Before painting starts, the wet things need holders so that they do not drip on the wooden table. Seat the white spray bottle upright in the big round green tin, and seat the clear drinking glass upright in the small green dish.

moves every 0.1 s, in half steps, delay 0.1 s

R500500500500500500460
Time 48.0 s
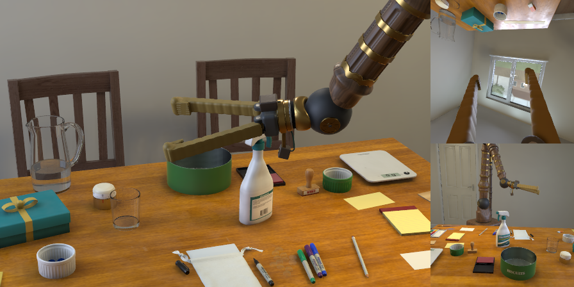C521 R476626599402516508497527404140

R506500509507500496460
R515502521519498492460
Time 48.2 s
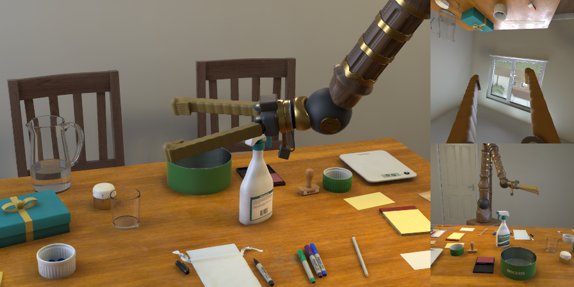C521 R476626599402517508497529404139

R524504538534494485500
R534506554546492478460
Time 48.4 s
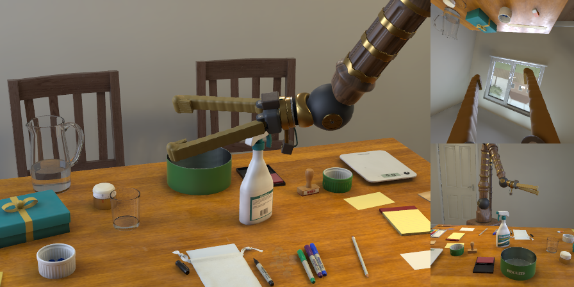C521 R479627603403521508501541409125

R540506565556490474460
R546508572561486469464
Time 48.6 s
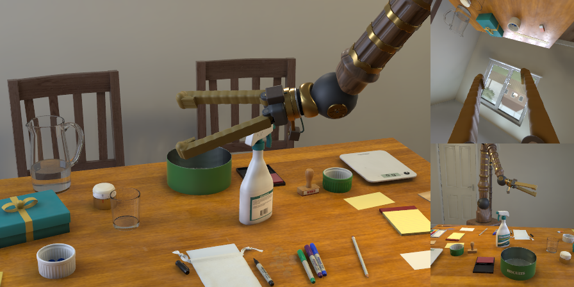C521 R483627610404528509509558419107

R549510577562482466500
R552508579563478468500
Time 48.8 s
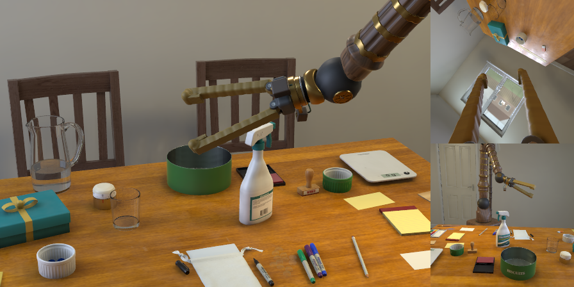C521 R489628619408537510523574436089

R552508581561474469500
R552508581558470467500
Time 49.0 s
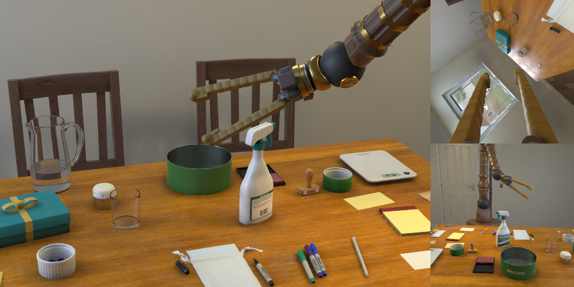C521 R494629627411545510537583458080

R552510581558466467500
R553510583556462467500
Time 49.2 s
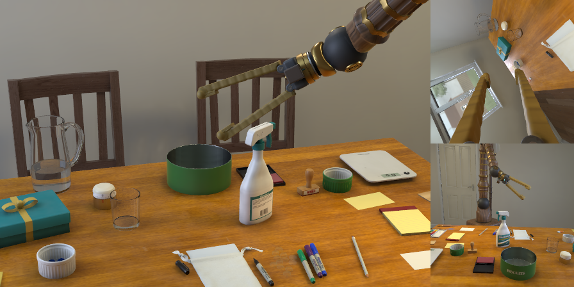C521 R500630636416553509552584483080

R553510583553458470500
R553510583549454471500
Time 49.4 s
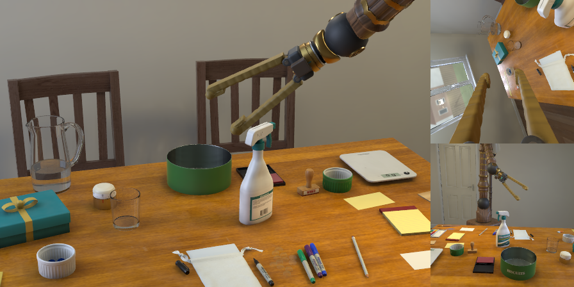C521 R506631646421561507561579509080

R553510585548450473500
R555510584546446476500
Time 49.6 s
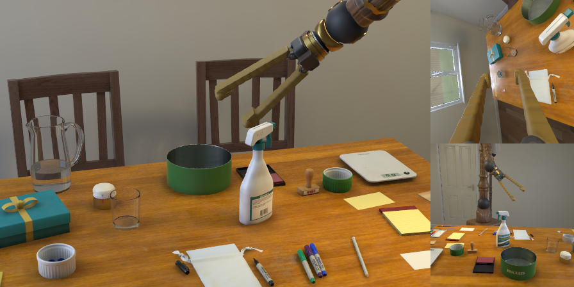C521 R512632655426567504564568534080

R555512584542444479500
R555510584539440481500
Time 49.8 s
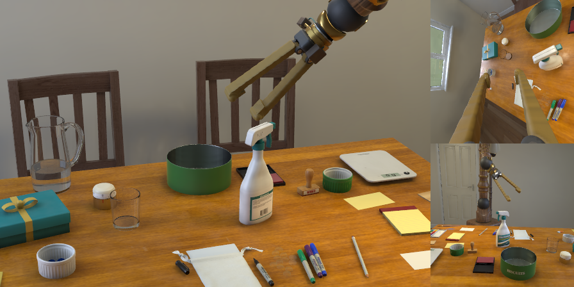C521 R519633664431573500559556558080

R555510584535436484500
R553510585532434487500
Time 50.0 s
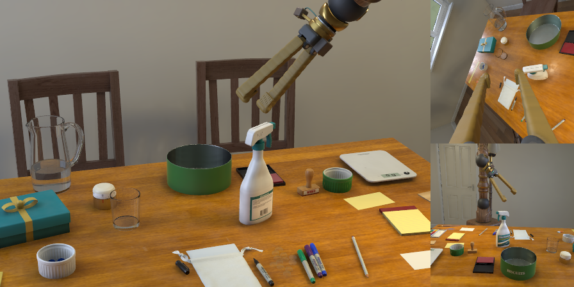C521 R525634674436577494545543578080

R550512581531432491500
R549514575528430496500
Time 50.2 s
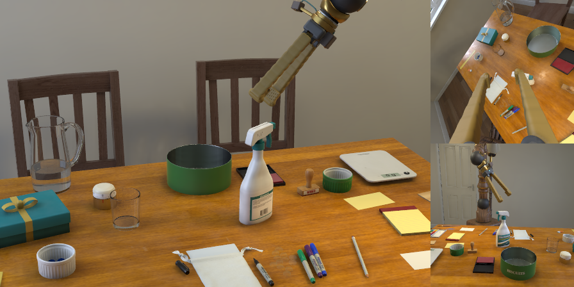C521 R531636683441580487524532592080

R544516570525430503500
R540518565522430506500
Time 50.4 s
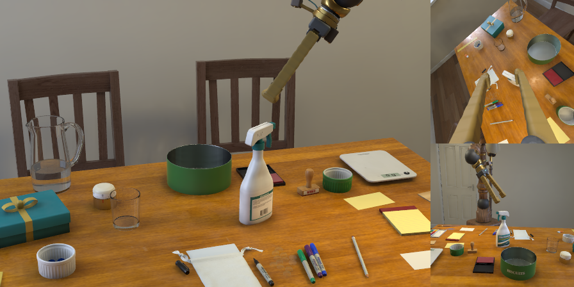C521 R536637691445581480498523597080

R533520556521430510500
R526524546517430515500
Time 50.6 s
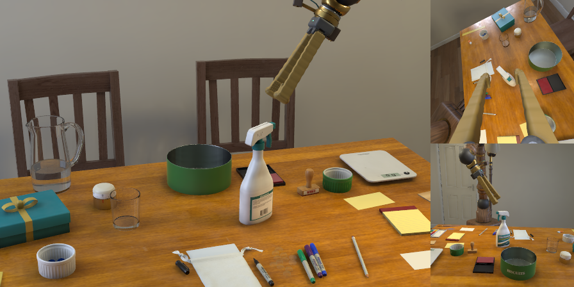C521 R540639697449581472471515595080

R514528528514436516500
R502532510511446514500
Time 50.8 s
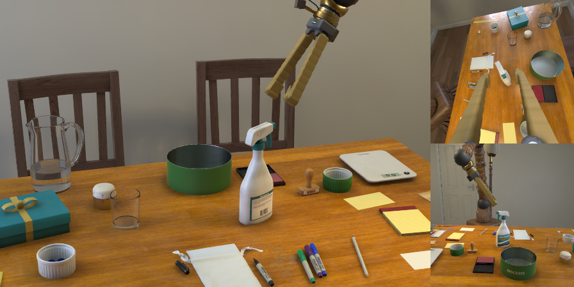C521 R542642701452580463448508585080

R493528497509460512500
R490522492504472509500
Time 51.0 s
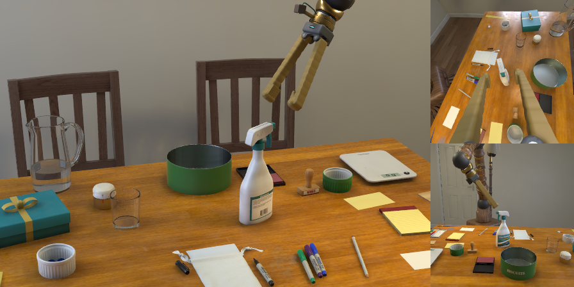C521 R542646701455579459434502575080

R492512493501484506500
R497504495500494502500
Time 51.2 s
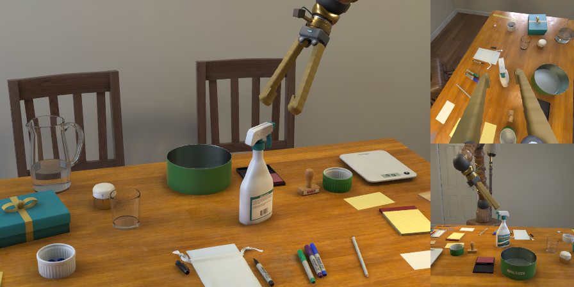C521 R541647700456578456429500571080

hold
hold
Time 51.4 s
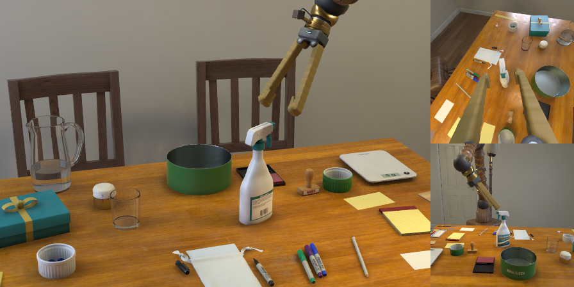C521 R541647700456578456429500570080

R500500500
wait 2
R492516491
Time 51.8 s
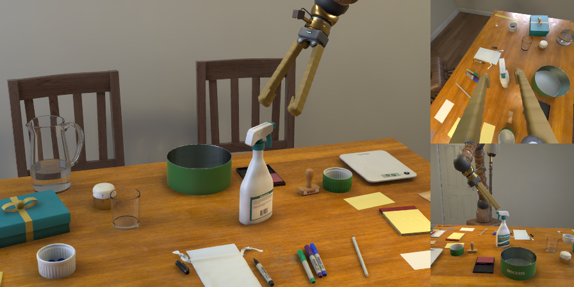C521 R541647700456578456429500570080

R482534481
R474546475
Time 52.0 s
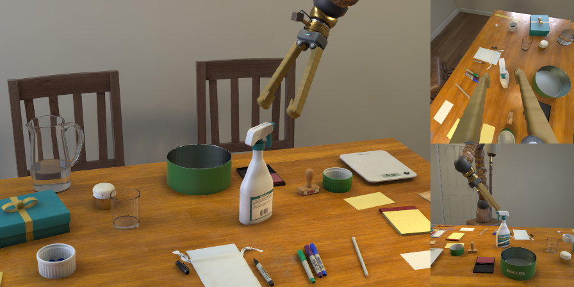C521 R539651698456578456429500570080

R469552472
R467558468500502500500
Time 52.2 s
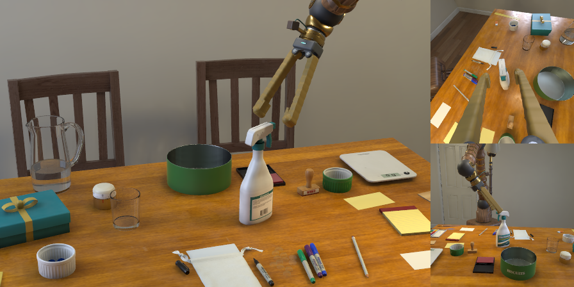C521 R535657695456578456429500570080

R467558468
R469556470
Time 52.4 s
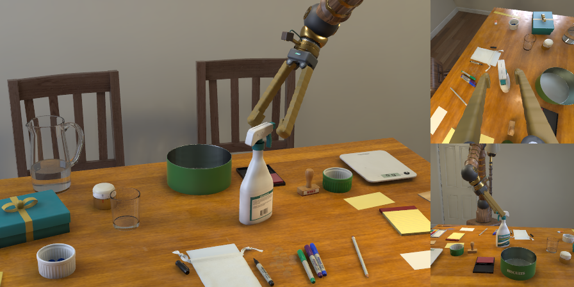C521 R532664691456578456429500571080

R471552471
R477542476
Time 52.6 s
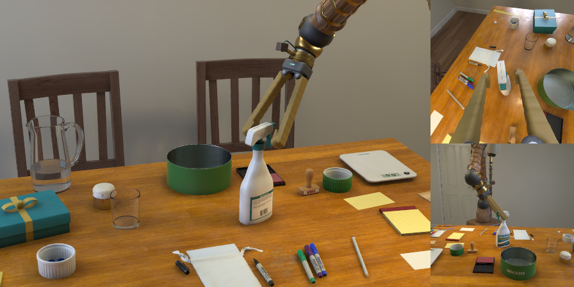C521 R528670688456578456430500571080

R484528485
R492514493
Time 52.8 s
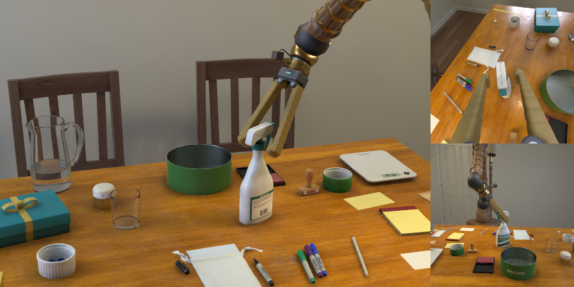C521 R527673686456578456429500571080

hold
hold
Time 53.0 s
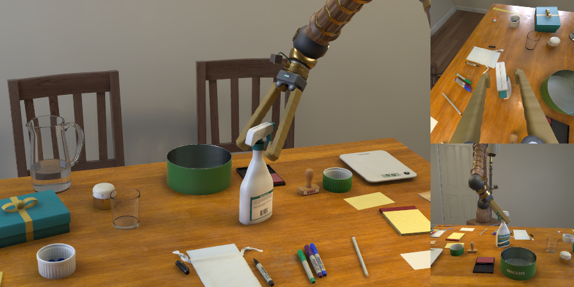C521 R526674686456578456430500571080

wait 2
R500498500500502500460
R500498500500500500460
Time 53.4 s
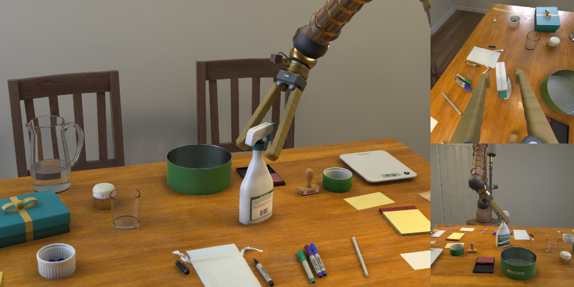C521 R526673686456578456430500571080

R500500500500500500460
hold
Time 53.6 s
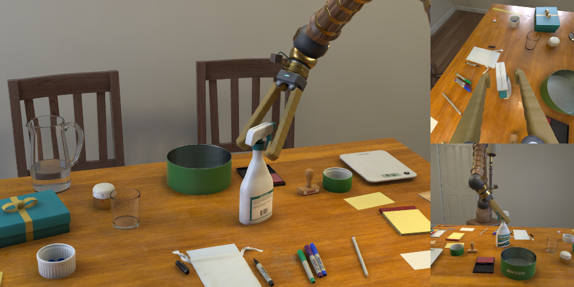C521 R526673686456578456430500571080

hold
R502498500500500500460
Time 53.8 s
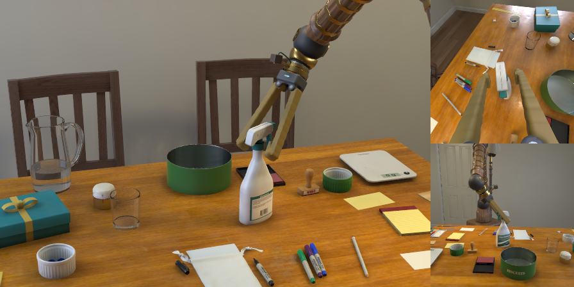C521 R526674686456578456430500571072

R500498500500500500460
R500500500500500500460
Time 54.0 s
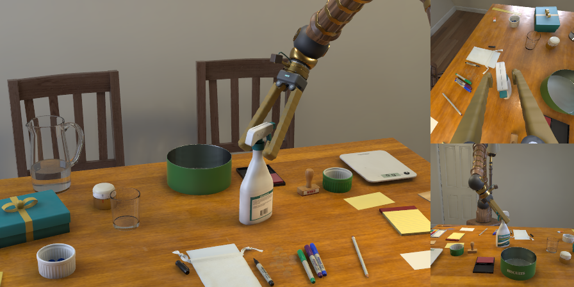C521 R526673686456578456430500571055

R500500500500500500460
R500498500500500500460
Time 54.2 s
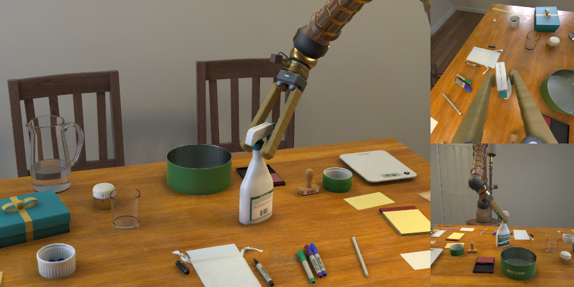C521 R526674686456578456430500571037

R500498500502500500463
hold
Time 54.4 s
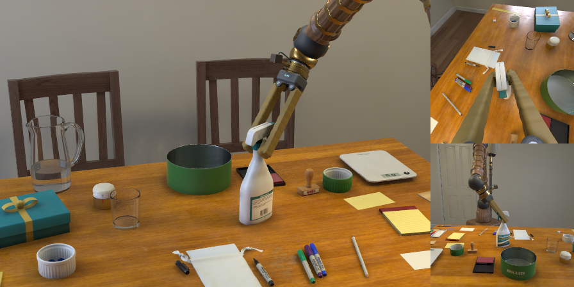C521 R526673686456579457430500571030

R500500500500500500500
hold
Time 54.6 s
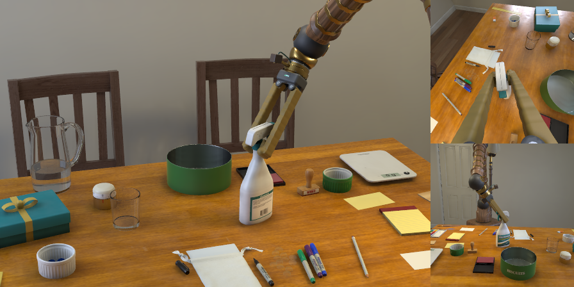C521 R526673686456579457430500571029

hold
hold
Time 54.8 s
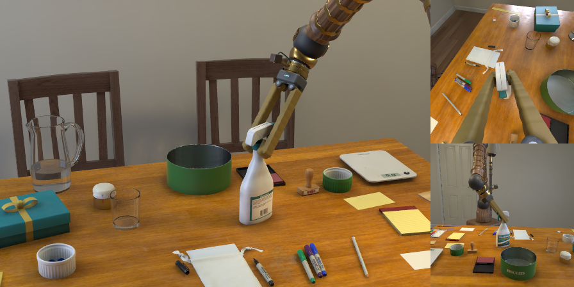C521 R526673686456579457430500571029

R500488498
R500466498
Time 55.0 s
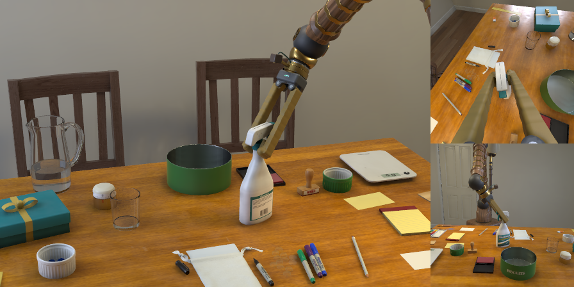C521 R526673686456578456430500571029

R500436502
R499410506
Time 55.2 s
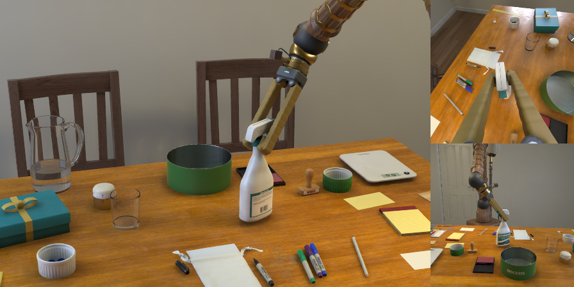C521 R526667686456579456430501571029

R493402516
R482404528500502502500
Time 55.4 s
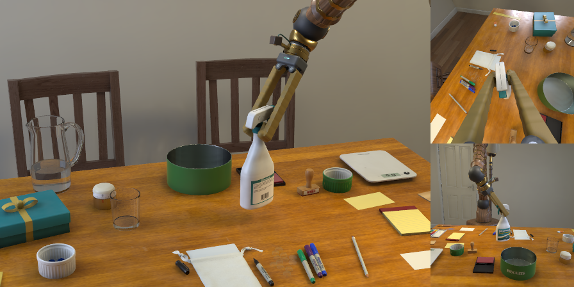C521 R526656687457579456430501571029

R477426534500512502500
R478454531500526502500
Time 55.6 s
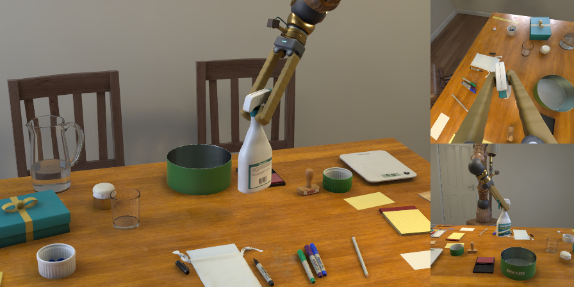C521 R523648691455579458432501574029

R480472529500536502500
R480478531500538500500
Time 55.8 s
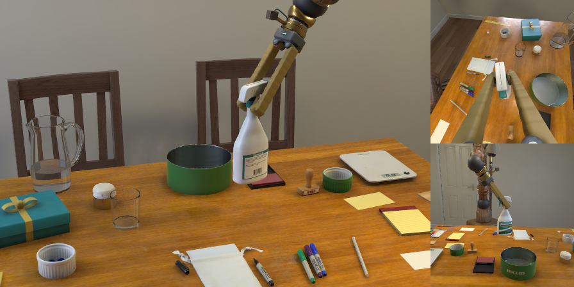C521 R520645694449578464443500582029

R479484535500538500500
R477488538500538500500
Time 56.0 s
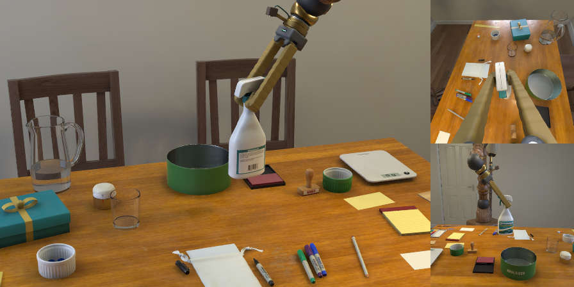C521 R518644698444578472455500589029

R476490540500538498500
R474494542500538498500
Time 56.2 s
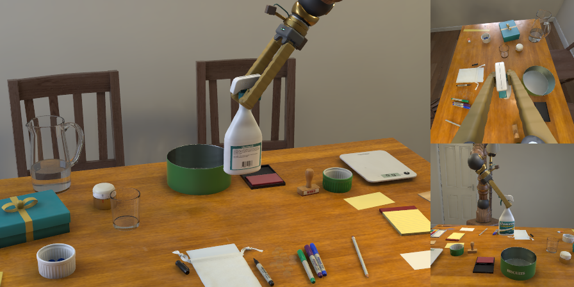C521 R515643702441579480468500595029

R473498545500538500500
R471498545500538500500
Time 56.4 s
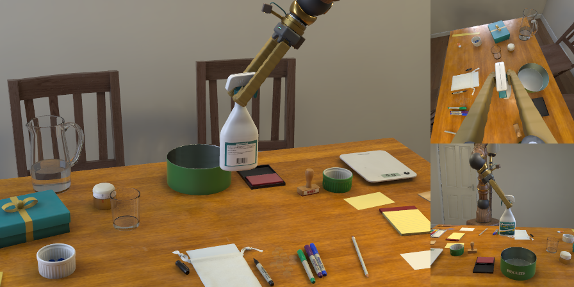C521 R512643707439578489481500598029

R471498545500538498500
R471498545498538500500
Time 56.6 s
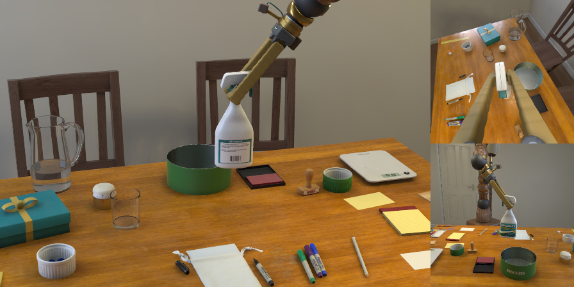C521 R508644712438579497495500600029

R471498547498538500500
R473498547500538500500
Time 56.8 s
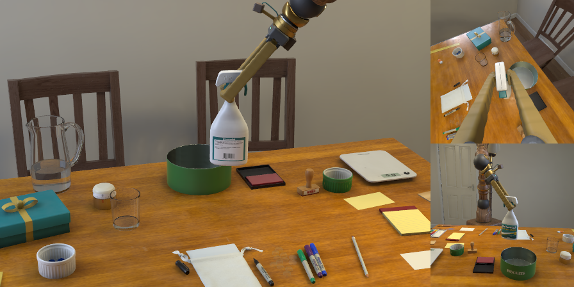C521 R505644717438578506509500600029

R471498545500538500500
R473498545500538500500
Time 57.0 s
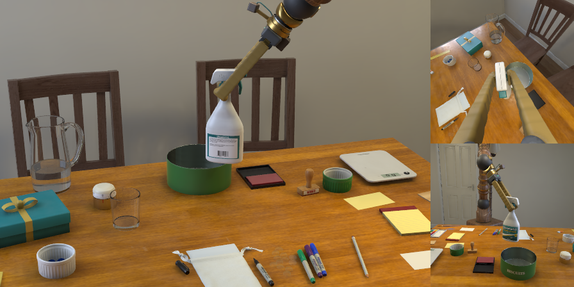C521 R502644723440578515523500597029

R473500545498538500500
R473498547500538500500
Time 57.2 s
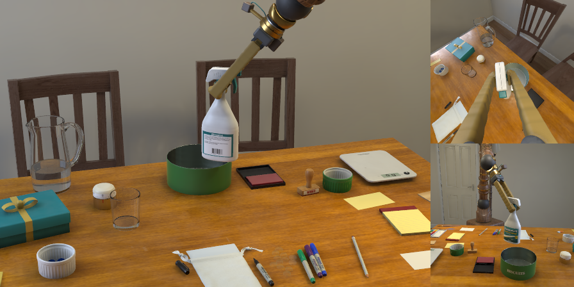C521 R499644728443579523537500593029

R471498547500538500500
R471498545498538500500
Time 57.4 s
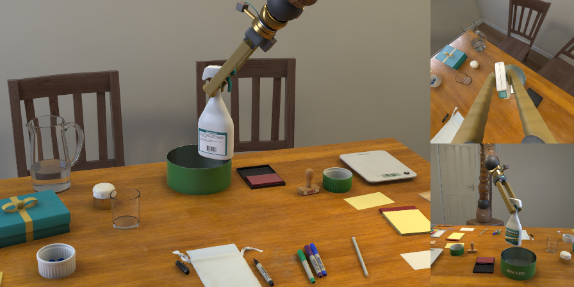C521 R496645733447579531550499587029

R473500545498538502500
R474498542500536502500
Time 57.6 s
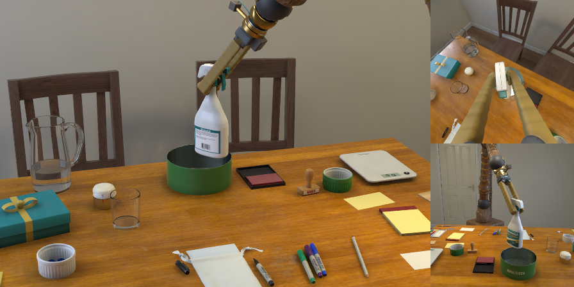C521 R493645738452579538562500579029

R474496540500534502500
R475498538500532502500
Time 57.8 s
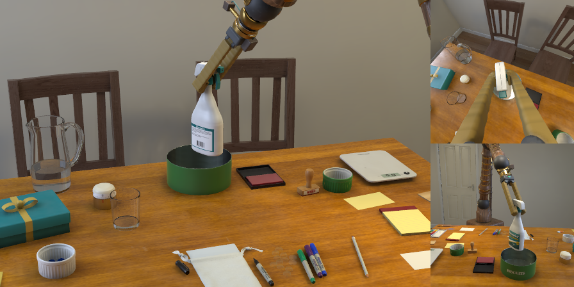C521 R490645742457579544571500570029

R478498533500526502500
R485496524500520502500
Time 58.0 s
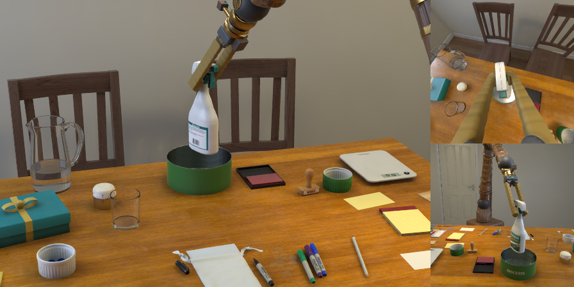C521 R487645746462579548578500563029

R491496514500514502500
R495496505
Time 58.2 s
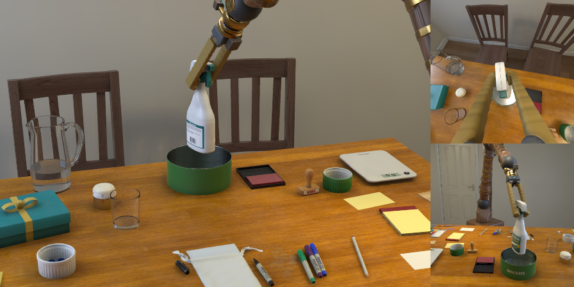C521 R486645748464578551581500558029

hold
hold
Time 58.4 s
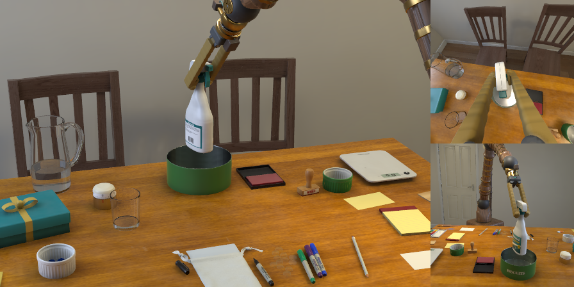C521 R486645748464578551582500558029

hold
hold
R502516500
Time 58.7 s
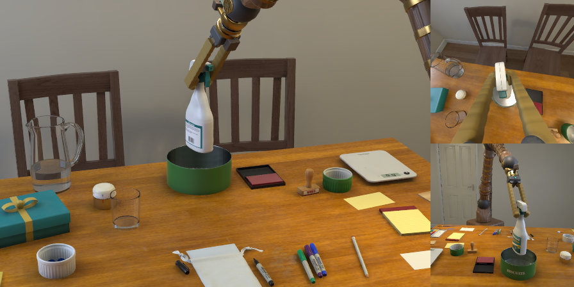C521 R486645748464578551582500558029

R500538500
R500560500
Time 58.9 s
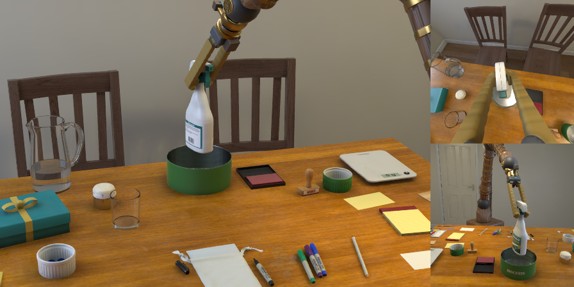C521 R486649748464578551582500558029

R502568498498500498500
R502572498
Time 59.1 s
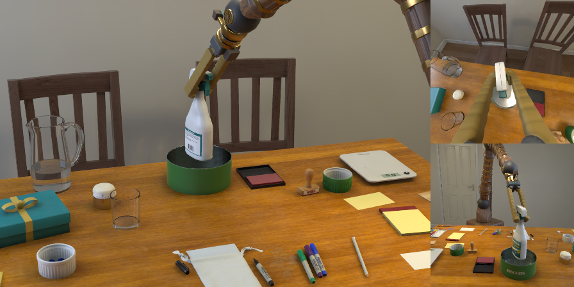C521 R486656749464578551582500558029

R500564500
R502546498
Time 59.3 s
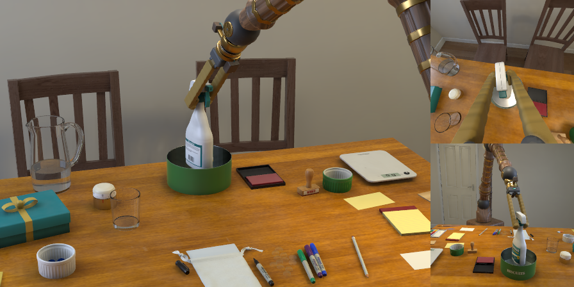C521 R486664749464578551582500558029

R502532498
R502520500
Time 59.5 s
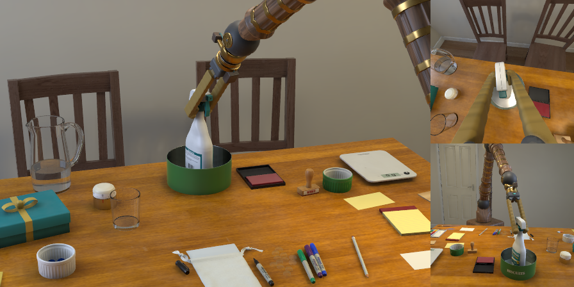C521 R486669748464578551582500558029

R502514500
R502504498
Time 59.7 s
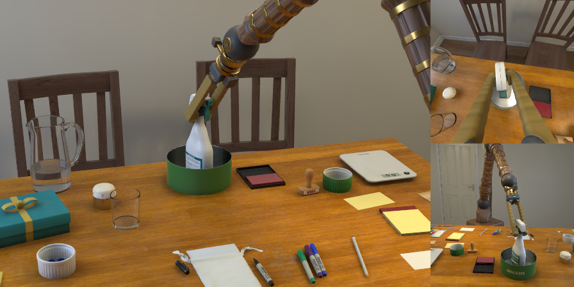C521 R486672749464578551582500558029

hold
hold
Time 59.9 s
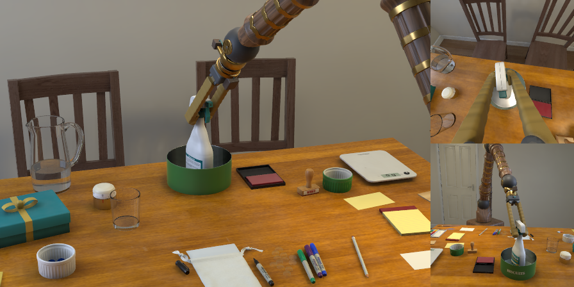C521 R486673748464578551582500558029

hold
R500502500500500500529
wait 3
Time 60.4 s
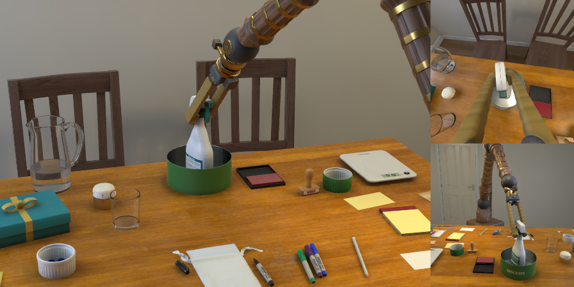C521 R486673748464578550582500558029

hold
hold
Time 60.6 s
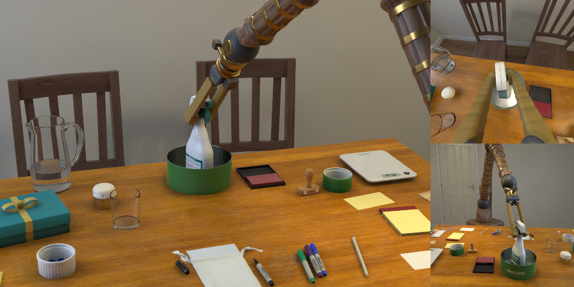C521 R486673748464578550582500558040

hold
hold
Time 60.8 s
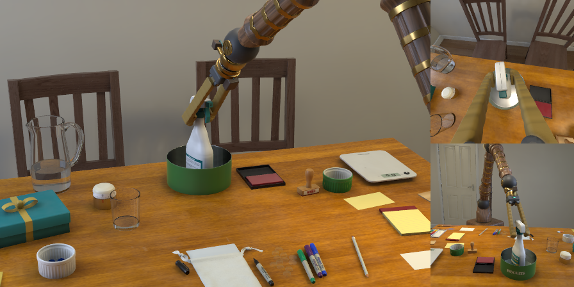C521 R486673748464578550582500558058

hold
hold
R508480488500500500540
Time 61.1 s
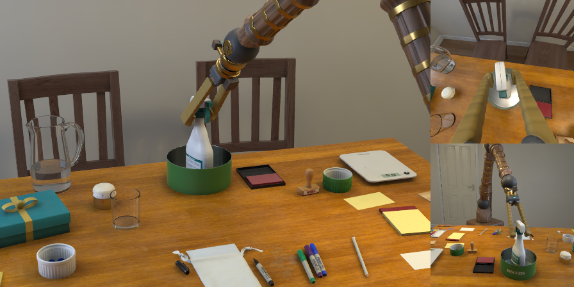C521 R486673748464578551582500558058

R517460474500500500540
R529438461500500500540
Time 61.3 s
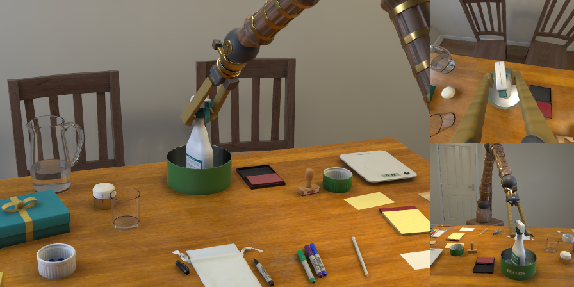C521 R487670747464578551582500558058

R536426449500500498540
R540412438500500498540
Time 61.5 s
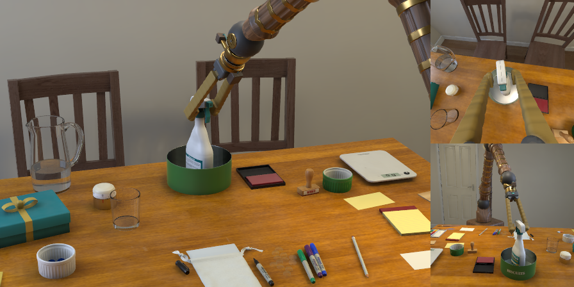C521 R491663742464578551582500558061

R541418426498498500540
R537446406498496500539
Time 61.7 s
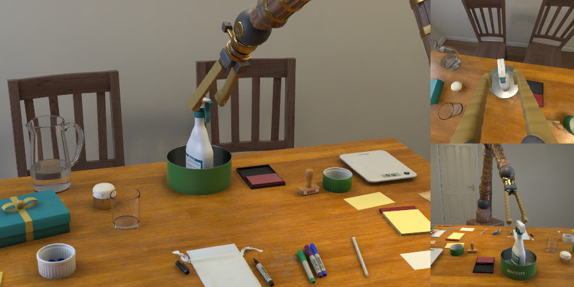C521 R495653735464578551582500558077

R528480392500496498500
R507516388500492498500
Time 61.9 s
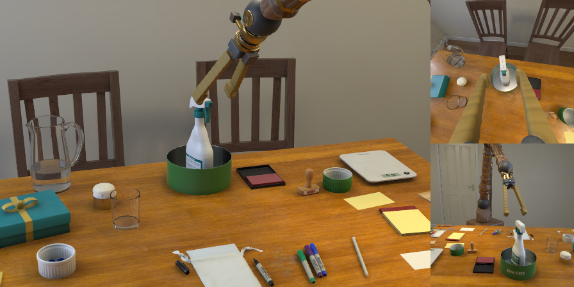C521 R499649723463578550581500559095

R483544391498490500500
R456560401498488500500
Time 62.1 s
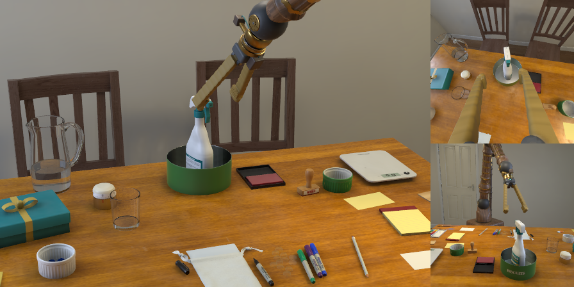C521 R499651711461578550579500562112

R440560411498486498500
R427562417498486498500
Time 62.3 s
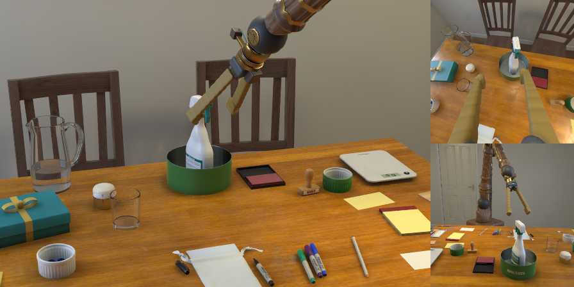C521 R493658701459578548576500565112

R418560423498484500500
R413562427498484500500
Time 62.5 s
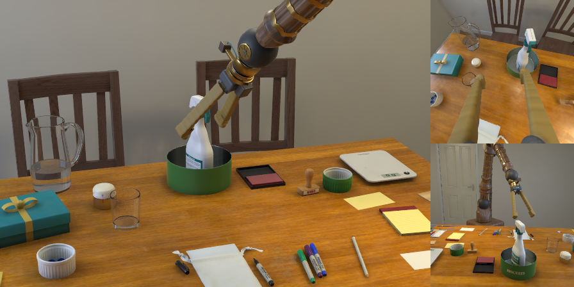C521 R485665692457578546572499569112

R409560429498486500500
R407560430498486502500
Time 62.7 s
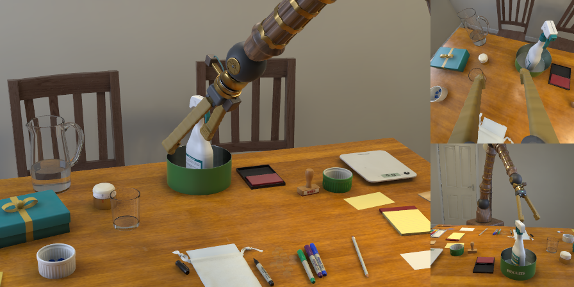C521 R476672685455578543569499573112

R408556432500486502500
R417550438500486500500
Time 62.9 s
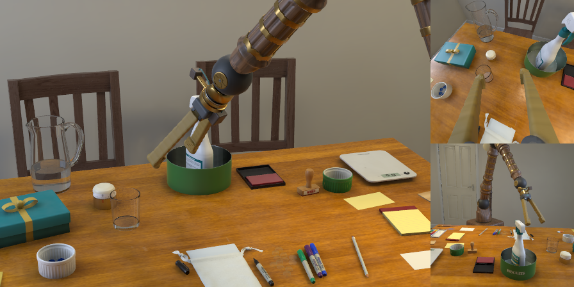C521 R466678678452578541565500576112

R429542444500490500500
R446532456500492502500
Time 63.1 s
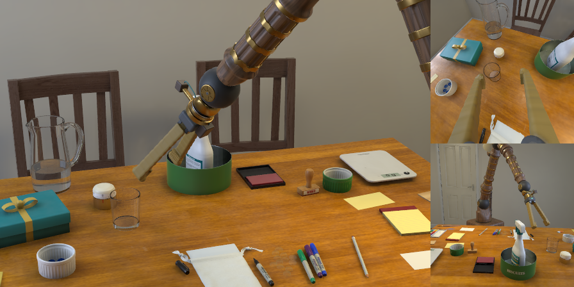C521 R458683672451578538561499579112

R463520471
R479510480
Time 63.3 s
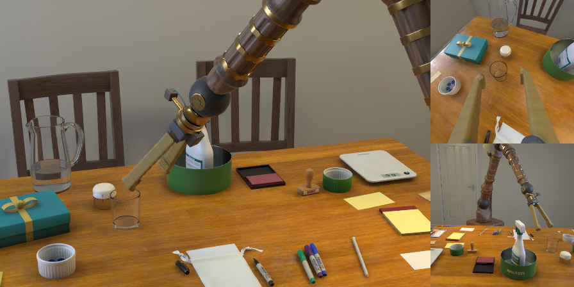C521 R454687669449578537559500581112

R492502490
R497500495500500500500
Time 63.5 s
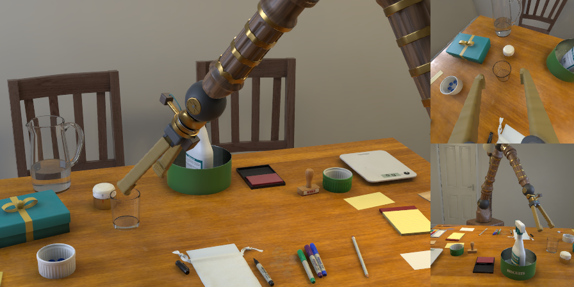C521 R452687667449578537559500581112

hold
hold
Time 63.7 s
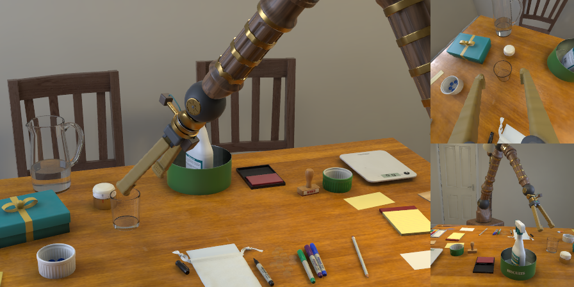C521 R452688667449578537559500581112

R500498500
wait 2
R490516508
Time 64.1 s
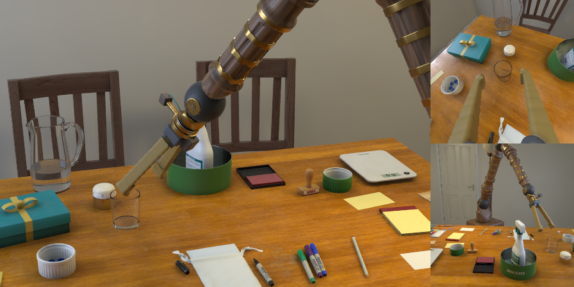C521 R452687667449578537559500581112

R477534517
R471548525
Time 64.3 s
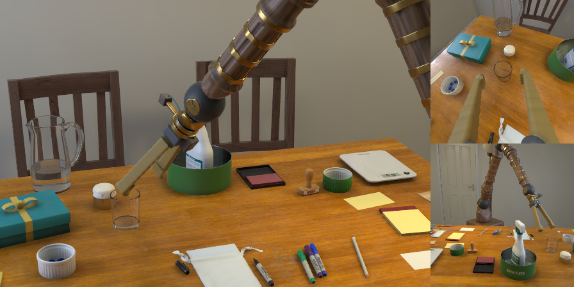C521 R450690668449578537559500581112

R465556528
R463556528
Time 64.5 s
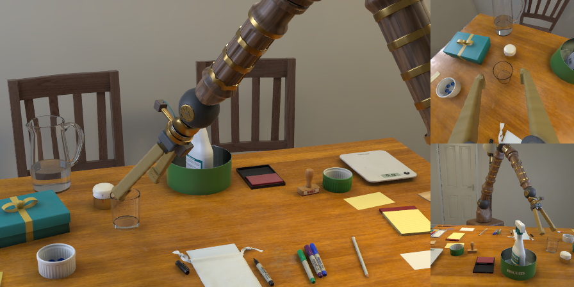C521 R447695671449578537559500581112

R465554526
R472542522
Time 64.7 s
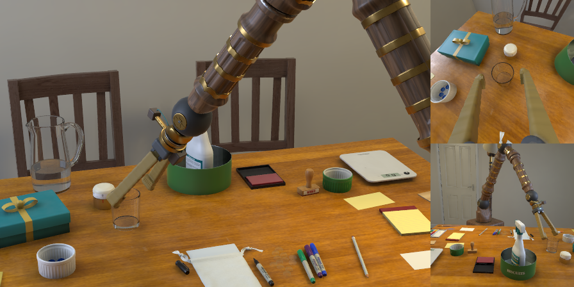C521 R442702674449578537559500581112

R483530514
R491512508
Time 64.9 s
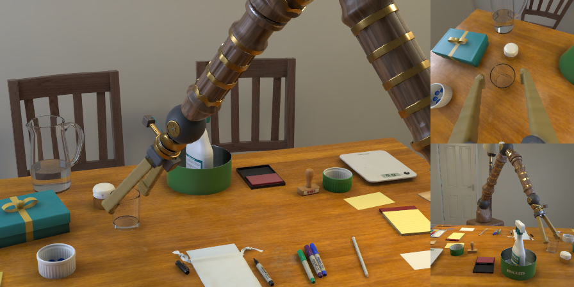C521 R440706676449578537559500581112

hold
hold
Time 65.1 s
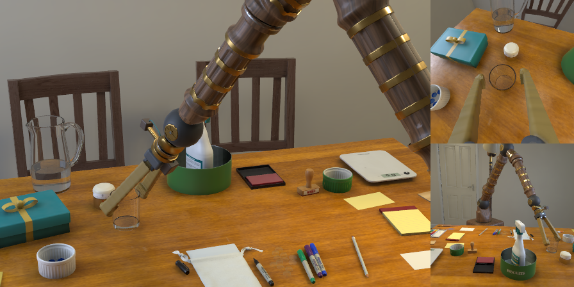C521 R439707677449578537559500581112

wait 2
R500500500500500500460
R500500500500500500460
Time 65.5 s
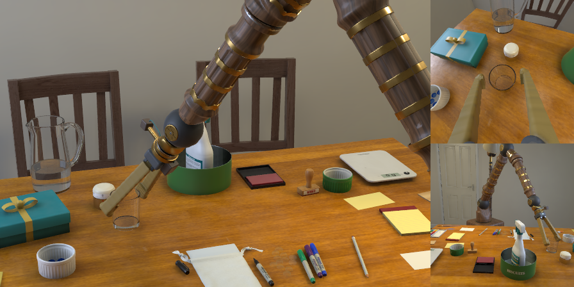C521 R439707677449578537559500581112

R500498500500500500460
R500498500
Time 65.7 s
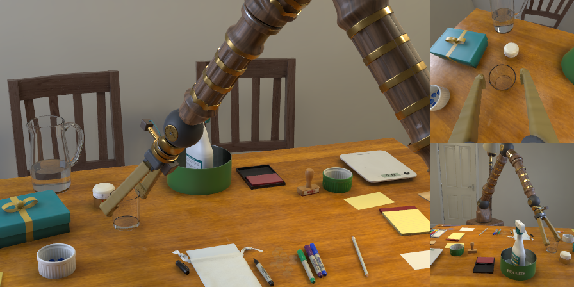C521 R439707677449578537559500581105

R500500500500500500460
R500500500500500500460
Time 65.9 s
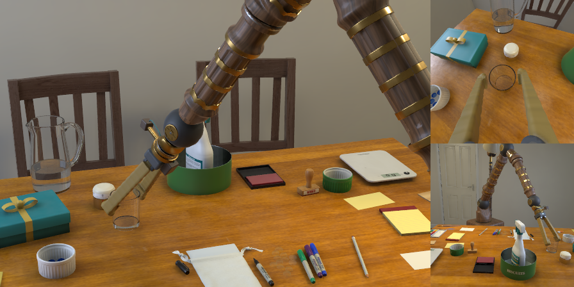C521 R439707677449578537559500581088

R500500500500500500460
R500498500500500500490
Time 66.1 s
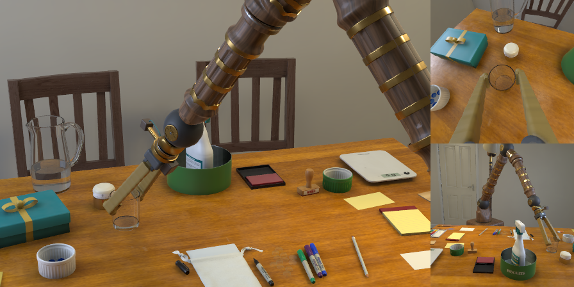C521 R439707677449578537559500581082

R500498500500500500490
R500498500500500500490
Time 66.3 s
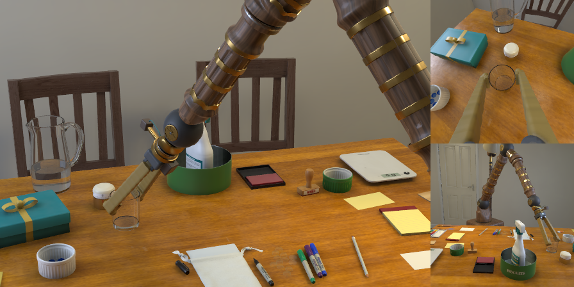C521 R439707677449578537559500581082

hold
hold
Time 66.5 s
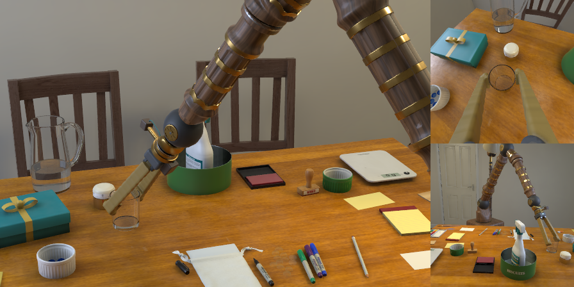C521 R439707677449578537559500581081

R500486500
R500466500
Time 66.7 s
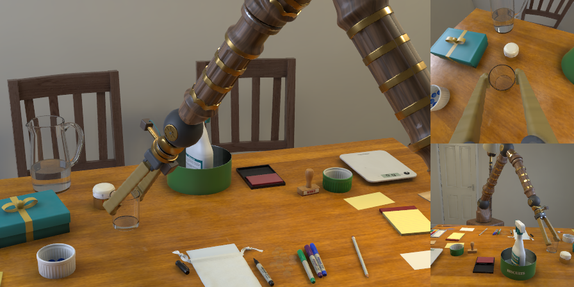C521 R439706677449578537559500581081

R503440503
R509416506500502500500
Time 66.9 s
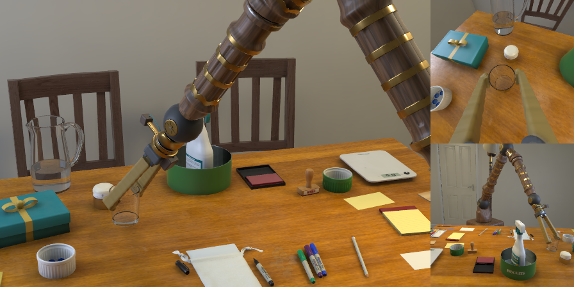C521 R439701677449578537559500581081

R516412515500504500500
R524430526500508500500
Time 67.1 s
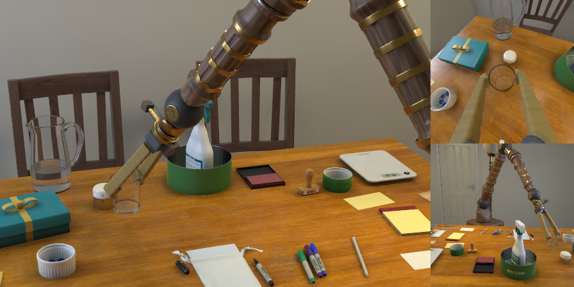C521 R441691678450578537560500580081

R529446531500510500500
R537456537502512500500
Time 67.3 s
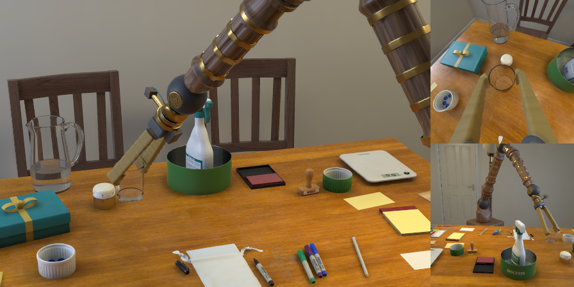C521 R444685682451578539563501578081

R542468544502516500500
R545478550500518500500
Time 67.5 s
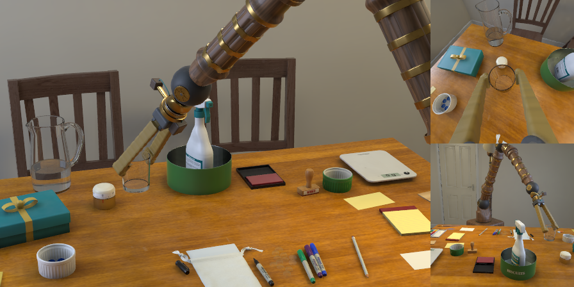C521 R448682686453578542567500574081

R553484554500520500500
R564490562500524500500
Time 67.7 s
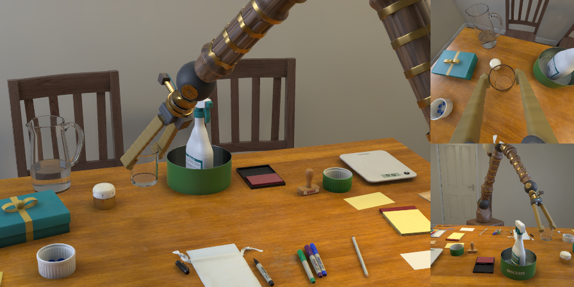C521 R454680692456578545572501569081

R578494567502526500500
R585496564502528500500
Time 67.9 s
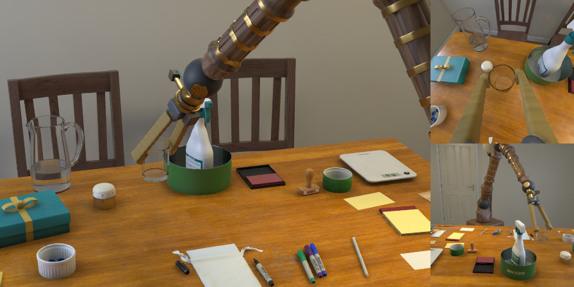C521 R462680699460578549578501562081

R590496558502528500500
R593498552500528498500
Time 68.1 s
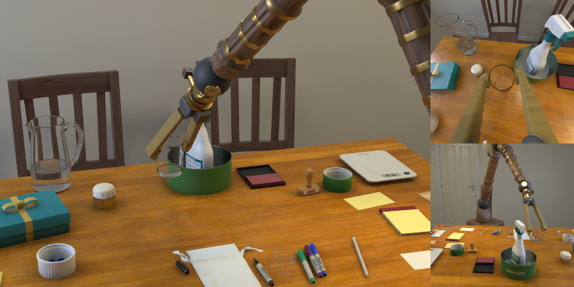C521 R472680706465577553584501554081

R598498547500530498500
R599498540500528498500
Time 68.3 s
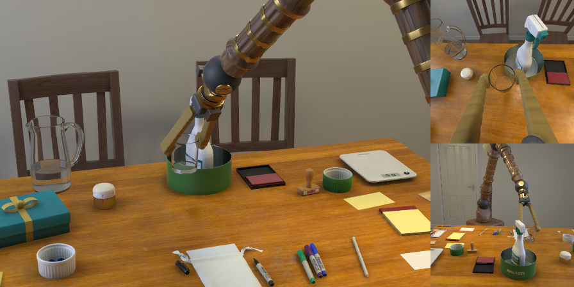C521 R483680711471578556589501545081

R600498538502528498500
R601498534500528498500
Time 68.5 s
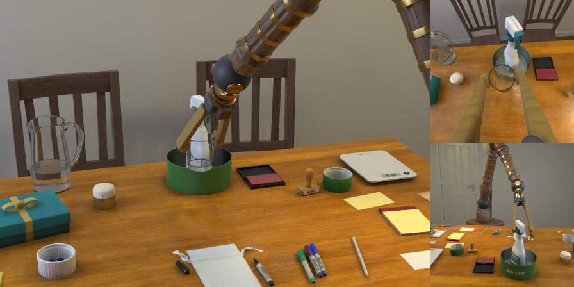C521 R494680715477578559593501536081

R604500529500528498500
R604500527500528498500
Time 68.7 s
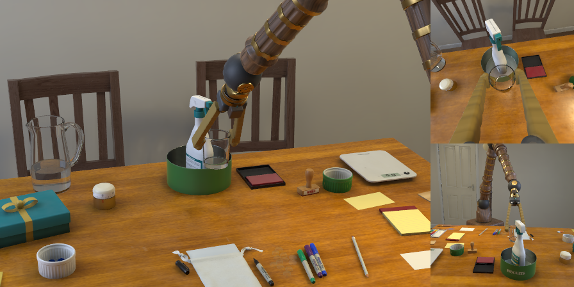C521 R505680719483578560596501526081

R604500527502530500500
R604498525500530500500
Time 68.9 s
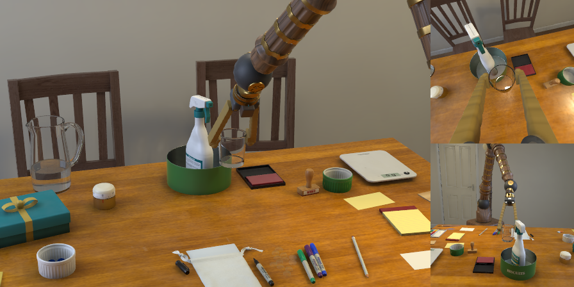C521 R516680722489578562599501516081

R604498527500528498500
R604500525500528498500
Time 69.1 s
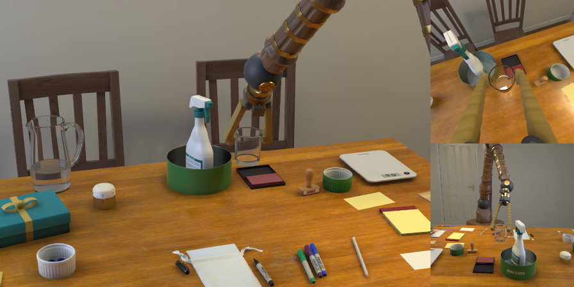C521 R528679725495578563600501506081

R605500524500530498500
R604500525500530498500
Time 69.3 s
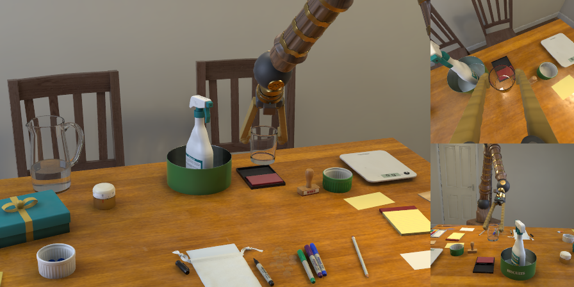C521 R539679728502578563600501495081

R604500527500530498500
R606500526500530498500
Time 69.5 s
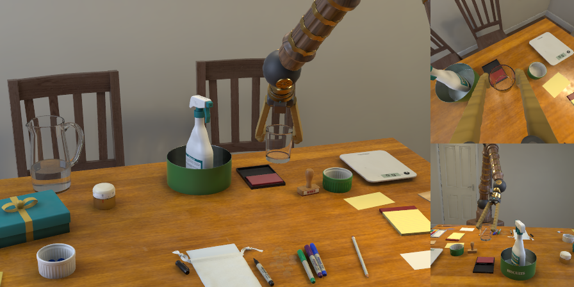C521 R551679731509578562599501484081

R604500525500528498500
R604500525500530498500
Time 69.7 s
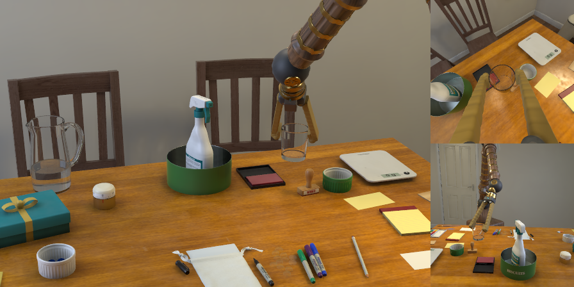C521 R562679734515578561597501474081

R604500525500530498500
R604502525500530498500
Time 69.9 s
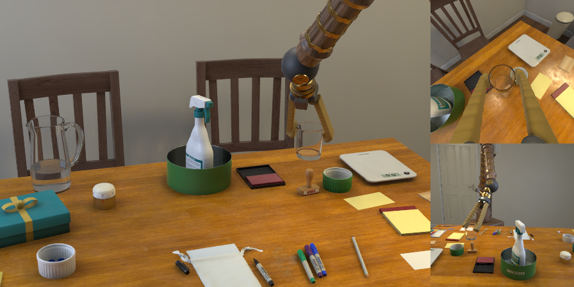C521 R573679737522578558593501464081

R597512522502528498500
R582528519502524498500
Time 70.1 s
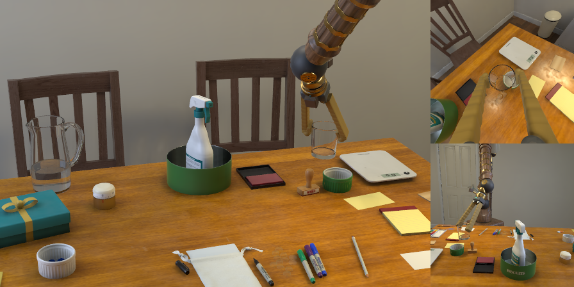C521 R584681739528578556589501454081

R558540514500518498500
R530540506
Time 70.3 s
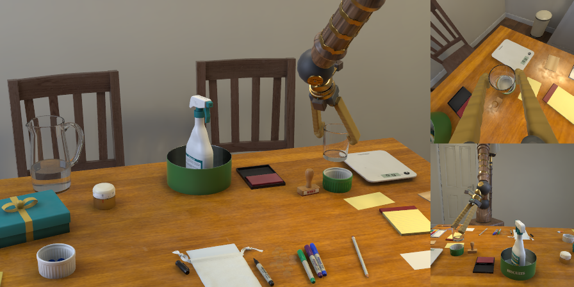C521 R591685741532578554585500448081

R508530500
R500514498
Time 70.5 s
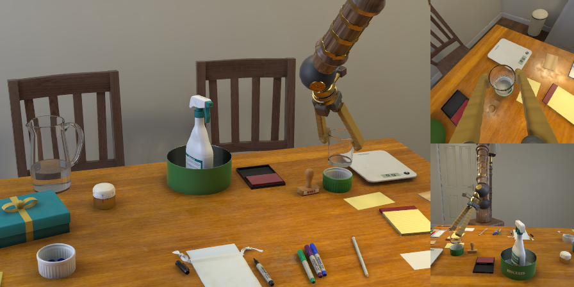C521 R593689742533578553585500447081

hold
hold
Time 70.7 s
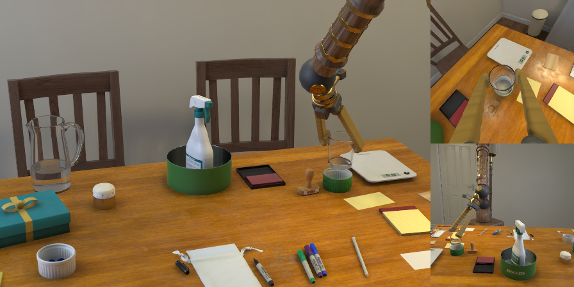C521 R592689741533578553585500447081

hold
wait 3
R498516500
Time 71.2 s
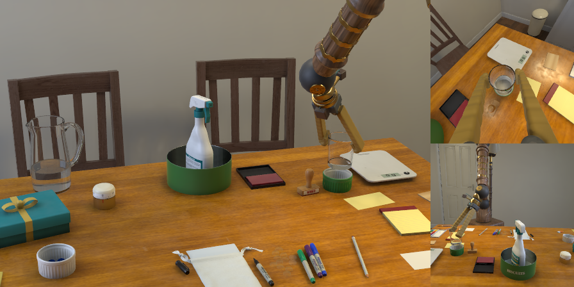C521 R592689741533578553585500447081

R497532503
R497536503
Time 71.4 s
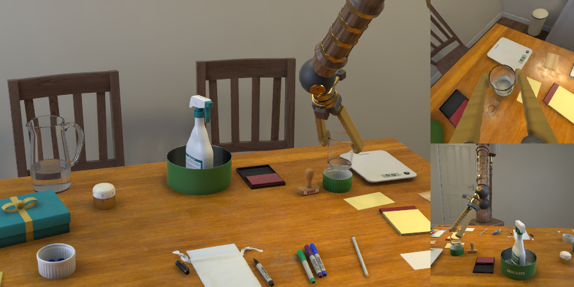C521 R592692742533578553585500447081

R498532500
R500532500
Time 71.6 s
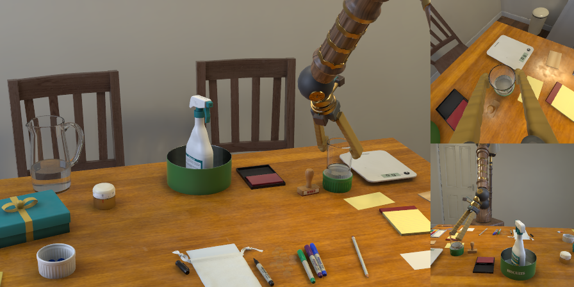C521 R592696742533578553585500447081

R500534500
R500530500
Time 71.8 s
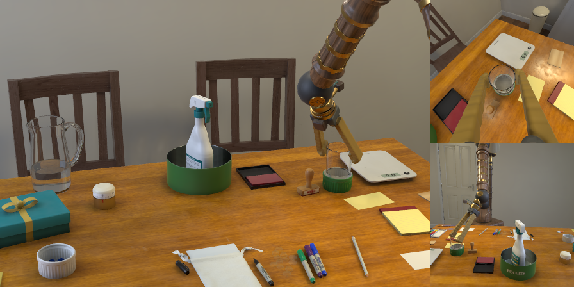C521 R592700742533578553585500447081

R500526500
R500520498
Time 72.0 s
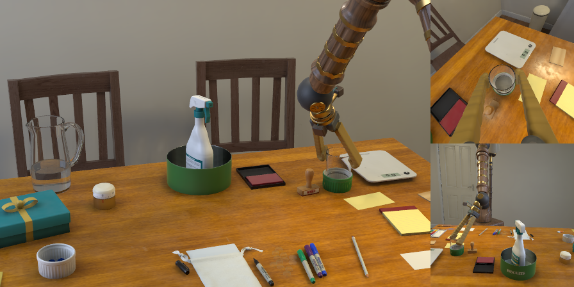C521 R592703742533578553585500447081

R500514498
R498506500
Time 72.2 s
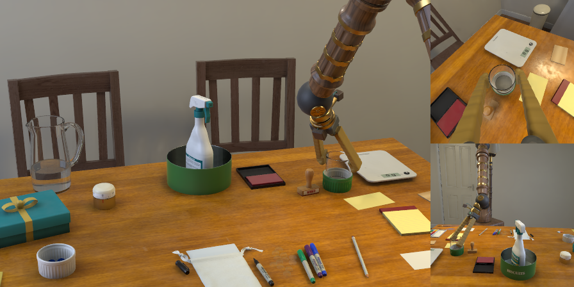C521 R592705742533578553585500447081

hold
R500504500
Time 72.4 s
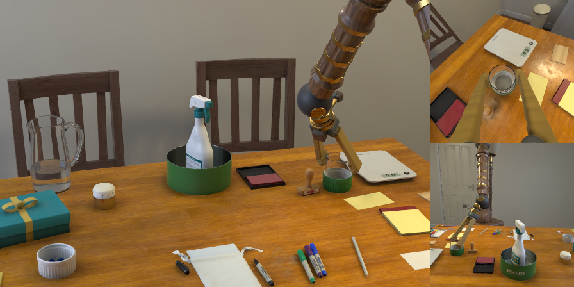C521 R592705742533578553585500447081

hold
hold
R500506500500500500530
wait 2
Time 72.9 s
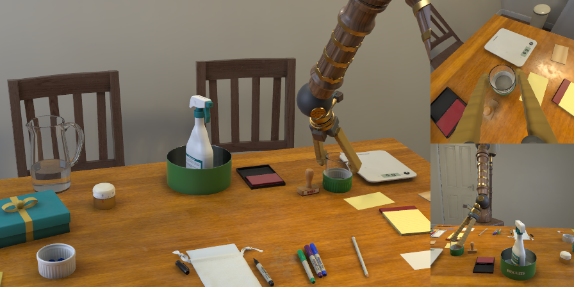C521 R592705742533578554585500447081

hold
hold
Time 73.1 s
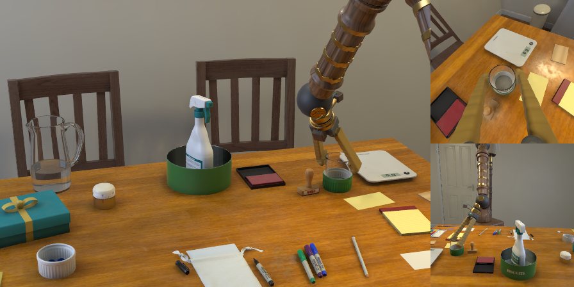C521 R592706742533578553585500447085

hold
hold
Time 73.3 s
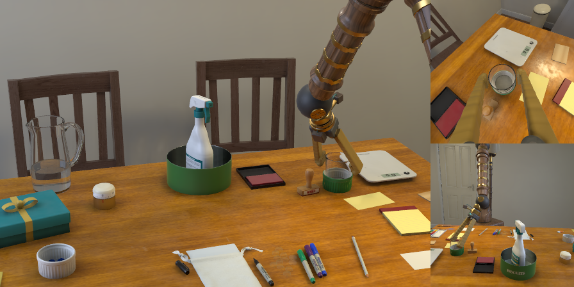C521 R592706742533578553585500447101

hold
hold
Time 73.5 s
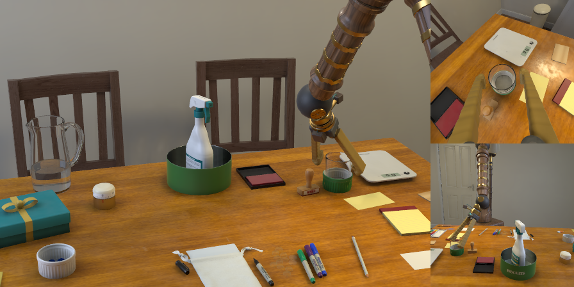C521 R592706742533578553585500447112

hold
R497492495
R493478485
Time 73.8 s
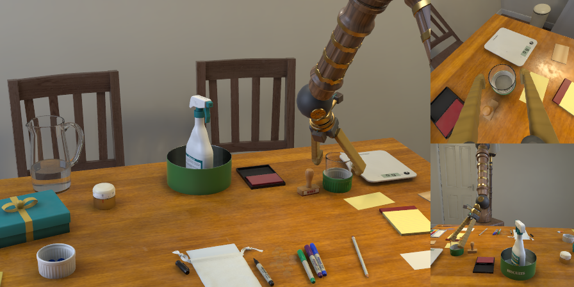C521 R592706742533578553585500447112

R485462477
R478450466
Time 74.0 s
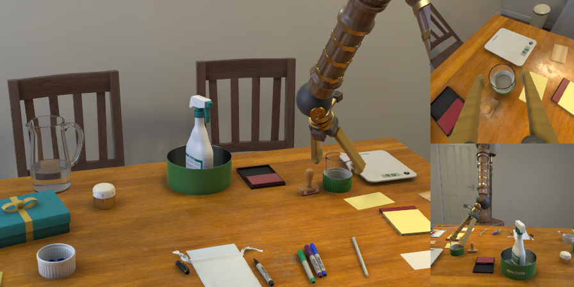C521 R591703740533578554585500447112

R477440458
R474434454
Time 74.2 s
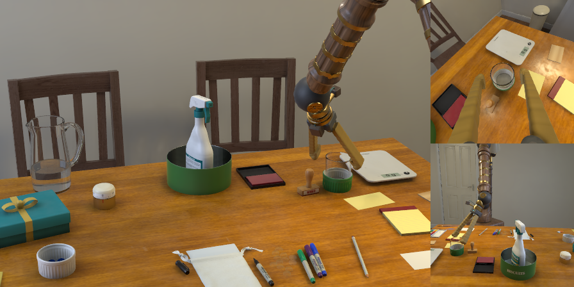C521 R588697736533578554585500447112

R472436457
R476444462
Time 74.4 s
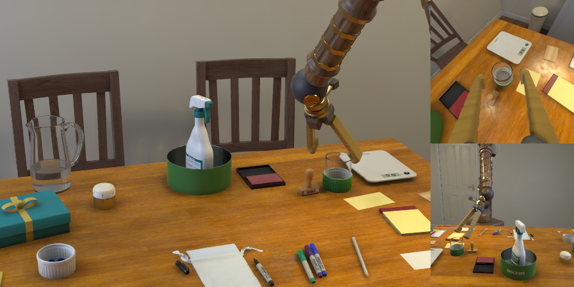C521 R585690731533577554585500447112

R481458469
R490470480
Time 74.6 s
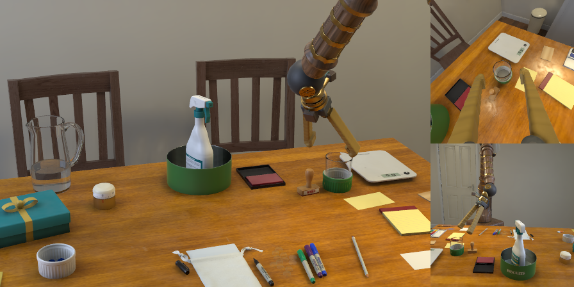C521 R582684727533577554585500448112

R494482489
R497492495
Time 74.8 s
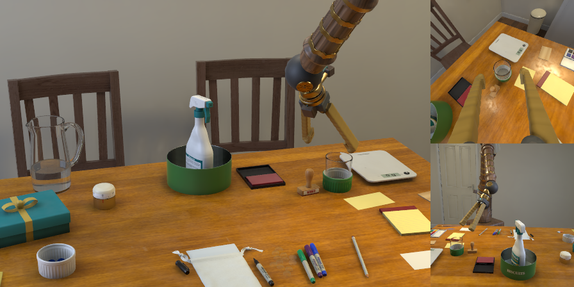C521 R581681725533578554585500447112

hold
hold
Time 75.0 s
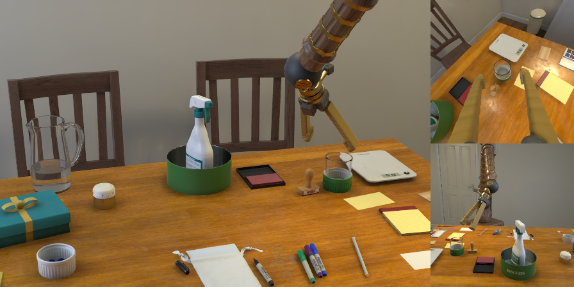C521 R581681724533578554585500447112

hold
hold
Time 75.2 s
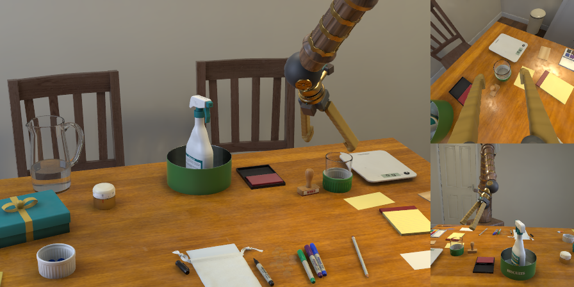C521 R581681724533578554585500447112

hold
hold
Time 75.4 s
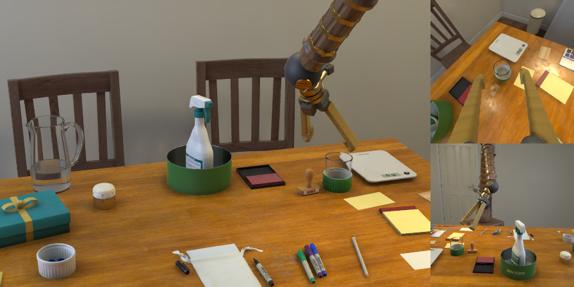C521 R581681725533578553585500447112

hold
hold
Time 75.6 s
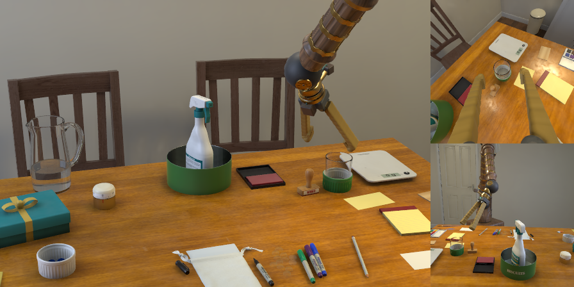C521 R581681725533578553585500447112

hold
hold
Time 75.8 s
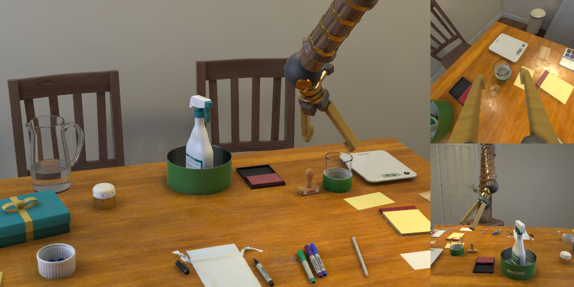C521 R581681725533578553585500447112

done
